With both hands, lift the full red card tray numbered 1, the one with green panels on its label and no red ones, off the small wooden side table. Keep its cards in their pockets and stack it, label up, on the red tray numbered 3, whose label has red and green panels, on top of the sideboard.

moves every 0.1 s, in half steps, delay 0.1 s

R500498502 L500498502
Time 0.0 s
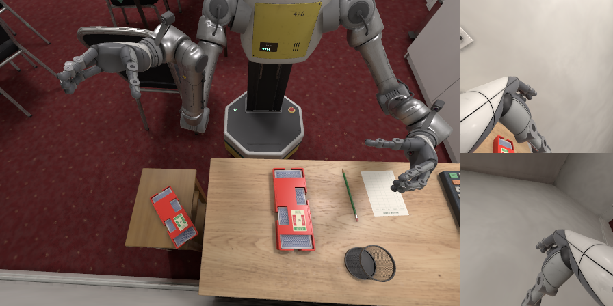C563 R431578328505489401405470499104t509490633i525612635m507613635r489613631e454679380 L581620305401490491489528595104t509510633i525388635m507387635r489387631e654684401

Lt500502500i500498499m500499500
Lt499509497i500488495m500493497r500497499
Lt498519490i500479487m500484490r500492495
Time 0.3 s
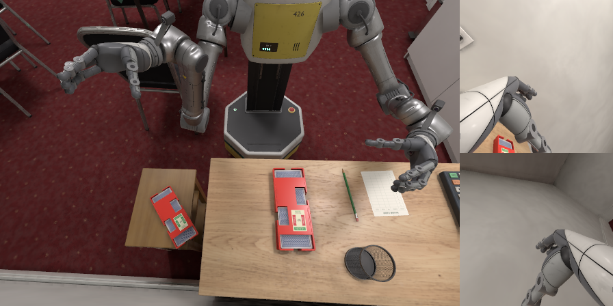C563 R432578328505489401405470499104t509490633i525612635m507613635r489613631e454679380 L581620305401490491489528595104t509511633i525387635m507387635r489387631e654684401

Lt497524485i500475480m500476483r500482488
Lt498520486i500481482m500478482r500475481
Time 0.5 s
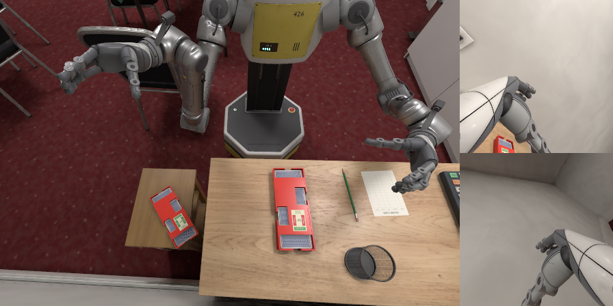C563 R432578327505490401405470499104t509490633i525612635m507613635r489613631e454679380 L581620305401490491489528595104t507523627i525373627m507377629r489382628e654684401

Lt499512490m500488488r500482486
Lm500493492
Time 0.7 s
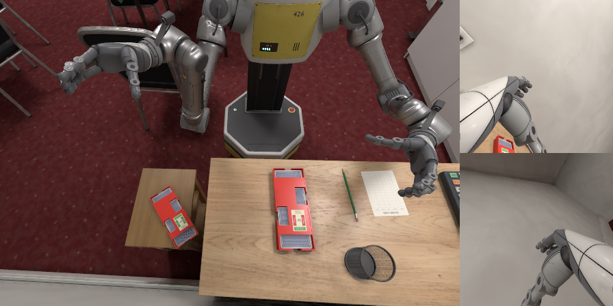C563 R432578327505490401405470499104t509490633i525612635m507613635r489613631e454679380 L581620305401490491489528595104t506536618i525360614m507362617r489365616e654684401

Lt500502498m500497497r500495494
hold
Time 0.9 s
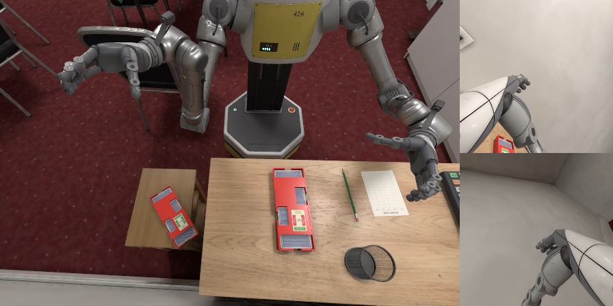C563 R432578327505490401405470499104t509490633i525612635m507613635r489613631e454679380 L581620305401490491489528595104t506539615i525358612m507359614r489361612e654684401

Rt500498500i500503499m500501500
Rt499491496i500512494m500507496r500503499 Lr500499499
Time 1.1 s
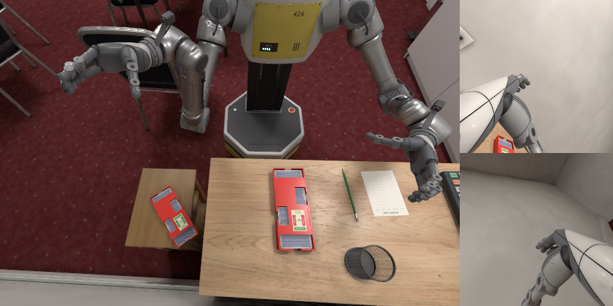C563 R431578328505490401405470499104t509490633i525612635m507613635r489613631e454679380 L581620305401490491489528595104t506539615i525357612m507357612r488357608e654684401

Rt498481490i500521487m500513491r500512493
Rt497476485i500524482m500521485r500522485
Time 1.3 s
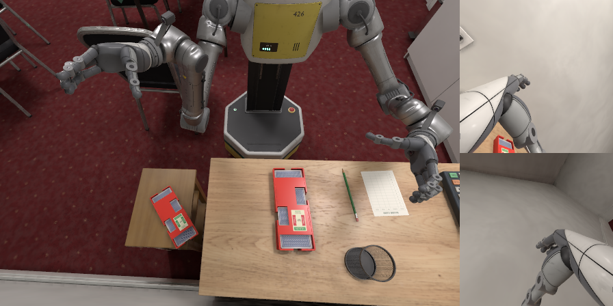C563 R431578328505490401405470499104t508487632i525616634m507614635r489614631e454679380 L581620305401490491489528595104t506539615i525357612m507357612r488357608e654684401

Rt498480486i500519482m500520484r500523483
Ri500511488r500519484
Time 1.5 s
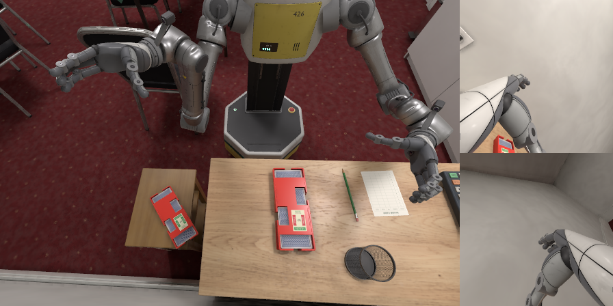C563 R431578328505490401405470499104t507472624i525631624m507626627r489625625e454679380 L581620305401490491489528595104t506539615i525357612m507357612r488357608e654684401

Rt500495496i500505494m500509491r500510490
hold
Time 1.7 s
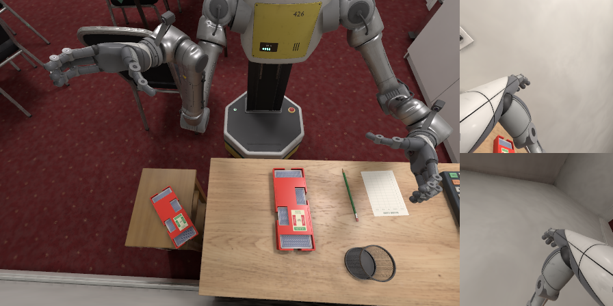C563 R431578328505490401405470499104t506462616i525641614m507637617r489639613e454679380 L581620305401490491489528595104t506539615i525357612m507357612r488357608e654684401

Rt500500499i500499500m500501499r500499501 Li500501501
R496506502500500504500t500503502i500495505m500495506r500494506 L492498506498500496500t500498501i500505504m500504504r500504504
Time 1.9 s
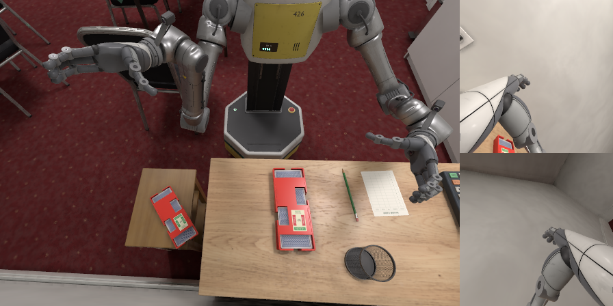C563 R431578328505490401405470499104t506461615i525642612m507641613r488643609e454679380 L581620305401490491489528595104t506539615i525357612m507357612r488357608e654684401

R494518500500500512500t501507504i500492508m500491509r500491509 L484498511498498492500t501494504i500508508m500507507r500507507
R492532498499498522500t501508508i500490510m500489510r500489509 L473500517495498484500t501492507i500510509m500510509r500510510
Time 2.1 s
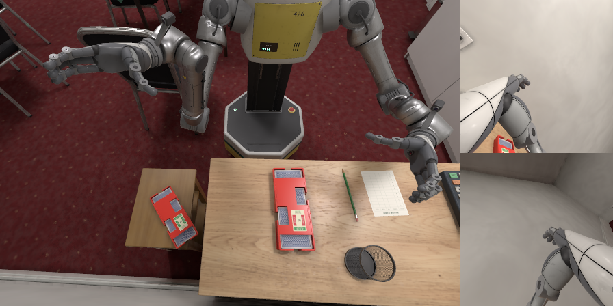C563 R431579327505490401405467499104t506462616i525639615m507639616r489639613e453681383 L580620305401492491489529595104t506538615i525360615m507359614r489359610e653684401

R490548494497494532500t501511509i500489509m500489509r500489509 L459502523493498476500t501489509i500511509m500511509r500511510
R488560492497492540500t501512508i500489509m500489509r500489508 L449506528491498472500t501488508i500511509m500511509r500511509
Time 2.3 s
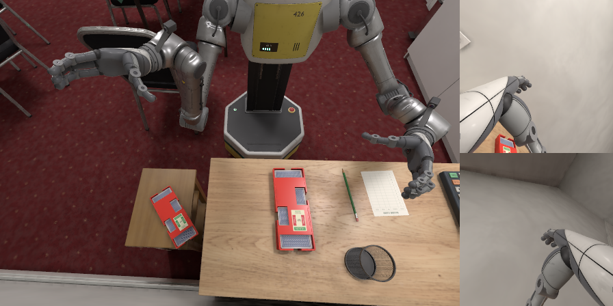C563 R431583327507490401409458498104t506468621i525633621m507632623r489633619e449688391 L577621307400499490490531594104t506533620i525367621m507366620r489365617e653684400

R486570492498492548500t501512506i500489508m500489508r500489508e442566626 L441510532487498468500t501489506i500511509m500511509r500511508
R484576493498490550500t501508503i500494504m500495503r500495504 L437512534485500464500t501491504i500505504m500507505r500505504
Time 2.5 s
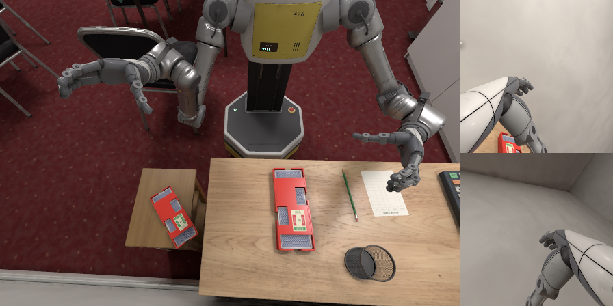C563 R430589326510491401415448496104t507474625i525628625m507627627r489627623e446692397 L572622309401506489492534594104t507527624i525372625m507371625r489371621e652684399

R484578493498486550500i500494503m500496502r500496503 L435514536485502464500i500506503m500505503r500505503
R486576492498484550500t500502500r500498501 L437516536483502467500t500497501m500504502r500504502
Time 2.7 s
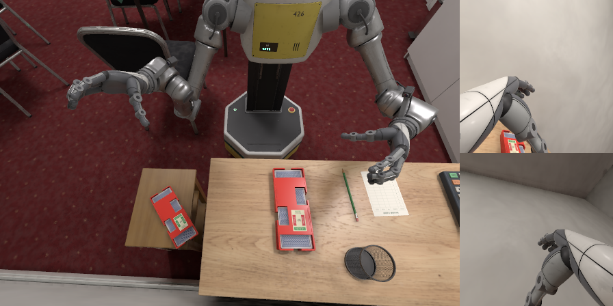C563 R428599324516494401430429493104t508482630i525621630m507621631r489622627e436700418 L564624314403522488498542591104t508519629i525378630m507378630r489376625e651683396

R486574494496482550500t498495498i500495502m500497501 L439518536481504467500t499505498i500506502m500503501
R486572494496480548500t498511504i499489504m500493502 L439522536481504469500t498490504i500512504m500507502
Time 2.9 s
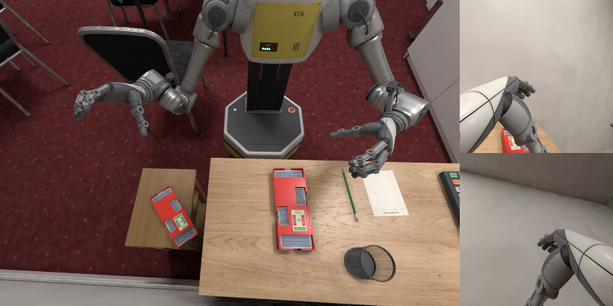C563 R427608323523497403446417490104t508482629i525619631m507619632r489620628e429700429 L557627318407533487505548588104t508518629i525380631m507380631r489379627e650682394

R484572497496480548500t500499499i500501500m500501500 L439524536479506469500t500501498i500499500m500500501
R484570497496478548500t500498498m500502500 L439526538477506469500t500502498i500496499m500499500
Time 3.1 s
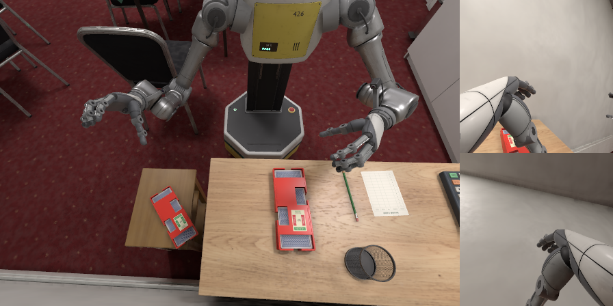C563 R425616322530500405463408488104t508485630i524613633m507616633r489620628e423698438 L550630321411543485512553584104t508516630i525387633m507383632r489380627e648682392

R486568496496478548500t500497499m500504499 L441530538477506469500t499505497
R488566496493478546500 L439532538475508469500t500499501i500499500
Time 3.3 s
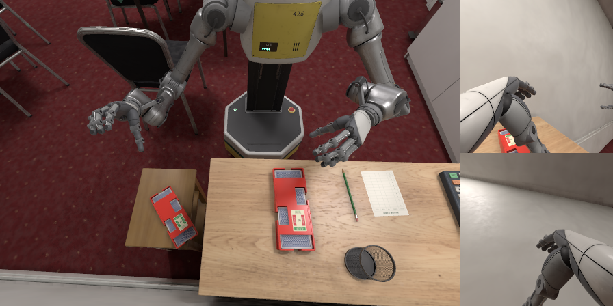C563 R424622322535503406476404488104t508483629i525617632m507618632r489620628e419695441 L545633324415550483518557580104t508517629i525383632m507382632r489380627e647682391

R488564498493476546500t500502501 L441534538475508469500t500485504i500509503m500505501
R488562498494476548500e450446496 L443536538475508469500t500499500i500500499m500499500
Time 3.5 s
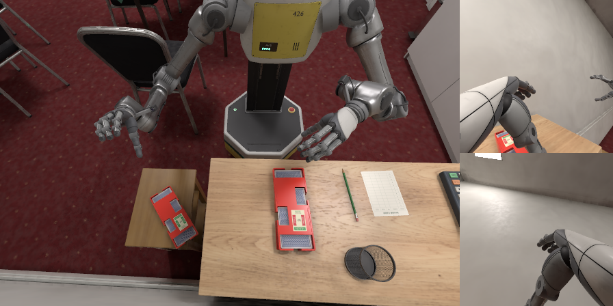C563 R423630322541507409495401490104t508483629i525619631m507619632r489620628e413691444 L538637328421559480527562574104t508519628i525381631m507381632r489380627e644681389

R486560500494476548500e455446483 L443536540473510469500t500497501i500501500m500501500
R488558498493476546500 L443538540471510469500t499506498i500494498m500497499
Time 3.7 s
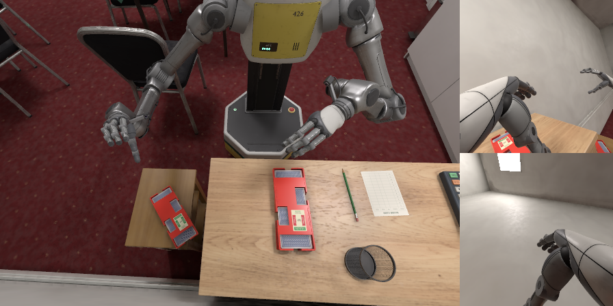C563 R421639322548514413518402494104t508484629i525619631m507620632r489620628e406683443 L531642333430567475540565565104t509513630i525385632m507382632r489380627e639681385

R490556498493474546500 L445542540471510469500t500503500m500499500
R490552500491474546500 L445542540471510467500
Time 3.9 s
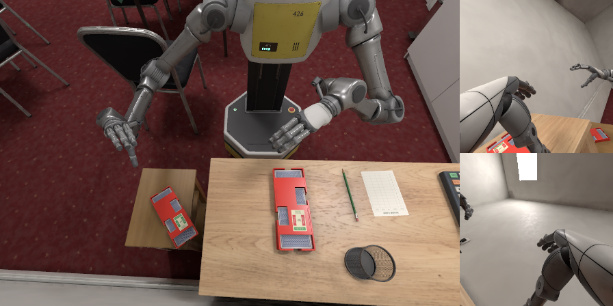C563 R420644322552518416531405498104t508483629i525619631m507620632r489620628e404680442 L526646336436571471547566558104t508514630i525383632m507382632r489380627e638681384

R490552502491476546500 L445544542469510467500t500501500
R490550502491476546500 L445546542469510467500
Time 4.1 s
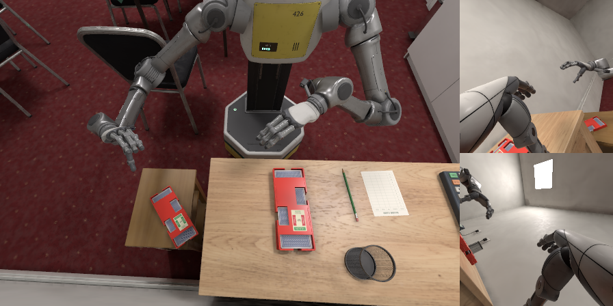C563 R419651322556524421546412505104t508483629i525619631m507620632r489620628e401675438 L520651339444575465558566549104t508517630i525381631m507381632r489380627e634681382

R492548500490476548500 L447548542469512467500
R492546500492476548500 L447548544469512465500
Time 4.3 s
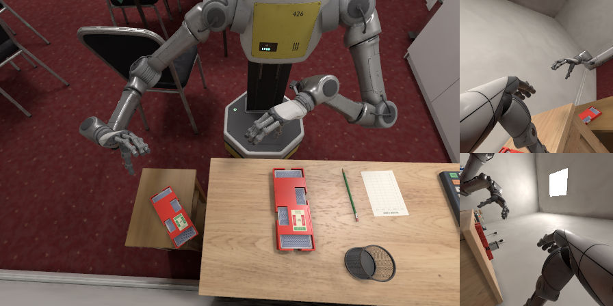C563 R418658322558532425563424516104t508483629i525619631m507620632r489620628e398668431 L512658345455577455570562536104t508516630i525381631m507381632r489380627e626681378

R492544502491476546500 L447550544469512465500
R492542504491476546500 L447552544469512463500
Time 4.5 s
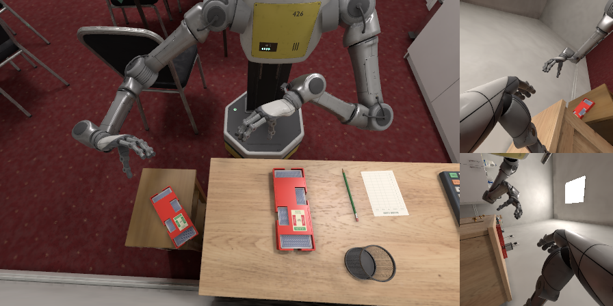C563 R417663322558538428571434523104t508483629i525619631m507620632r489620628e397665429 L508662348461577450577557528104t508516629i525381631m507381632r489380627e624681377

R492540502491476546500 L449552544469512461500
R492538502491476546500 L451552544469514461500
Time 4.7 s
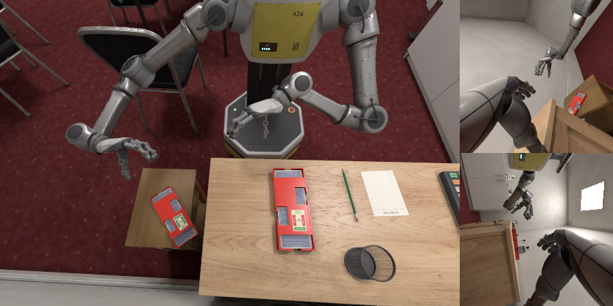C563 R416670322557547432581452534104t508483629i525619631m507620632r489620628e396659422 L501670353472574440588546515104t508516629i525381631m507381632r489380627e614680373

R494536502493476544500 L453550543471516461500
R496530502495480540500 L457546541475514465500e437472472
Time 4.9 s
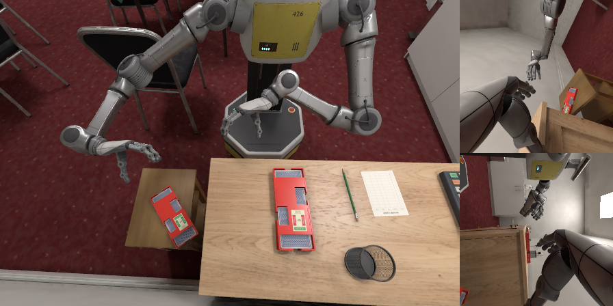C563 R415673322555552434583463541104t508483629i525619631m507620632r489620628e396657420 L497674356477571434593537508104t508516629i525381631m507381632r489380627e610679372

R496524502495484534500 L465538535479512469500e441474478
R498518502497486526500 L475528527483510475500e454482485
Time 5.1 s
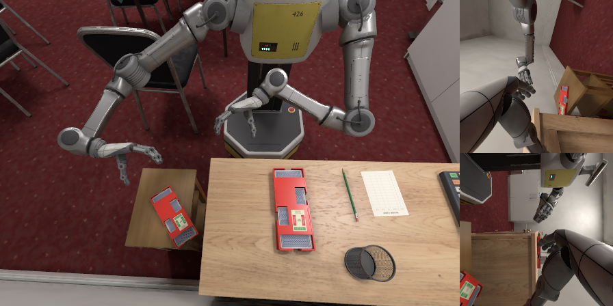C563 R414678323551559438584480550104t508483629i525619631m507620632r489620628e396652417 L491680361485566426598521498104t508516629i525381631m507381632r489380627e600675368

R500510502499490518500 L483518519489508482500e468488491
R502504502500496512500 L490510510496504492500e482492495
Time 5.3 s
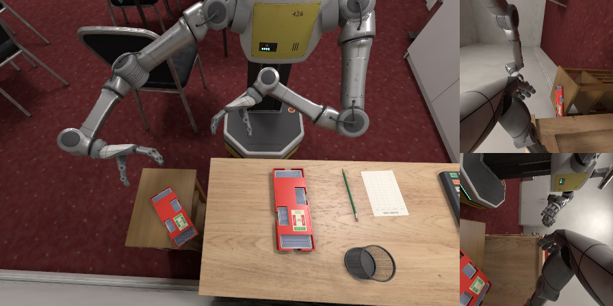C563 R413680323549562439583487554104t508483629i525619631m507620632r489620628e396651416 L489683363488563423599513495104t508516629i525381631m507381632r489380627e598674367

L498504506500502498500e494496498
R502496502500500500500
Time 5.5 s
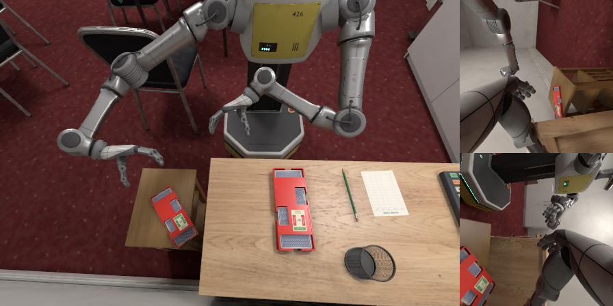C563 R413681323547565440583491555104t508483629i525619631m507620632r489620628e395650416 L488684364489562422599509493104t508516629i525381631m507381632r489380627e595673366

R502496502 L502496502500500500500
R502498502
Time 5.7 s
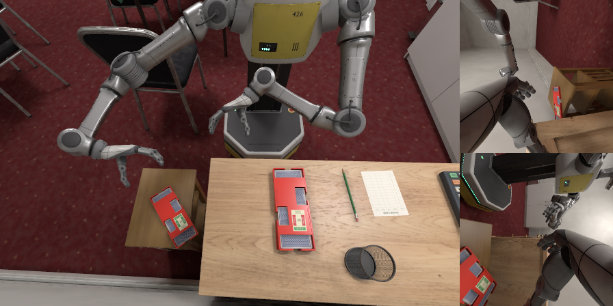C563 R413681323547564440583491556104t508483629i525619631m507620632r489620628e395650416 L488684364488562422599509493104t508516629i525381631m507381632r489380627e595673366

hold
hold
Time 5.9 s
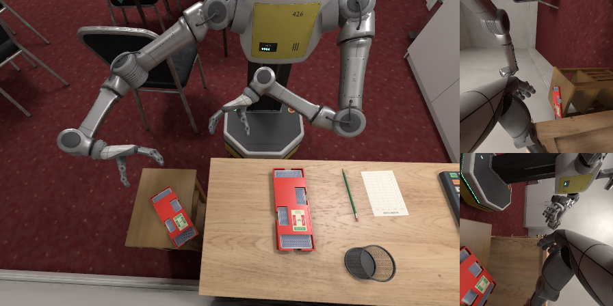C563 R413681323548564440583491556104t508483629i525619631m507620632r489620628e395650416 L488684364489562422599509493104t508516629i525381631m507381632r489380627e595673366

hold
R504496504
R506494504 L502498502
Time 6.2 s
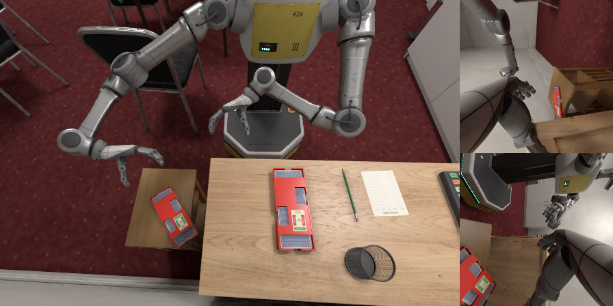C563 R413681323548564440583491555104t508483629i525619631m507620632r489620628e395650416 L488684364489562422599509493104t508516629i525381631m507381632r489380627e595673366

hold
hold
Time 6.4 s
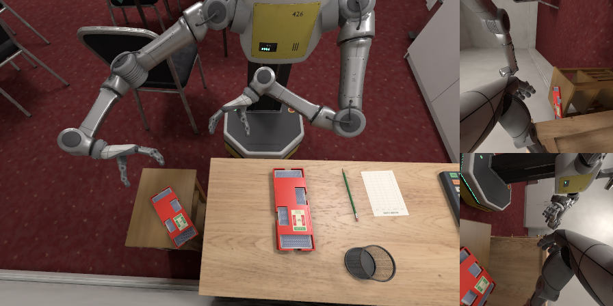C563 R413681323547564440583491555104t508483629i525619631m507620632r489620628e395650416 L488684364489562422599509493104t508516629i525381631m507381632r489380627e595673366

R502498502 L502498502
hold
R502504502 L502504502
R502514502e504520494 L502516502e500516500
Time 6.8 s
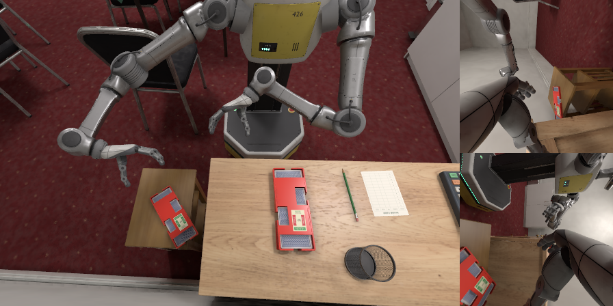C563 R413681323547564440583491555104t508483629i525619631m507620632r489620628e395650416 L488684364489562422599509493104t508516629i525381631m507381632r489380627e595673366

R502528502e504534494 L502528502e500530498
R502538502e502542494 L502538502e500540500
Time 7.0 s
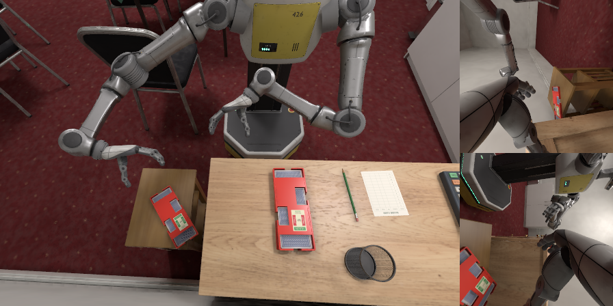C563 R413683323547564440583491556104t508483629i525619631m507620632r489620628e395651416 L488686364489562422599509493104t508516629i525381631m507381632r489380627e595675366

R502544502e504544494 L500546502e502544502
R502544502e504544494 L502546502e502544502
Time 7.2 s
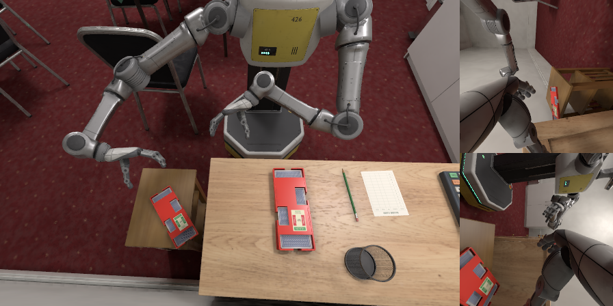C563 R413687323548564440583491556104t508483629i525619631m507620632r489620628e395656416 L488690364489562422599509493104t508516629i525381631m507381632r489380627e596679366

R502542502e504544494 L502542502e502542502
R502536502e502540494 L502538502e500540500
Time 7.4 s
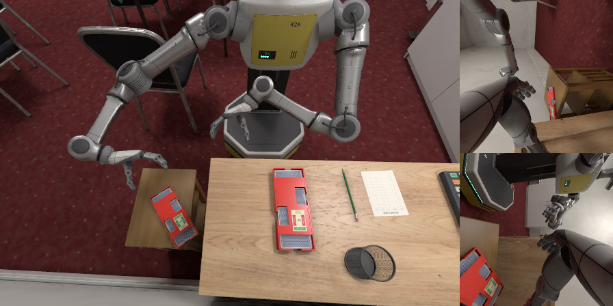C563 R413693323548564440583491556104t508483629i525619631m507620632r489620628e396661416 L488696364489562422599509493104t508516629i525381631m507381632r489380627e596684367

R502534502e502540496 L500536502e500538498
R500536502e502542494 L500538502e500540500
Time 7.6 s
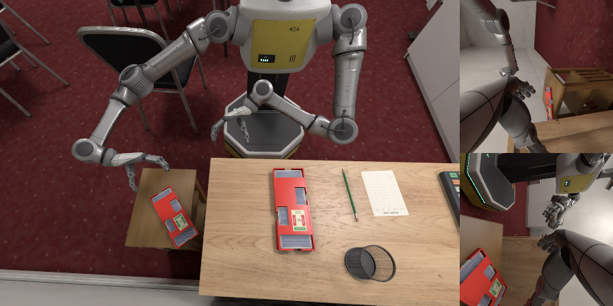C563 R413697323548564440583491556104t508483629i525619631m507620632r489620628e396665416 L488700365489562422599509493104t508516629i525381631m507381632r489380627e596689367

R502538502e504542494 L502540500e502540500
R502536502e502540496 L502536500e500538498
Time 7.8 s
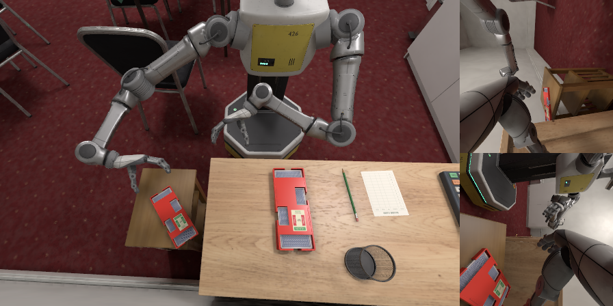C563 R413702323548564440583491555104t508483629i525619631m507620632r489620628e396670416 L488705365489562422599509493104t508516629i525381631m507381632r489380627e596693367

R502538502e502542496 L502538502e500540500
R502538502e502542494 L502538502e500540500
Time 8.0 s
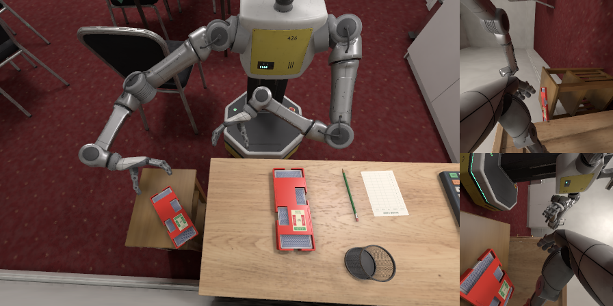C563 R413706323548564440583491555104t508483629i525619631m507620632r489620628e396674416 L488709364489562422599509493104t508516629i525381631m507381632r489380627e596697367

R502534502e502540494 L502536502e500538498
R502536502e502542496 L502538502e500540500
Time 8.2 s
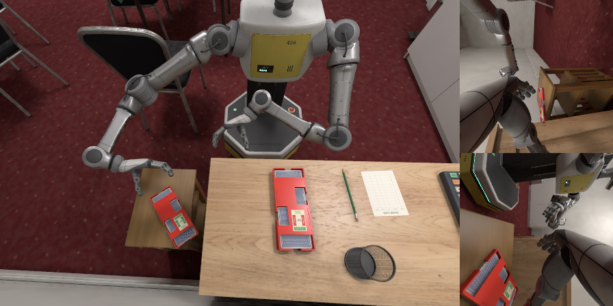C563 R413712323548564440583491556104t508483629i525619631m507620632r489620628e396681416 L488715364489562422599509493104t508516629i525381631m507381632r489380627e596704367

R502538502e504542496 L500540502e500540500
R502536502e504540494 L500536502e500538500
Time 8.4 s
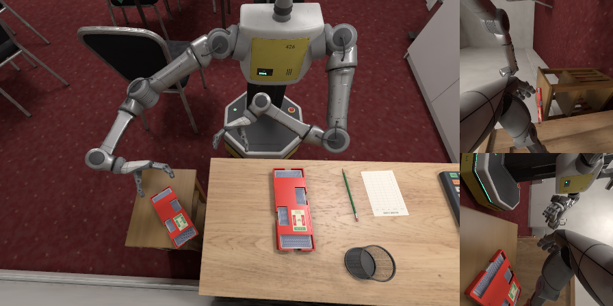C563 R413716323547564440583491555104t508483629i525619631m507620632r489620628e396685416 L488719365489562422599509493104t508516629i525381631m507381632r489380627e596709367

R500530502e502536494 L502532502e500534498
R502522502e500534496 L502524500e498532494
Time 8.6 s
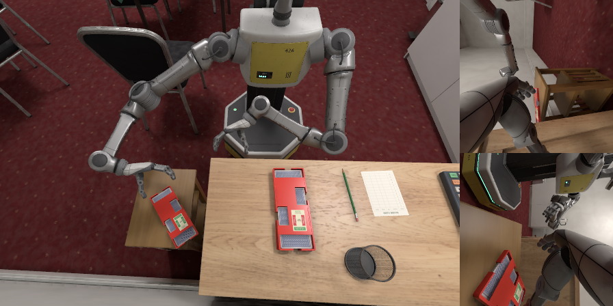C563 R413719323548564440583491556104t508483629i525619631m507620632r489620628e396687416 L488722365489562422599509493104t508516629i525381631m507381632r489380627e596711367

R502510502e500522496 L502512500e498520496
hold
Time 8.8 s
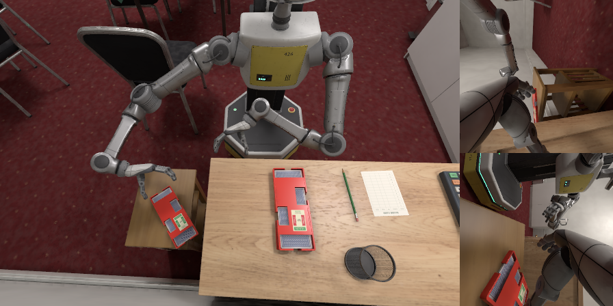C563 R413722323548564440583491556104t508483629i525619631m507620632r489620628e395691416 L488725364489562422599509493104t508516629i525381631m507381632r489380627e596714366

hold
hold
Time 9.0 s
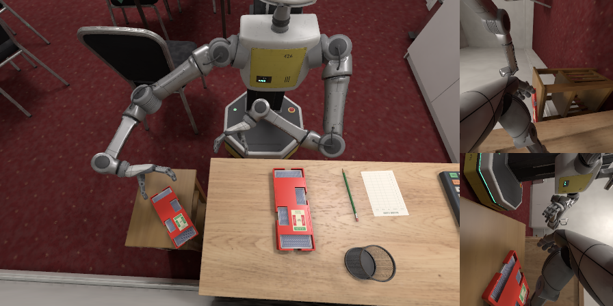C563 R413722323547564440583491555104t508483629i525619631m507620632r489620628e395692416 L488726364489562422599509493104t508516629i525381631m507381632r489380627e595715366

hold
R500500500 L500498502
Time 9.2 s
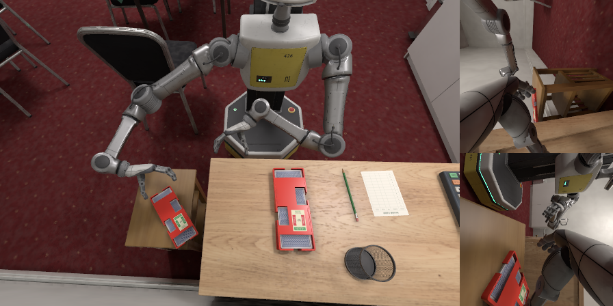C563 R413723323547564440583491555104t508483629i525619631m507620632r489620628e395692416 L488726364489562422599509493104t508516629i525381631m507381632r489380627e595715366

R498508492
R493522484
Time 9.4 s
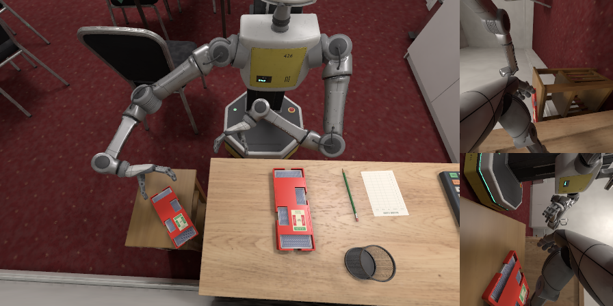C563 R413723323548564440583491556104t508483629i525619631m507620632r489620628e395692416 L488726365489562422599509493104t508516629i525381631m507381632r489380627e595715366

R491544484
R494558488
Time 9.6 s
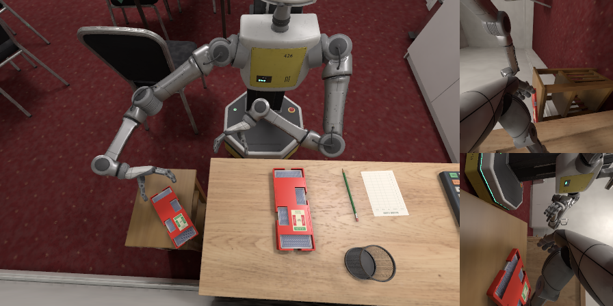C563 R412725321548564440583491556104t508483629i525619631m507620632r489620628e397693413 L488726365489562422599509493104t508516629i525381631m507381632r489380627e595715366

R498554494500500502500
R502538498
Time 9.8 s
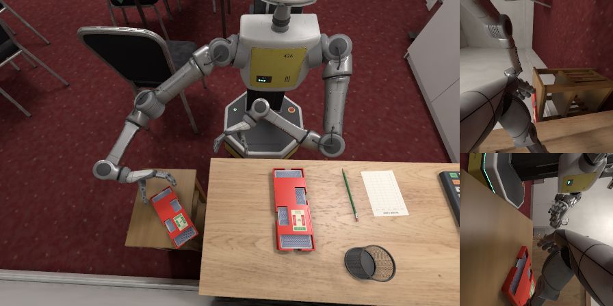C563 R411732320548564440582490556104t508483629i525619631m507620632r489620628e399695410 L488726365489562422599509493104t508516629i525381631m507381632r489380627e595715366

R502522502
R502512502
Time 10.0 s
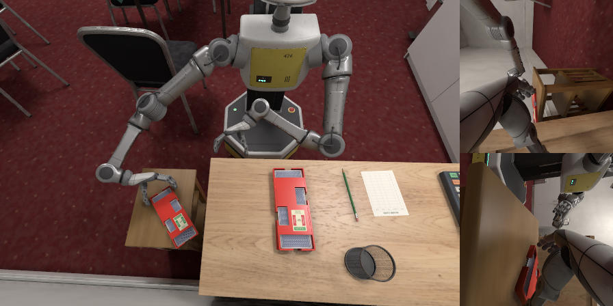C563 R411737319548564440582491556104t508483629i525619631m507620632r489620628e401697408 L488726365489562422599509493104t508516629i525381631m507381632r489380627e595715366

R500506502
hold
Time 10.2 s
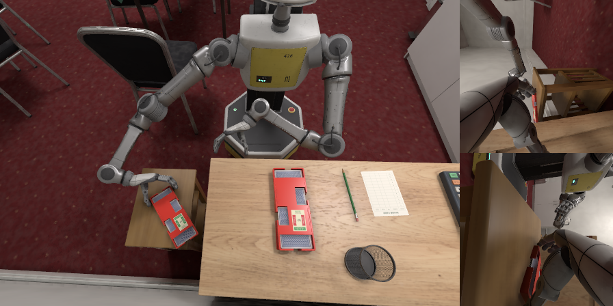C563 R411739319548564440582491556104t508483629i525619631m507620632r489620628e401697408 L488726365489562422599509493104t508516629i525381631m507381632r489380627e595715366

hold
Rt500501501i500497501m500498501r500498501
Rt501505503i500494503m500494503r500495503
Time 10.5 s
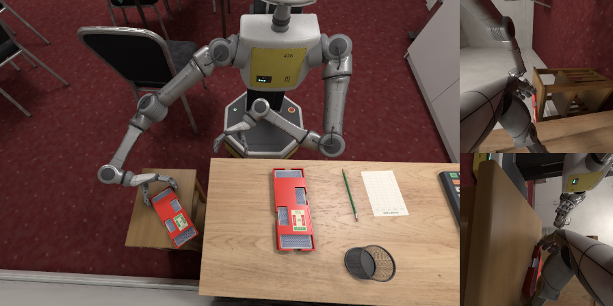C563 R411739319548564440582491556104t508483629i525619631m507619632r489619628e401697408 L488726365489562422599509493104t508516629i525381631m507381632r489380627e595715366

Rt501508504i500491504m500491503r500491503
R502498502t501511504i501489504m500489503r500489502
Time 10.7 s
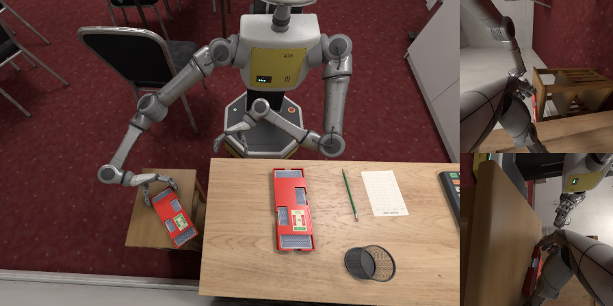C563 R411739319548564440582491556104t508486631i524616633m507614634r489615630e401697408 L488726365489562422599509493104t508516629i525381631m507381632r489380627e595715366

Rt502512502i501488502m500490501r500490501
Rt500507502i501497501m500502500r500499501
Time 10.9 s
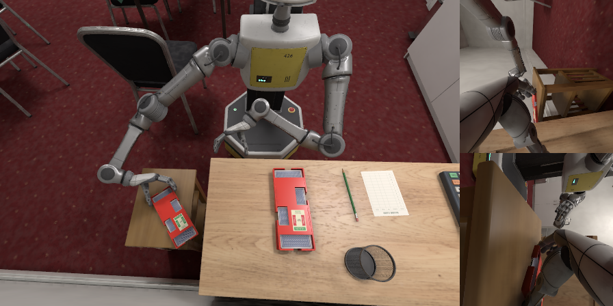C563 R411738319548564440582491556102t509491633i524611634m507607635r489607631e401697408 L488726365489562422599509493104t508516629i525381631m507381632r489380627e595715366

Rt499506501m500504499
Rt499510503i501496503m500500501r500499500
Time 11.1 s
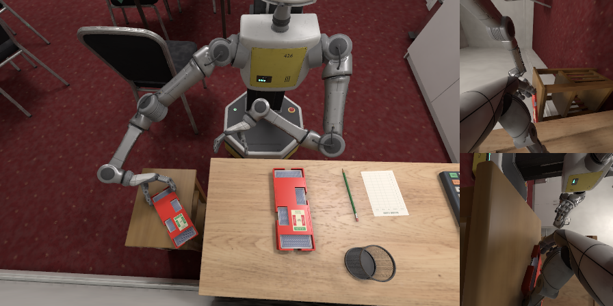C563 R411738319548564440583491556101t509493633i524611634m507609635r489608632e401697408 L488726365489562422599509493104t508516629i525381631m507381632r489380627e595715366

Rt499510503i501492503m500497501
Rt499511502i501490503m500496501
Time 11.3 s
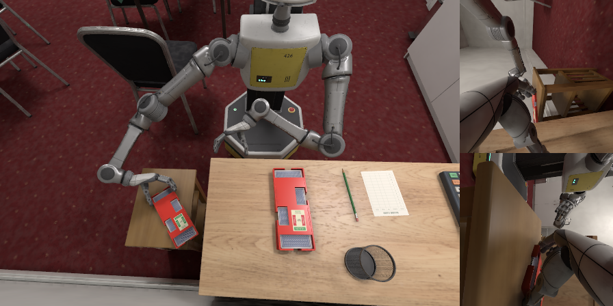C563 R411738319547564440583491556102t509493634i524613634m507609635r489607632e401697408 L488726365489562422599509493104t508516629i525381631m507381632r489380627e595715366

Rt499513503
Rt500515503i500488503m500498500
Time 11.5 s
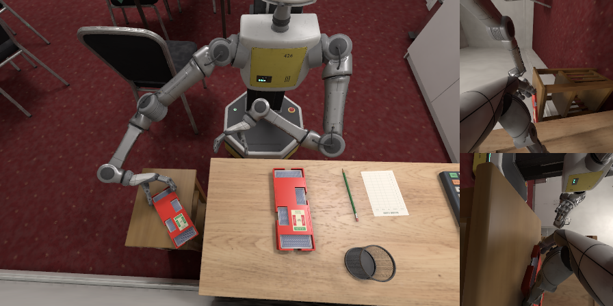C563 R411738319547564440583491556103t509491633i524613635m507608636r489606631e401697408 L488726365489562422599509493104t508516629i525381631m507381632r489380627e595715366

R504502502500500500500t500516504i500490503
R508500504500502500500t500516504m500498500
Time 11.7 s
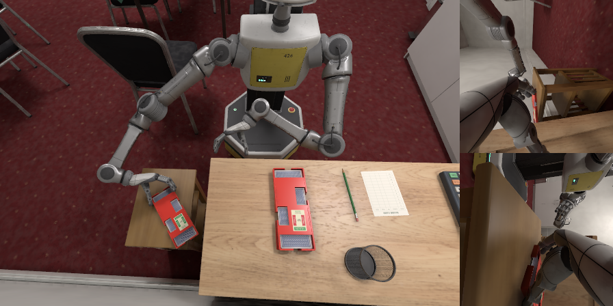C563 R411738319547564440583491555102t509491633i524612635m507607636r489606631e401697408 L488726365489562422599509493104t508516629i525381631m507381632r489380627e595715366

R512498506500506500500t500516504
R514496512500510500500t499513502i501488503
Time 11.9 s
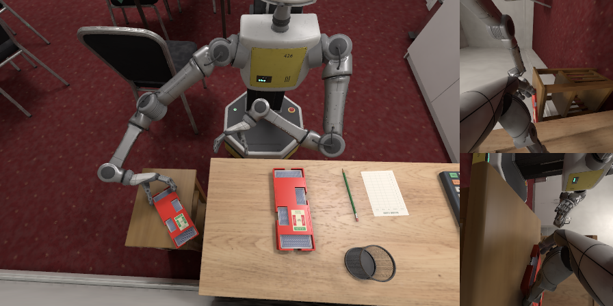C563 R412738320545565439584491553100t509494634i523613635m507606636r489606631e400698411 L488726365489562422599509493104t508516629i525381631m507381632r489380627e595715366

R520496515500516500500t499513502
R523498517498520500500t499514502i501488503
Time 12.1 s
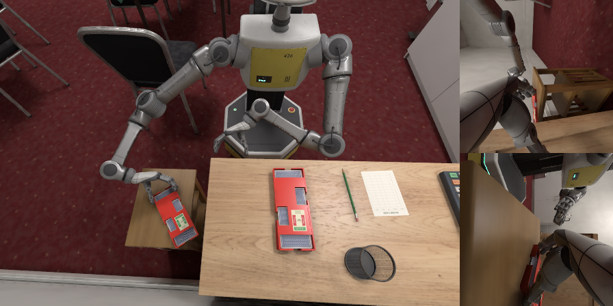C563 R414738321542565437587491548097t509495634i524611635m507606636r489606631e397699417 L488726364489562422599509493104t508516629i525381631m507381632r489380627e595715366

R525498517498520500500t499516502i500487503m500497500r500498500
R525498519498520500500t499518502i500486503
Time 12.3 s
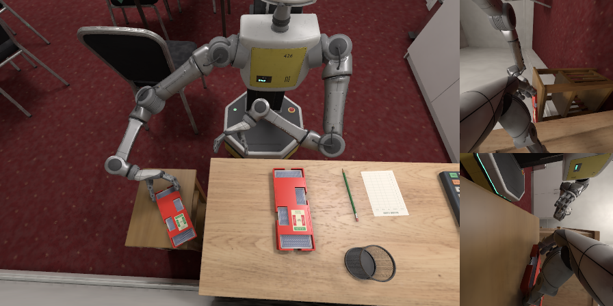C563 R415738322538565434590491543097t510495634i524611635m507606636r489606631e396699421 L488726365489562422599509493104t508516629i525381631m507381632r489380627e595715366

R525498519498520498500t499519502i500485503m500497500
R525498517498520498500t499520501i500484503m500498500
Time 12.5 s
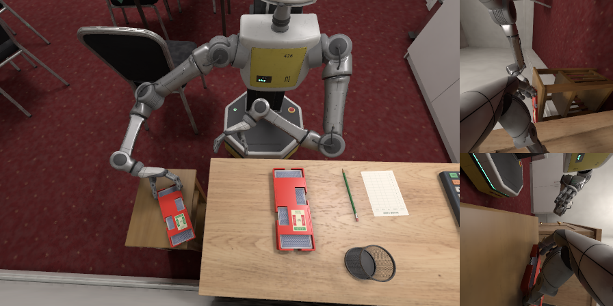C563 R418738324531565431594491534095t510496635i525611635m507604636r489604631e394701430 L488726365489562422599509493104t508516629i525381631m507381632r489380627e595715366

R523498517498520500500t499521501i500483503m500497500
R523498517498520500500t499522501i499483503
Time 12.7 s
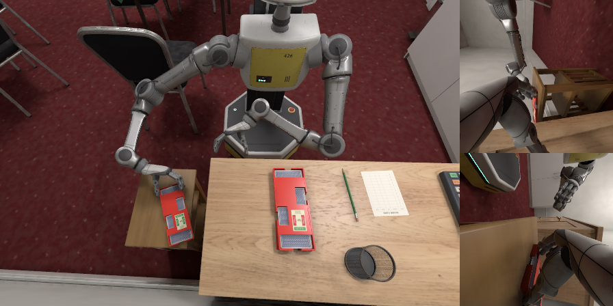C563 R420738326525565428596491526094t510496634i525610635m507604636r489604631e392701436 L488726365489562422599509493104t508516629i525381631m507381632r489380627e595715366

R525498517498520500500t499524502i499482503m500496500
R525498517498520500500t499525502
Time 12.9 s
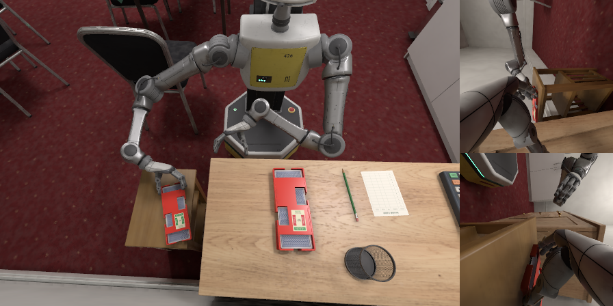C563 R422738327520565426598491518094t510496634i525610635m507603636r489604631e391701441 L488726365489562422599509493104t508516629i525381631m507381632r489380627e595715366

R525498517498520500500t499527501i499482503m500496500
R523498517500520500500t499528501i499481503
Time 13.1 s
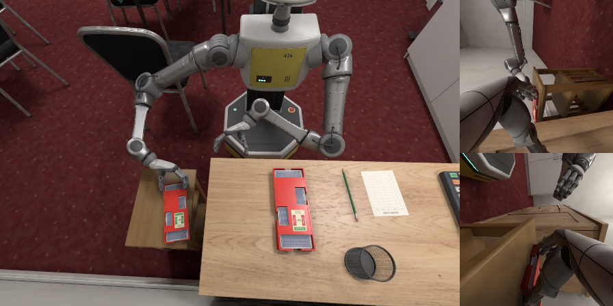C563 R424738329515565425599491512094t510496634i525610635m507603636r489604631e391701443 L488726365489562422599509493104t508516629i525381631m507381632r489380627e595715366

R523498517500518500500t499529501m500495500
R525498517498518500500t499530501i499479503m500494500
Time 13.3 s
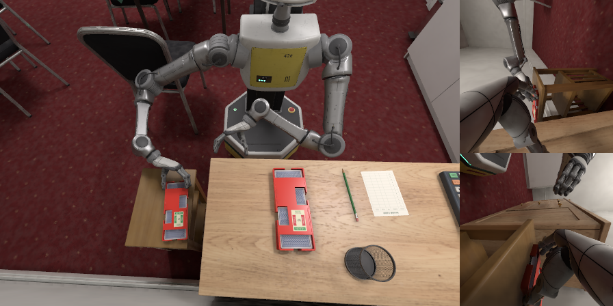C563 R426738330509565425600491504094t510497634i525610635m507603636r489604631e390700448 L488726365489562422599509493104t508516629i525381631m507381632r489380627e595715366

R524498515498520500500t499531501
R522498515500520502500t499532501i499478503m500493500
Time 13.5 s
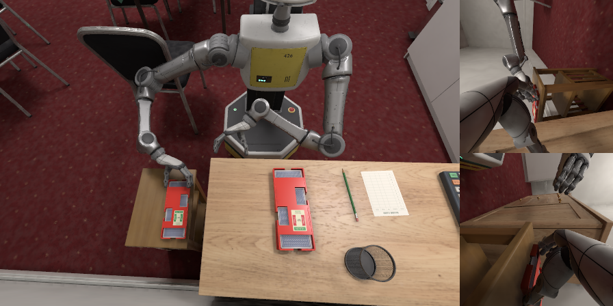C563 R429738332503565424600491497094t510497634i525610635m507603636r489604631e390699451 L488726365489562422599509493104t508516629i525381631m507381632r489380627e595715366

R523498517500520502500t499534500
R525498517498518500500t499535500i498477503
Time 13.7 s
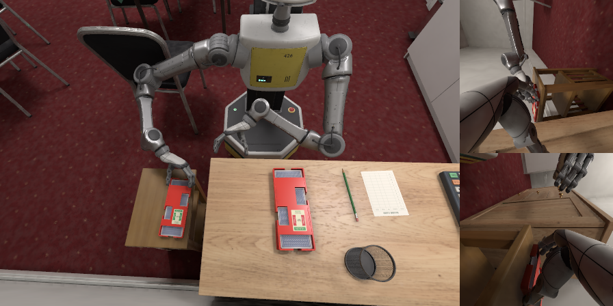C563 R431738333497565424599491488093t510497634i525609635m507603636r489604631e389697454 L488726365489562422599509493104t508516629i525381631m507381632r489380627e595715366

R520498513498516500500t499536500i498476503m500492500
R516498509500512500500t499537500
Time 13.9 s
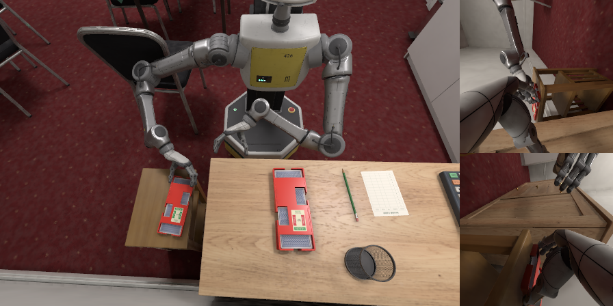C563 R433738335490564424597491480093t510497634i525609635m507604636r489604631e387692456 L488726365489562422599509493104t508516629i525381631m507381632r489380627e595715366

R512496508500508500500t499538499i499475503m500491500
R508496506t499540499i499474503
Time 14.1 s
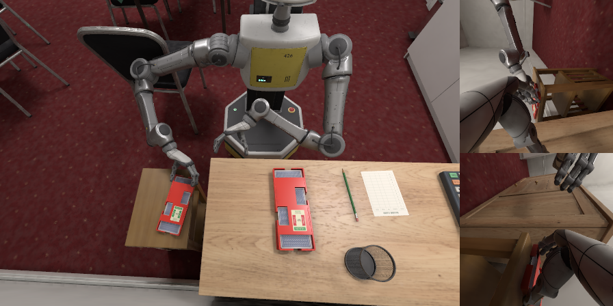C563 R434738336487565425597491476093t510497634i525609635m507604636r489604631e386690456 L488726365489562422599509493104t508516629i525381631m507381632r489380627e595715366

R504500504500502502500t499541499m500490500
R502504502t500542499i498473503
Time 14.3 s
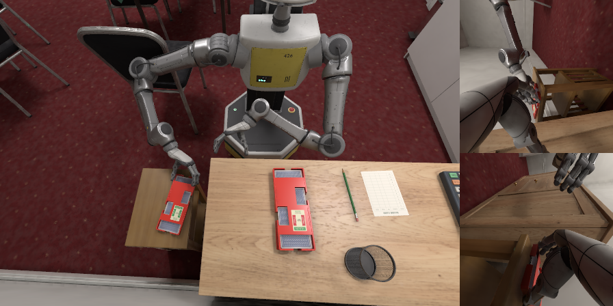C563 R435738336487565425597491475093t510497634i525609635m507604636r489604631e386689456 L488726365489562422599509493104t508516629i525381631m507381632r489380627e595715366

Rt500543498i498472503m500489500
Rt500544498i498471503
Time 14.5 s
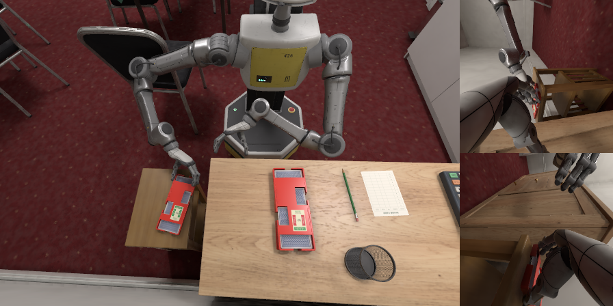C563 R435738336487564425596491475093t510497634i524609635m507604636r489604631e386689456 L488726365489562422599509493104t508516629i525381631m507381632r489380627e595715366

Rt500545497
Rt500547497i499470503m500488500
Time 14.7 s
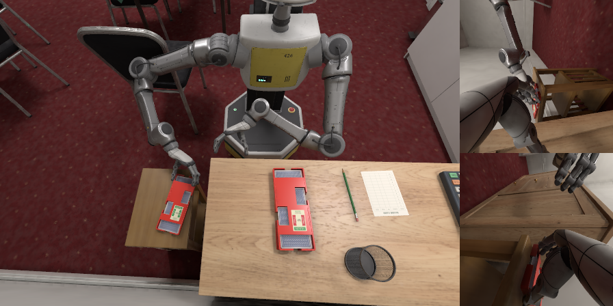C563 R435738336487564425596491475093t510497634i524609635m507604636r489604631e386689456 L488726365489562422599509493104t508516629i525381631m507381632r489380627e595715366

Rt499535500i499477503m500491500
Rt499512501i500492502m500497500
Rt500499500i500500501m500501500
Ri500500501r500501500
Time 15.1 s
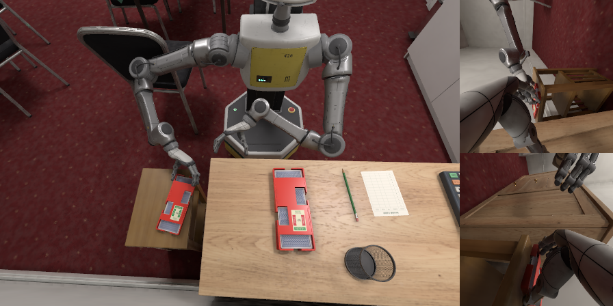C563 R435738336487564425596491475094t510497634i524611635m506604636r489604631e386689456 L488726365489562422599509493104t508516629i525381631m507381632r489380627e595715366

Rt500499500i500499500m500502500r500502500
Ri501498501
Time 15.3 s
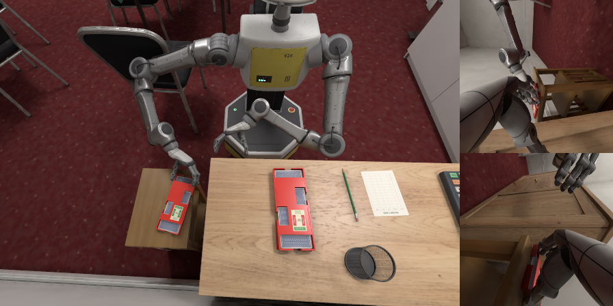C563 R435738336487565425596491475098t509494634i523613635m506604636r489605631e386689456 L488726365489562422599509493104t508516629i525381631m507381632r489380627e595715366

Rt500499500i501501500m500504500r500504500
Rt499494498i501505498m501511499r500509500
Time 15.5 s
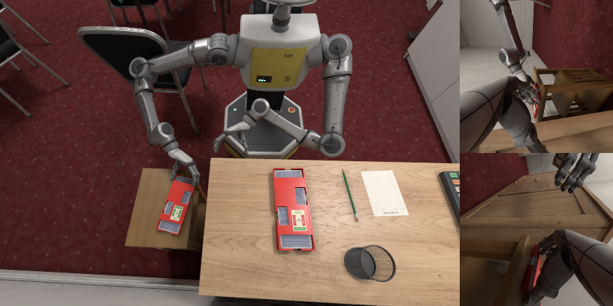C563 R435738336487565425596491475100t509494634i524615634m506605636r489606631e386689456 L488726365489562422599509493104t508516629i525381631m507381632r489380627e595715366

Rt499488495i502510494m501517495r500513497
Rt499490495i502511493m500513495r500511496
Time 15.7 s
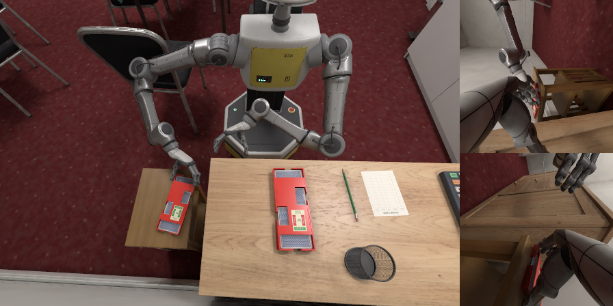C563 R435738336487565425596491475104t509489632i524616633m507615635r489614631e386689456 L488726365489562422599509493104t508516629i525381631m507381632r489380627e595715366

Rt499495497i502512492m500505497r500506497
Ri500501498
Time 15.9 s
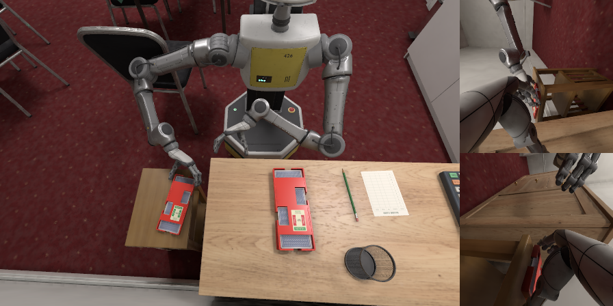C563 R435738336486565425596491475104t508484629i525623630m507621632r489619628e386689456 L488726365489562422599509493104t508516629i525381631m507381632r489380627e595715366

R502496502i500495502m500498500 L500498500
R502486500i499493504e500502500 L490500496500502500500
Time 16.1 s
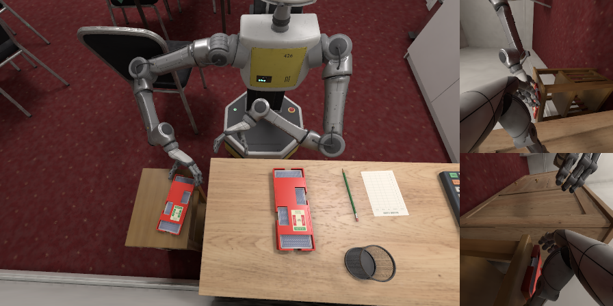C563 R435738336486565425597492475104t508484629i525623629m507620631r489620628e386689456 L488726364489562422599509493104t508516629i525381631m507381632r489380627e595715366

R500474496e498494498 L476500491500504500500
R496462486e496482486 L457498483500504500500
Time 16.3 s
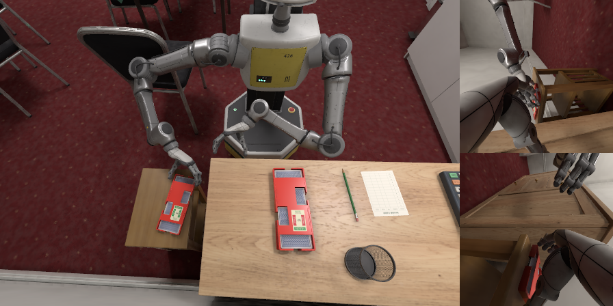C563 R434736336486564425596492475104t508483629i525619631m507619631r489620628e386688456 L485726363488562422599509491104t508516629i525381631m507381632r489380627e594714366

R493454472e495478472 L443500478500506500500
R488454446e498488452 L429500472500508502500
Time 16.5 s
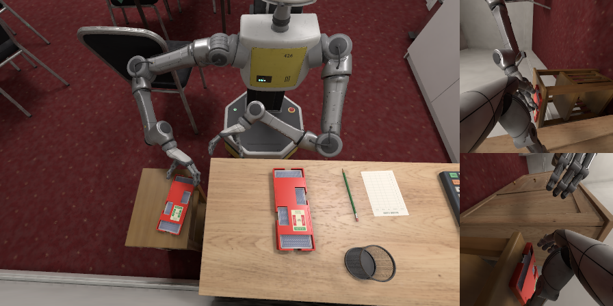C563 R434732334486565425597492475104t508483629i525619631m507619631r489620628e386686455 L481726361487562422599508490104t508516629i525381631m507381632r489380627e592713365

R484458424500498500500e504502434 L419500467500510502500
R479468411e512516422 L417500467500510502500
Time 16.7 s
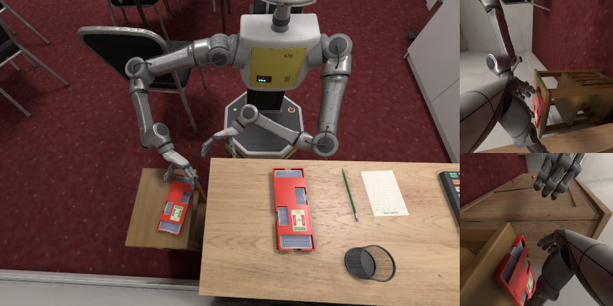C563 R432728327486565425597492475104t508483629i525619631m507619631r489620628e385684450 L472726358485562423599509487104t508516629i525381631m507381632r489380627e587712365

R477478407502498500500e517524417 L421500468500510502500
R477486407e525532413 L425498470500510502500
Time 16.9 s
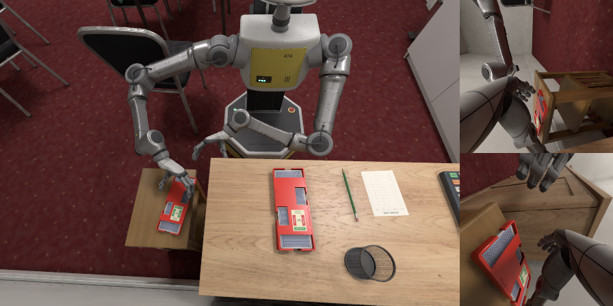C563 R430725316487565425597492476104t508483629i525619631m507619631r489620628e386686441 L463726354482562423598508484104t508516629i525381631m507381632r489380627e580709364

R477492405 L427500470500510502500
R477500405502500500500 L425500470500510502500e446472502
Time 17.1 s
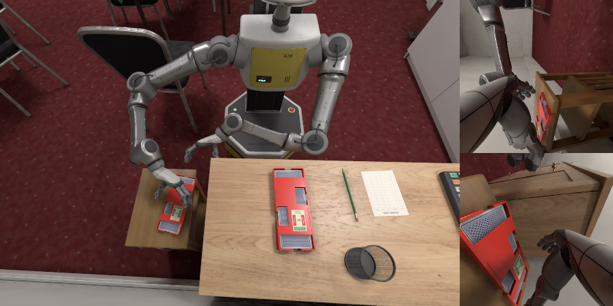C563 R427724306488566426597492477104t508483629i525619631m507619631r489620628e389689432 L454727351480562424598508481104t508516629i525381631m507381632r489380627e574706364

R479504409502498500500 L423500470500510502500e444448494
R484504428502498500500 L435498474500510502500e450440492
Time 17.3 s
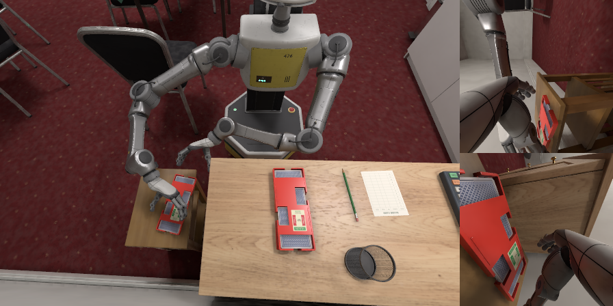C563 R424725295489567426597491478104t508483629i525619631m507619631r489620628e393692422 L445727347477562425597509478104t508516629i525381631m507381632r489380627e568703365

R491504454 L451498482e462450495
R497502478 L476496491500504502500e478470497
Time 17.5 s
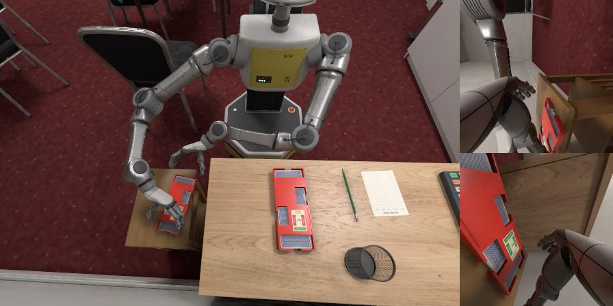C563 R423725288490567427597491479104t508483629i525619631m507619631r489620628e397694413 L439727344475562426596509475104t508516629i525381631m507381632r489380627e563696364

L494496498e494490498
Le500502500
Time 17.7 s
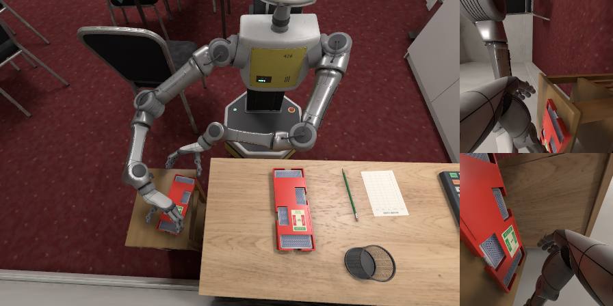C563 R422726286490567427597491478104t508483629i525619631m507619631r489620628e399694410 L436727344474562426596509474104t508516629i525381631m507381632r489380627e560693363

hold
R500498502
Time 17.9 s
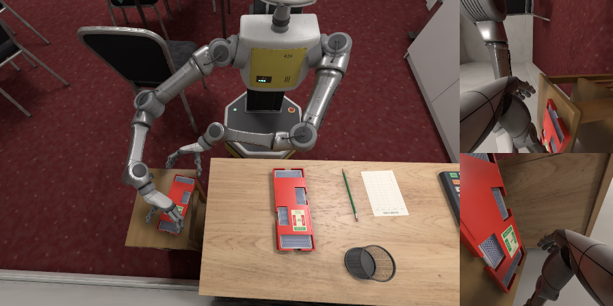C563 R422726286489567427597492478104t508483629i525619631m507619631r489620628e399694410 L436727343474562426596509474104t508516629i525381631m507381632r489380627e560693363

hold
R500498502
R498498502
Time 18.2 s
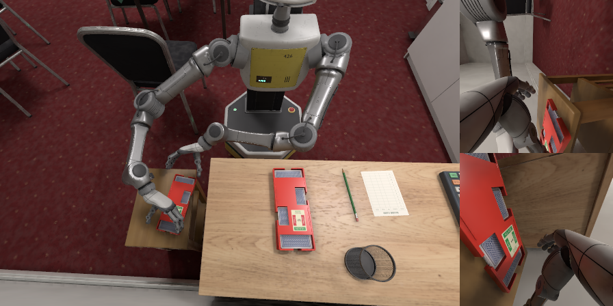C563 R422726286489567427597492478104t508483629i525619631m507619631r489620628e399694410 L436727343474562426596509474104t508516629i525381631m507381632r489380627e560693363

hold
hold
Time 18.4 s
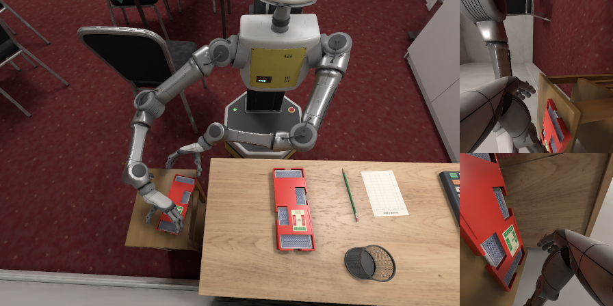C563 R422726286489567427597492478104t508483629i525619631m507619631r489620628e399694411 L436727343474562426596509474104t508516629i525381631m507381632r489380627e560693363

R502496500
hold
R502502502 L500502498
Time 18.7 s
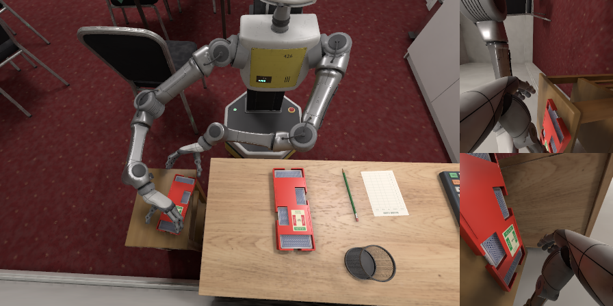C563 R422726286489567427597492478104t508483629i525619631m507619631r489620628e399694410 L436727343474562426596509474104t508516629i525381631m507381632r489380627e560693363

R502512504500498500500 L498512490e494498502
R504526504 L497524484500498500500e490494502
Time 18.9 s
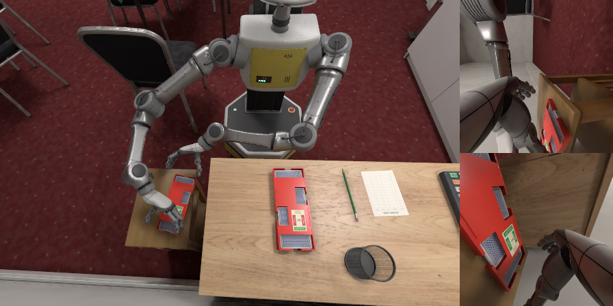C563 R422726286489567427597492478104t508483629i525619631m507619631r489620628e399695410 L436727343474562426596509474104t508516629i525381631m507381632r489380627e560693363

R504542502500498500500 L495538482e488498504
R502544502 L495540484e488502506
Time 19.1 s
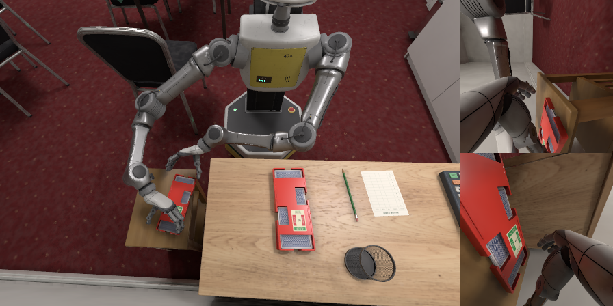C563 R422730286490567427597491479104t508483629i525619631m507619631r489620628e400698410 L436731341475562426596509475104t508516629i525381631m507381632r489380627e559692363

R502536502 L498530488e490504506
R500520502 L500520492e492496502
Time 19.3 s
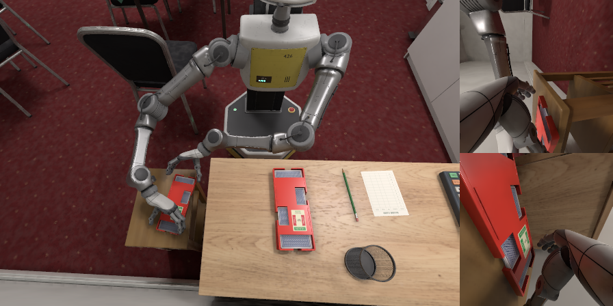C563 R422736286491567427598491480104t508483629i525619631m507619631r489620628e402701410 L435736339475562426596509475104t508516629i525381631m507381632r489380627e558692364

R502512502 L500512496e492492500
R502506502 L500504498e494498502
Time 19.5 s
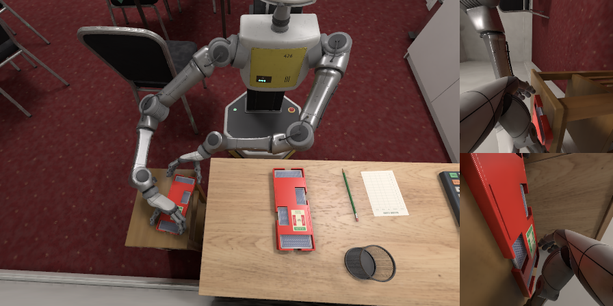C563 R422738286491567427598491480104t508483629i525619631m507619631r489620628e402701410 L435738338475562426596509475104t508516629i525381631m507381632r489380627e558692364

Le496500502
hold
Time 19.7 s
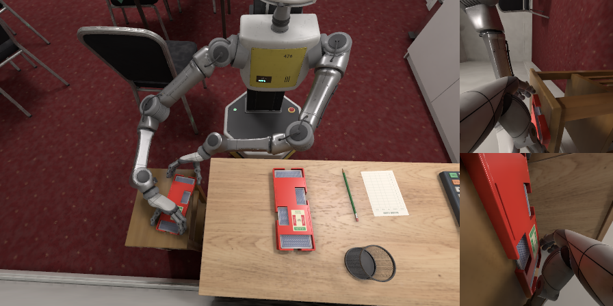C563 R422739286491567427598491480104t508483629i525619631m507619631r489620628e402702410 L435739338475562426596509475104t508516629i525381631m507381632r489380627e557691364

hold
Rt500502502i500497502m500497502r500495502 Lt500496502i500504502m500504502r500502502
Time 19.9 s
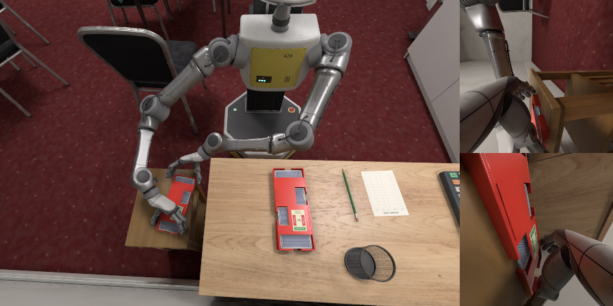C563 R422739286491567427598491480104t508483629i525619631m507619631r489620628e402702410 L435739338475562426596509475104t508516629i525381631m507381632r489380627e557691364

Rt501506504i500493504m500494504r500492503 Lt501493504i500508504m500507504r500506504
Rt501509504i500490504m500491503r500489503 Lt501490504i500511504m500510503r500509504
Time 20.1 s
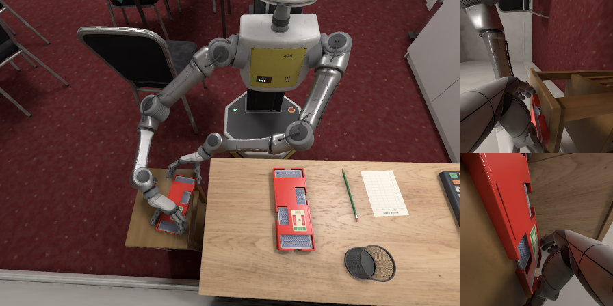C563 R422739286491567427598491480104t508484630i524618632m507618632r489617629e402702410 L435739338475562426596509475104t508515630i525382632m507383633r489381628e557691364

Rt501511503i500492502m500489502r500489502 Lt502489503i500512503m500511502r500511502
Rt501508501i501499500m500496500r500496501 Lt500496501i500502501m500501500r500506501
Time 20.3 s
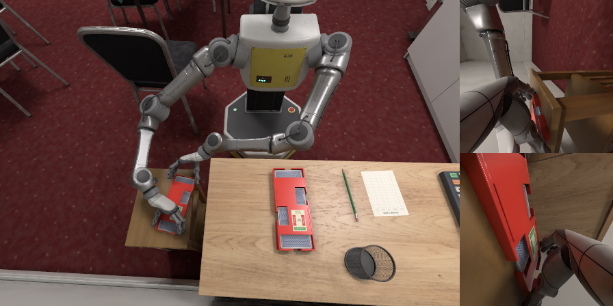C563 R422738286491567427597491480104t509491633i524612635m507610635r489608631e402702410 L435738338474562426596509475102t509508633i524389635m506391635r489389631e557691364

Rt500515503i500492503m500499501 Lt499481503i500509503m500502500
Rt500532503i500481504m500495500 Lt500463502i500520504m500506500
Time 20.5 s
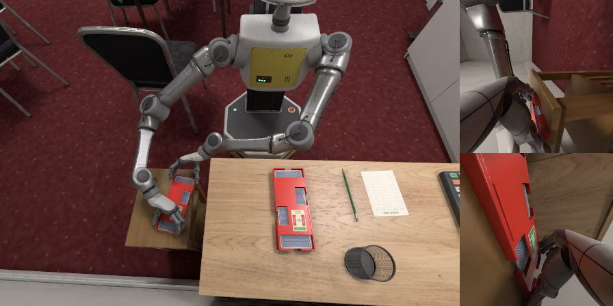C563 R422738286490567426597491479102t509493633i524613634m507608635r489607632e402702410 L435738338474562426596510475102t509508633i524387634m506391635r489392631e557691364

Rt501546501i499471505m500490501 Lt501454500i500528504m500511500
Rt501545500m500490500 Lt500456499i500529504
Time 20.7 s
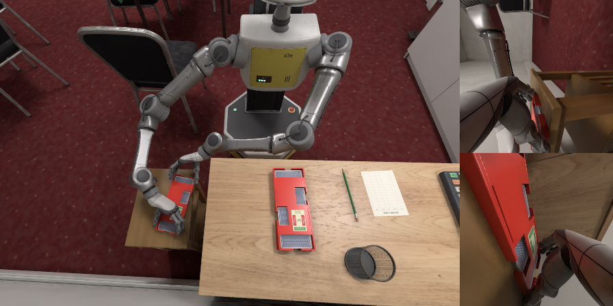C563 R422738286491567426597491479095t510496634i524611635m506605635r489608632e402702410 L435738338475562426596510475095t510503635i524388635m506396635r489392632e557692364

Rt502549496i500467502m500488500r500498500 Lt501452496i500535503m500511500r500503500
Rt501548496i499465502r500495500 Lt501452496r500506500
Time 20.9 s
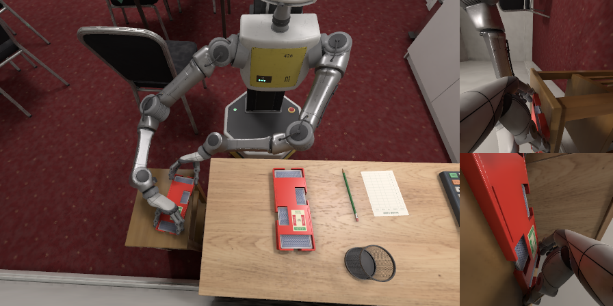C563 R422738286491567426597491479094t510497635i524612635m506604636r489608632e402702410 L435738338475562426596510476094t510503635i524389635m506396635r489392632e557692364

Rt501547496 Lt501452496
Rt501548496i499468502 Lt501452496
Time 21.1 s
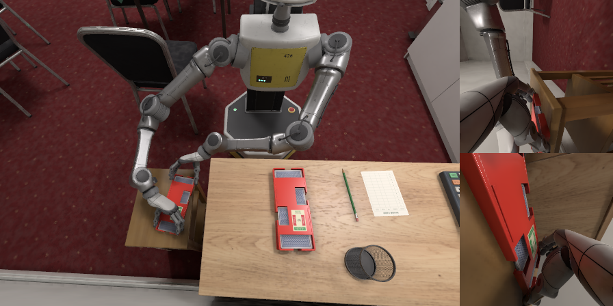C563 R422738286491567426597491479093t510497634i524609635m506603635r489604632e402702410 L435738338475562426596510476093t510503634i524390635m506397635r489397632e557692364

R502498502t501547497i499470502m500490500 L500496502t501452497i499532503
R502488502t500545497i499471502m500491500 L500488502t500453497e494476494
R502472502t500543498 L502472502t500453497i499531503m500510500e494454486
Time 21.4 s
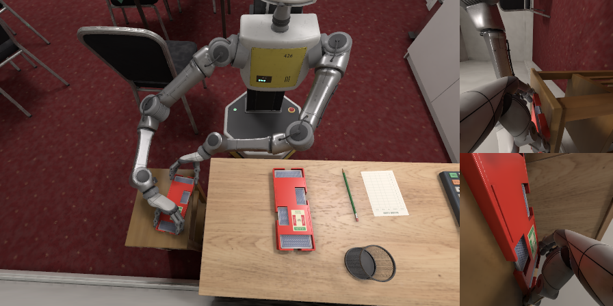C563 R422738286491567427597491479093t510497634i525609635m506603635r489603632e402701410 L435738338475562426596510476093t510503634i524390635m506397635r489397632e557690364

R502452502t500542499i499474503m500492501 L502454502t500453497e493442484
R504442502t499540499i499475503 L502444502t500454497e496444486
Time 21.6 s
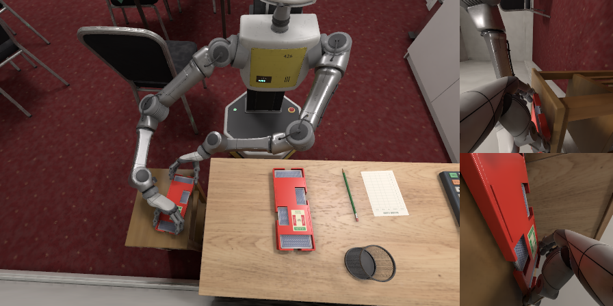C563 R422735286490567427597491479093t510497634i525609635m506603635r489603632e401699411 L435735338475562426596510476093t510503634i525390635m507397635r489397632e557684362

R502436502t499539499i498474503 L502440500t500454497e494432486
R502444502t499540499i498473503m501492500 L502444502t499455498i499530503e490426488
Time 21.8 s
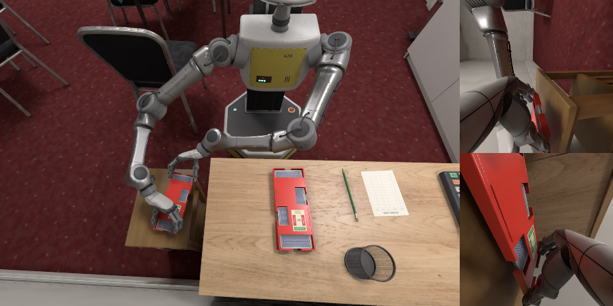C563 R422728286490567426597491479093t510497634i525609635m506603636r489603632e399695411 L435729338475562426596510476093t510503634i525390635m507397636r489397632e557678360

R502456502500498504500t499540499i498472503 L500454502498502498500t499455498e492444494
R504470502t499540499 L500470500t499456498e492470498
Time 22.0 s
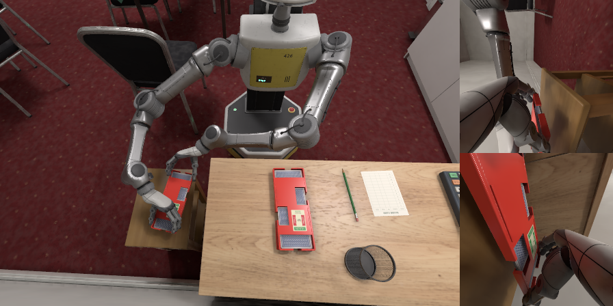C563 R422723286490567426597491479093t510497634i525609635m506603636r489603632e398692410 L435723338475562426596510476093t510503634i525390635m507397636r489397632e556671359

R502486502t499540499 Lt499455498m500509500e496486500
Rt498540499i499473503 Lt499455498
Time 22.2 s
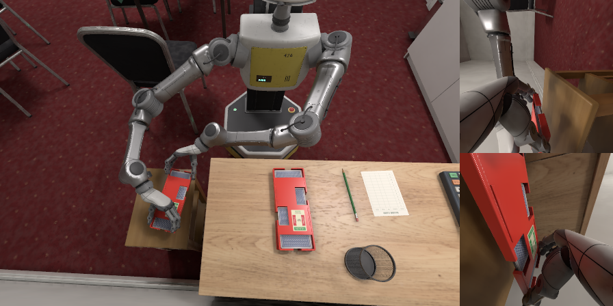C563 R422720286490567426597491479093t510497634i525609635m506603636r489603632e398691410 L435720338475562425596510476093t510504634i524391635m506397636r489397632e556670359

Rt498539499 L502498502t499456498i499529503
Rt498539499 Lt498456498
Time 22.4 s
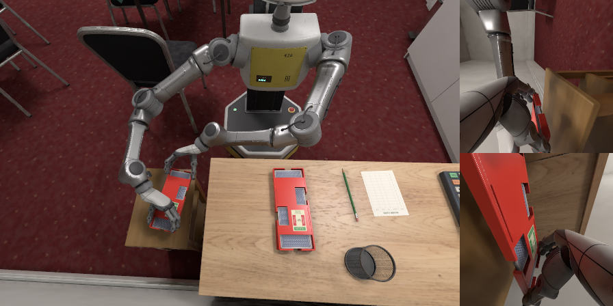C563 R422720286490567426597491479093t510497634i525609635m506603636r489603632e398691410 L435720338475562426596510476093t510503634i525390635m507397636r489397632e556670359

R502486502t498539499i498473503 L500488502t498457498
R500470502500496504500t498539499 L498470500t498457498i499528503
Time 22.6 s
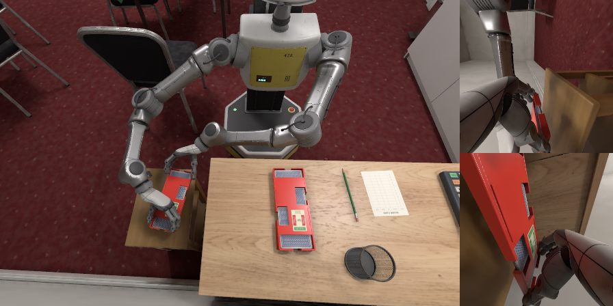C563 R422720286490567426597491479093t510497634i525609635m506603636r489603632e398691410 L435720338475562426596510476093t510503634i525390635m507397636r489397632e557670359

R502448500t498539499 L498448500498500496500t498457498m500508500
R504426498500496502500t497538499 L498428498498498496500t498458498
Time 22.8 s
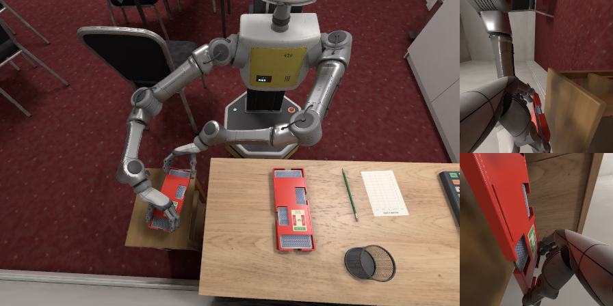C563 R422716286491567426598491480093t510497634i524609635m506603636r489603632e398690410 L434716338475562425597510476093t510503634i524390635m506397636r489397632e556668359

R508410498502494504500t497538499e502476488 L502412498500498498500t498458498i500528503e496422500
R516400495502494504500t497538499e501454474 L508402496500498498500t497458498e502410500
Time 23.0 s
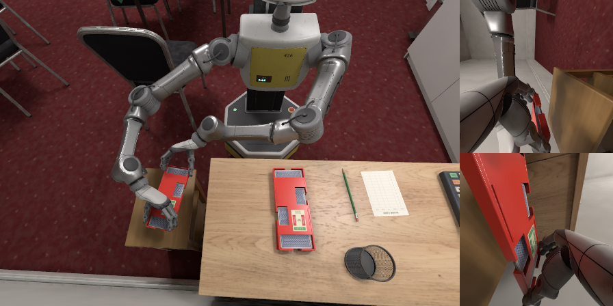C563 R422708285492567426598491481093t510497634i525609635m506603636r489603632e397686409 L434708337476562425597510478093t510503634i524390635m506397636r489397632e556662359

R526398491502492504500t497538499m502493500e503440472 L516398493498498496500t497459498e508408502
R534394491500492504500t497538499e507444470 L524394493498496496500t497459498i499527503e516410501
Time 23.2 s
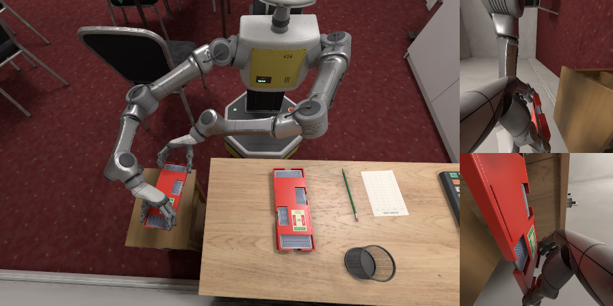C563 R425694284493567426598492484093t510497634i524609635m506603636r489603632e397678405 L435694336478562424597510479093t510504634i525391635m506397636r489397632e557648358

R544402491500494502500t497538499e513454468 L534402493t497459499e526414503
R552406490500494502500t496537499e517456463 L544408491500498498500t497459499e536418503
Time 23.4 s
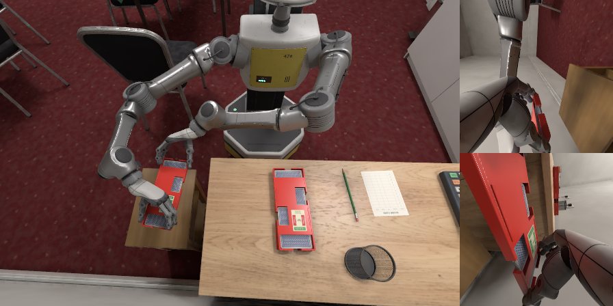C563 R429686283495567426599491485093t510497634i525609635m506603636r489603632e397675403 L438686336479562424598510481093t510504634i524391635m506397636r489397632e559644358

R564414488500492504500t496537499e523456459 L554414488500496496500t497460499i500526503m501507500
R572422488500492504500t496537499 L562420488498496496500t496460499
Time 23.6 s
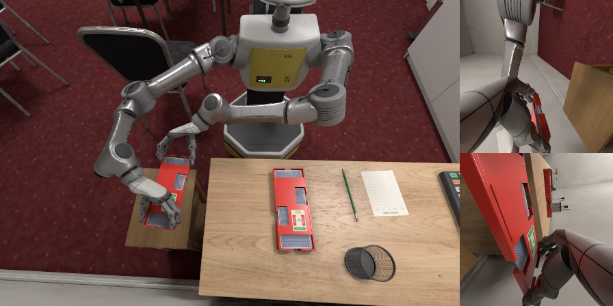C563 R434677282496567426599491487093t510497634i525609635m506603636r489603632e399670400 L443677334480562424598511483093t510504634i525391635m506397636r489397632e563635358

R580428487500492504500t496537499 L570428488498498496500t496460499
R586436485500492504500t496537499i499474503 L576438486500498496500t496461499
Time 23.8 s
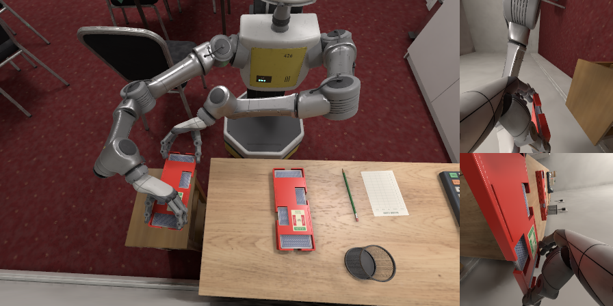C563 R442668280497567426599492489093t510497634i525609635m506603636r489603632e401665396 L450668333482562423598510485093t510504634i525391635m507397636r489397632e569627358

R590444485t496537499 L582446485500496496500t496461499
R596452487500494502500t495537499 L586454487t496461499
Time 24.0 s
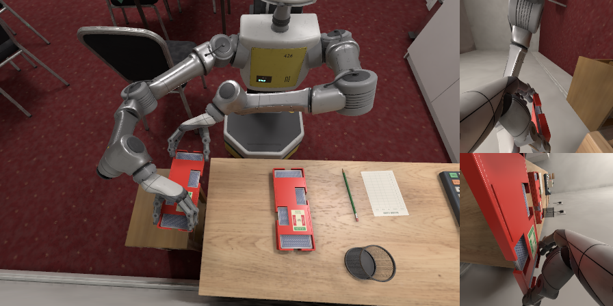C563 R455661278499567426599492491093t510497634i525609635m507603636r489603632e407659389 L461661331484562423599511487093t510504634i525391635m507397636r489397632e581620358

R598460487500492502500t495536499 L590462485498498496500t496461499i499525503e582462507
R602466485500492504500t495536499i498474503 L594468485500498496500t496462499e582466511
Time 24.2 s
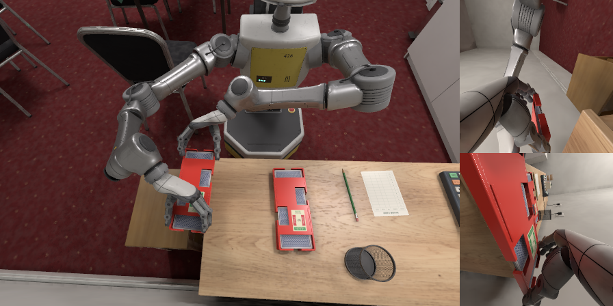C563 R465656276501568426599491493093t510497634i525609635m507603636r489603632e411657384 L470656329485561423599511489093t510504634i525391635m507398636r489397632e591617359

R602472485t495536499 L596476485500498496500t496462499m500506500e586476511
R604480487498494504500t495536499 L598482485500498496500t495462499e588484513
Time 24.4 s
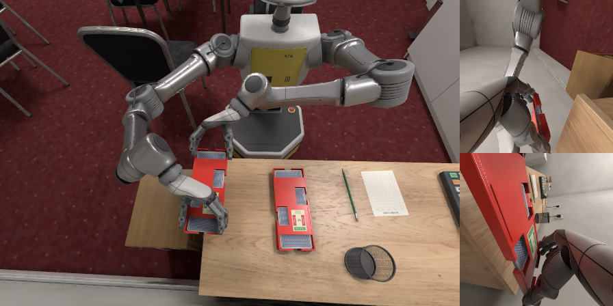C563 R476654274501568426599492494093t510497634i525609635m507603636r489603632e416654379 L481653327486561422599511490093t510504634i524391635m507398636r489397632e601614360

R604488487t495536499 L598490485t495462499i500524503e589490515
R606494487500494502500t495536499 L600496485500498494500t495463499e589494519
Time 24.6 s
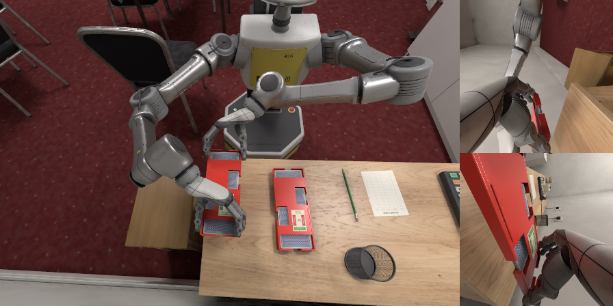C563 R485653273502567426600492495093t510497634i525609635m507603636r489603632e419653377 L489652326486562422599511491093t510504634i524391635m507398636r489397632e606614360

R606498487500494502500t495535499 L600500487t495463499m501506500e589500521
R606504487498494504500t494535499 L600508487500498496500t495463499e589506523
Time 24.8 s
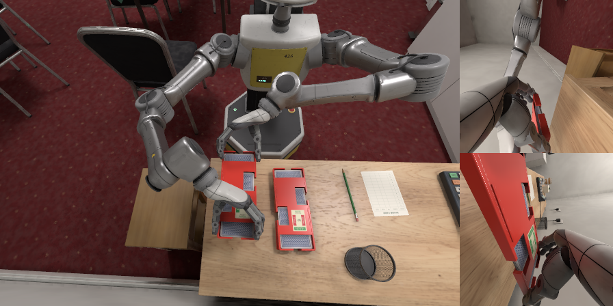C563 R499652270504568426600491497093t510497634i525609635m507603636r489603632e429651370 L502652324488562422599510493093t510504634i525391635m507398636r489397632e621614363

R604510487498494504500t494535499m502494500 L598514487t495463499e587510527
R602518489t494535499i498475503 L598520487500500496500t495463499e587514531
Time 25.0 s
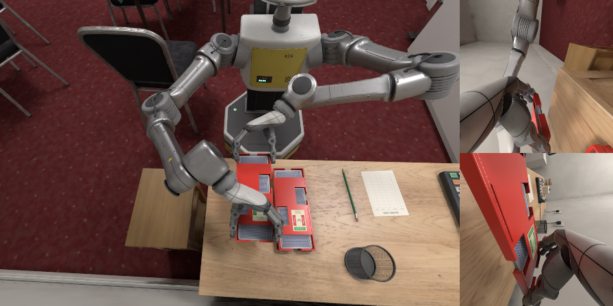C563 R511654269504567426600492498093t510497634i525609635m507603636r489603632e435651366 L513654322489561422599511494093t510504634i525391635m507398636r489397632e631616366

R596522489500494502500t494534500 L592524489500498496500t495463499
R584524491t494533500 L580526491t494464499
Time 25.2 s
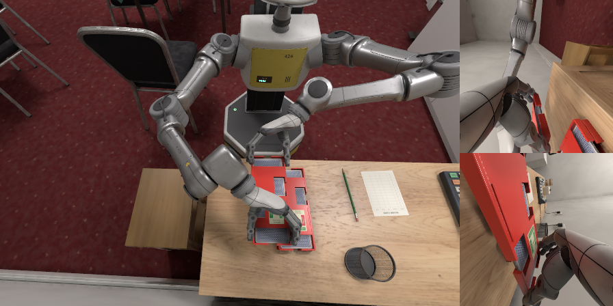C563 R519656268505567426600492499093t510497634i525609635m507603636r489603632e439651364 L521655321489562422599511495093t510504634i525391635m507398636r489397632e636617368

R566524494498496504500t494532500i498476503 L562528494500500494500t494464499
R552522496t493533500 L548524496t494464499
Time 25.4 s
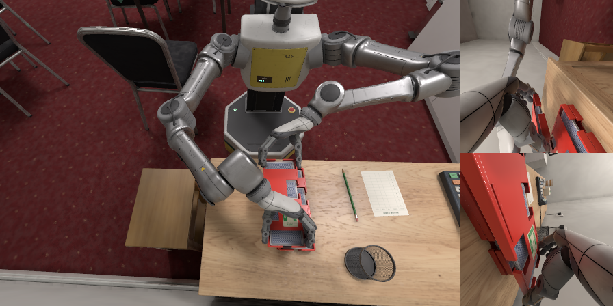C563 R529659266506567426600492500093t510497634i525609635m507603636r489603632e447652361 L531659320490562422599511496093t510504634i525391635m507398636r489397632e647622372

R536518499t493533500 L534518499t494464499i500523503
R522514499t493532500m502495501 L522514499t494465500m501505500
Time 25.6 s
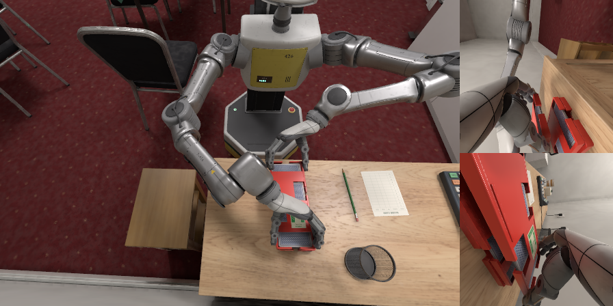C563 R533661266506567426600492500093t510496634i525609635m507603635r489603632e449652360 L534661319490562422599511496093t510504634i525391635m507398636r489397632e649623373

R512506502500496504500t493532500 L512508502t494466500i500522503
Rt493532500 Lt494467500
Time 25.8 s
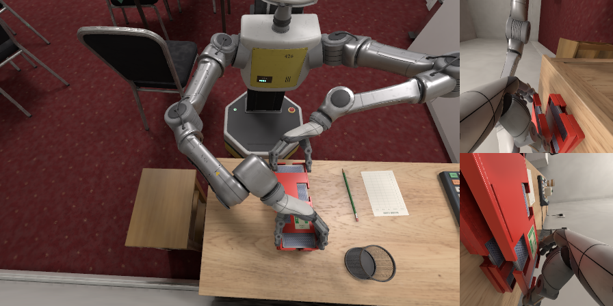C563 R535663265506567426600492501093t510497634i525609635m507603636r489603632e451653359 L536663319491562422599511496094t510504634i525391635m507398636r489397632e651624374

R500498502t493531500 Lt494466500
Rt493531500 Lt494466500
Rt492531500i499477503 L498500502t493467500
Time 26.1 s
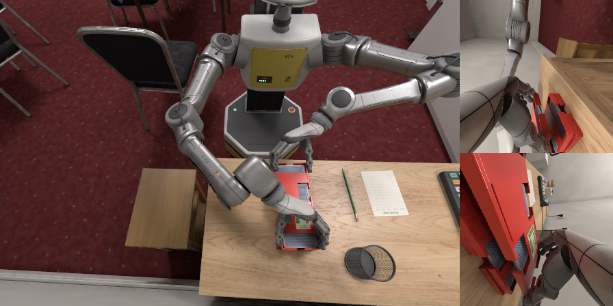C563 R536663265507567426600491501093t510497634i524609635m507603636r489603632e452653359 L537663319491562422599511497094t510504634i525391635m507398636r489397632e652625375

R500504504t492531500 L498504502t493468500i500521503
R500512504t492531500 L498512504500500496500t493468500m501504500
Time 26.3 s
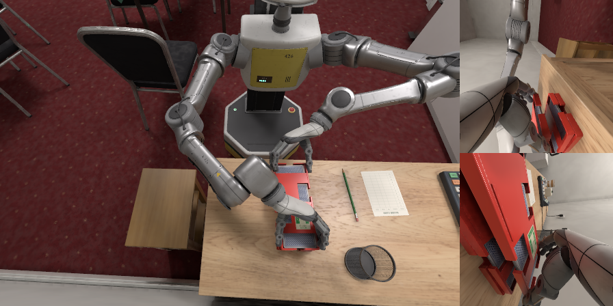C563 R536663265507567426600491501093t510496634i525609635m507603636r489603632e451653359 L537663319491562422599511497094t510504634i525391635m507398636r489397632e652625374

R500520504t492531500 L498520504t493469500
R500522502500496504500t492531500 L498524502498502494500t493469500i500520503
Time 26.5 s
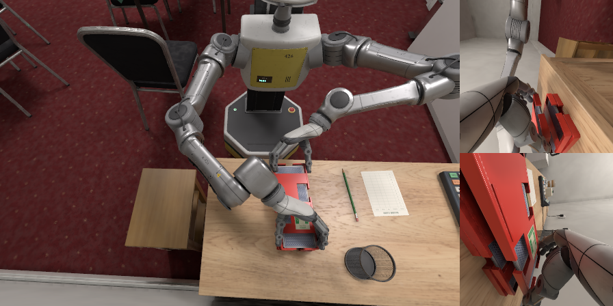C563 R536666266507567426600492501093t510497634i525609635m507603636r489603632e451655359 L536666319491562422599511497094t510504634i525391635m507398636r489397632e652627373

R500520502t492531500 L498520502t493470500
R500514502t492531500m503495500 L498516502500502494500t493470500
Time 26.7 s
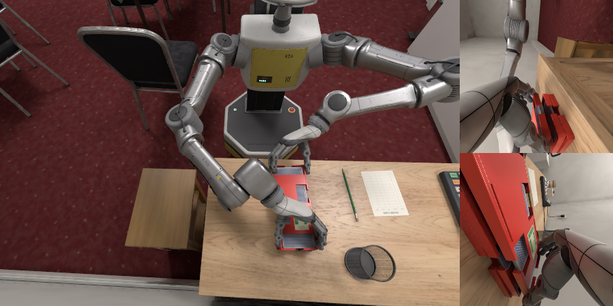C563 R536668266507567426600491502093t510497634i525609635m507603636r489603632e451656359 L536668319492562422599510497094t510504634i525391635m507397636r489397632e651628373

R498508504t492531500 L498510504t493471500
R500504504t492531500 L500506504t492471500i500520503
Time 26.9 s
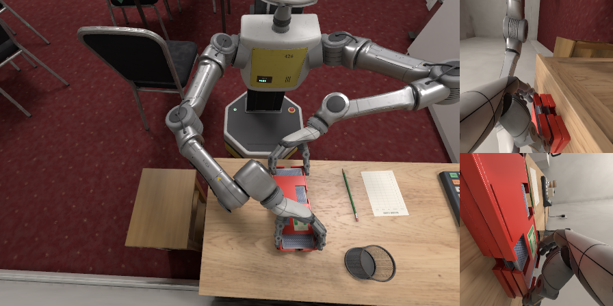C563 R536669265507567426600491502093t510497634i525609635m507603636r489603632e451657359 L536669319492562422599510498094t510504634i525391635m507397636r489397632e651629372

R500502502t491530500 Lt492472500
R500502502500498506500t491530500 Lt492472501i500518503m501503501
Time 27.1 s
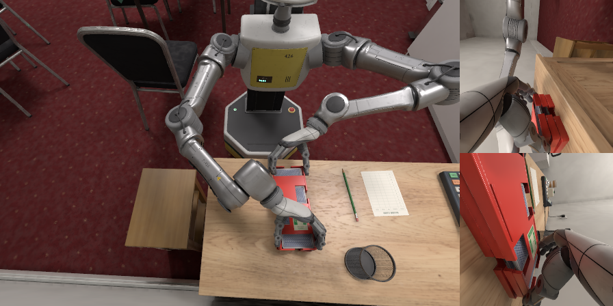C563 R536669266507567426600491502093t510496634i525609635m507603636r489603632e451657359 L536670319492562422599510497094t510504634i525391635m507397636r489397632e651630372

Rt491530500 Lt492472501
Rt491529500 Lt492473500
Rt491529500m503496501 Lt492471500i500520503m501504500
R500502502500500502500t495515501i499489502m501498500 L498502502500500498500t496485501i500510502m501502500
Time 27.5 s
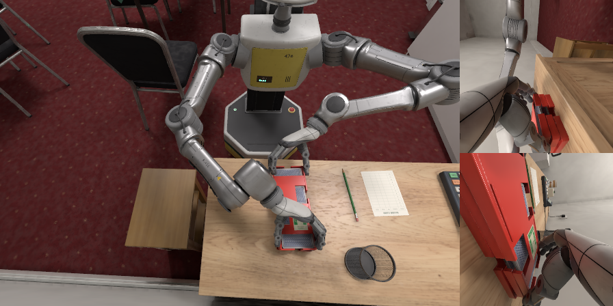C563 R536669266507567426600491502093t510496634i525609635m507603636r489603632e451657359 L536670319492562422599510497094t510504634i525390635m507397636r489397632e651630372

Rt500500501i500499500m500499500 Lt500500501i500500501m501500500
Rt500499500i500501500m500501500r500501500 Lt500501500i500499500m500499500r500499500
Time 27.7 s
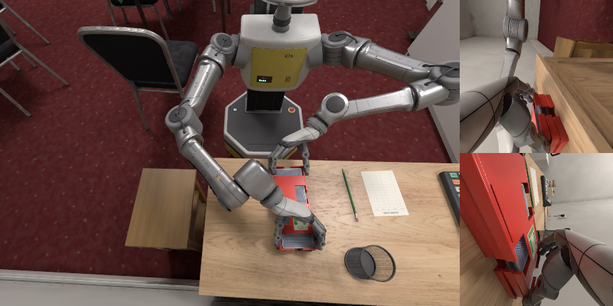C563 R536669266508567426600490501095t509495634i525609635m507603636r489603632e450658359 L536670319492562422599511498096t509505634i525389635m507398636r489397632e651631372

hold
Rt500501500i500500501m501502500r500502500 L500502500t500499500i500503501m500498500r500498500
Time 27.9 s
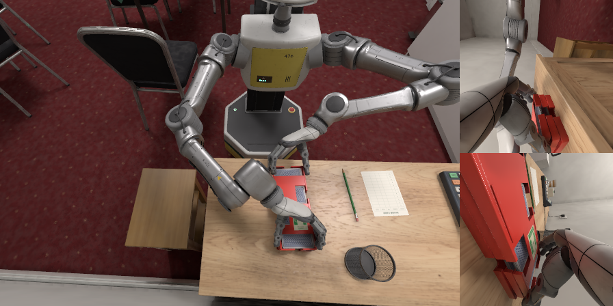C563 R536669266507567426600491502097t509494634i525612634m506603636r489604632e450657359 L536670319491562422599510497100t509508633i524386634m506397636r489397632e651630372

Rt500500501i500500501m501503500r500502500 L502502498t500499500i501501500m500497500r500498500
Rt499496499i500502499m501507500r500506500 Lt500502500i501497499m500493500r500494500
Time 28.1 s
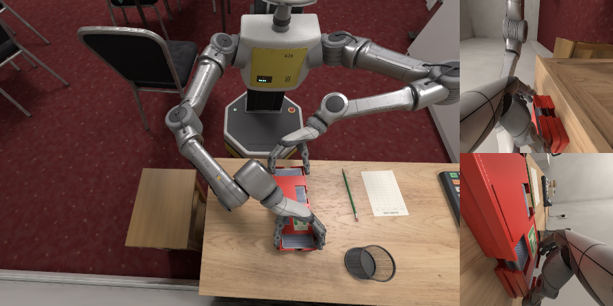C563 R536669266507567426600491502099t509493634i524614634m506604636r489605632e450657359 L536670319491562422599510497101t509508633i524387635m506396636r489396632e651630372

Rt499492497i501504498m501515498r500511498 Lt499506498i501491495m500486498r500488498
Rt499489495i501507496m501517496r500512497 Lt499508497i502490494m500487497r500488497
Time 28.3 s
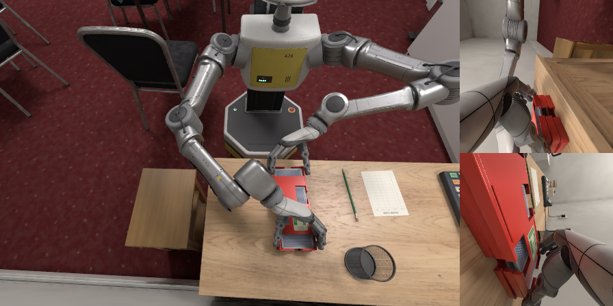C563 R536670266507567426600491502104t509490633i523614634m507611635r489610631e451657359 L536670319492562422599510497104t509511633i524384634m506389636r489390631e651630372

Ri502509495m500508497 Lt499506497i501492494m500493497
Rt500498499i502509494m500501499 Lt500502498i500499498
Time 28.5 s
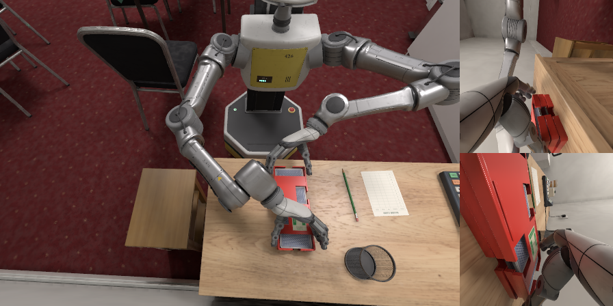C563 R536670266507567426600492502104t508484630i524616633m507620633r489617630e451657359 L536670319492562422600509497104t508515631i525379631m506383634r489384629e651630372

Ri501506495 Li500503502
R498490504i500499499 L500492502t500499500i499505503
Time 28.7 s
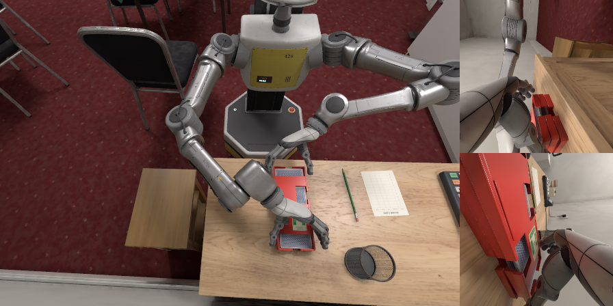C563 R536670266507567426600492502104t508483630i525621631m507619633r489618629e451657359 L536670319492562422600509497104t508516630i525378629m506382633r489382629e651630372

R498480502i499496502 L500480502i500504502e498482506
R496462504 L500464506e498468512
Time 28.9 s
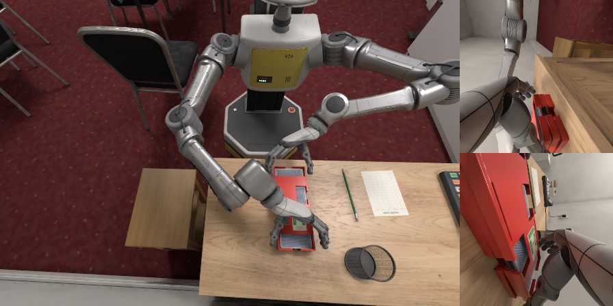C563 R536668266507567426600492502104t508484630i525620630m507619633r489618629e451656359 L536668319492562422600509497104t508515630i525382632m506382633r489382629e651628372

R490446510 L500452510
R479436519 L503444518
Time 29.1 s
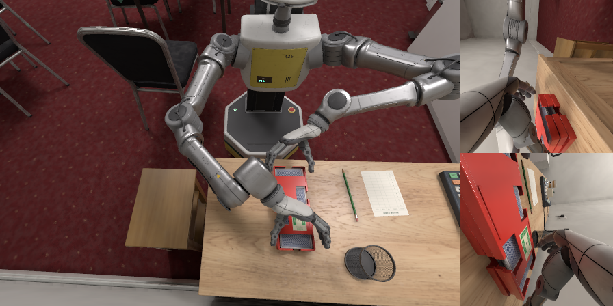C563 R535664266507567426600492502104t508484630i525618632m507619633r489618629e451655359 L536665319492562422600509497104t508515630i525382632m506382633r489382629e651626373

R463430529 L505442528
R449434540 L507448538
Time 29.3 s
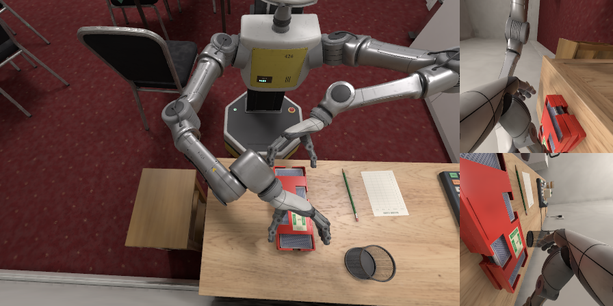C563 R532657268507567426600492502104t508484630i525618632m507619633r489618629e449651360 L537659321492562422600509497104t508515630i525383632m506382633r489382629e651621376

R439442546 L508460548
R439458546 L508474548
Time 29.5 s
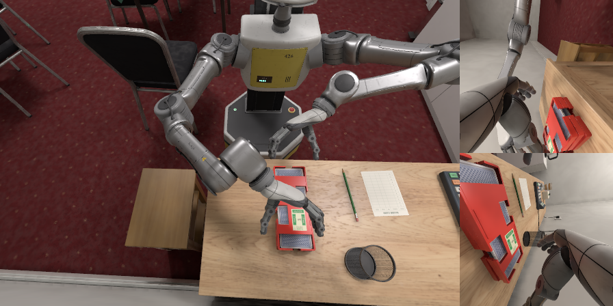C563 R526650273507567426600492502104t508484630i525618632m507619633r489618629e444648362 L538653326492562422600509497104t508515630i525383632m506382633r489382629e652617379

R447476540 L507482540
R459486531 L507490530
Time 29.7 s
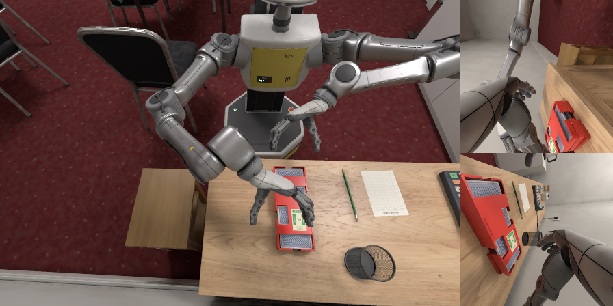C563 R520646278507567426600492502104t508484630i525618632m507619633r489618629e437646366 L539651331492562422600509497104t508515630i525383632m506382633r489382629e654615382

R469490523 L505494522
R480496515 L502496514
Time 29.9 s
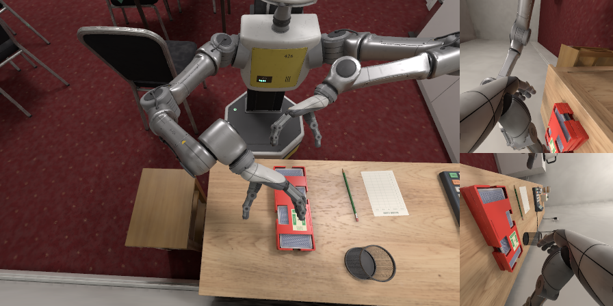C563 R516645281507567426600492502104t508484630i525618632m507619633r489618629e433645368 L539650334492562422600509497104t508515630i525383632m506382633r489382629e655614384

L500498508
hold
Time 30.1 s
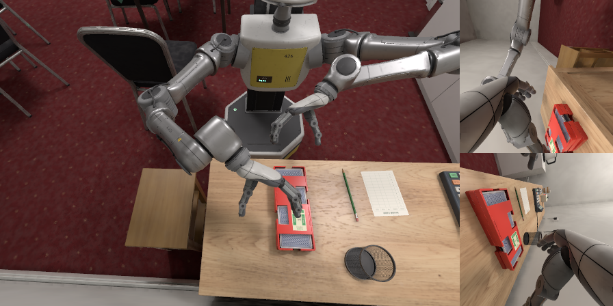C563 R514645282507567426600492502104t508484630i525618632m507619633r489618629e430645370 L539650335492562422600509497104t508515630i525383632m506382633r489382629e655613384

R500498502
hold
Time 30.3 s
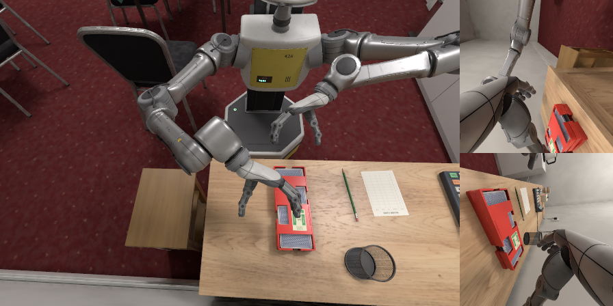C563 R514645282507567426600492502104t508484630i525618632m507619633r489618629e430645370 L539650335492562422600509497104t508515630i525383632m506382633r489382629e655613384

hold
hold
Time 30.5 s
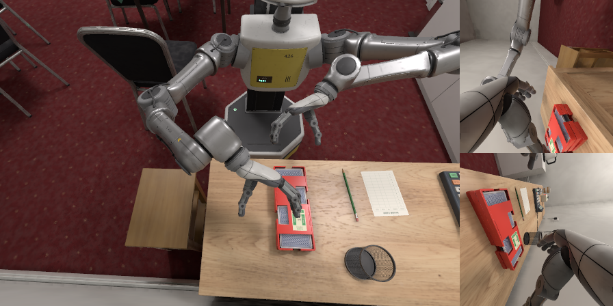C563 R514645282507567426600492502104t508484630i525618632m507619633r489618629e430645370 L539650335492562422600509497104t508515630i525383632m506382633r489382629e655613384

hold
hold
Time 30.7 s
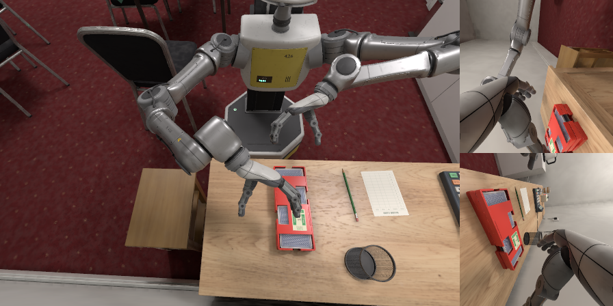C563 R514645282507567426600492502104t508484630i525618632m507619633r489618629e430645370 L539650335492562422600509497104t508515630i525383632m506382633r489382629e655613384

hold
hold
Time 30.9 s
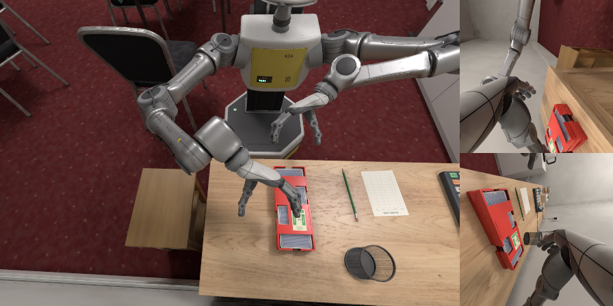C563 R514645282507567426600492502104t508484630i525618632m507619633r489618629e430645370 L539650335492562422600509497104t508515630i525383632m506382633r489382629e655613384

done
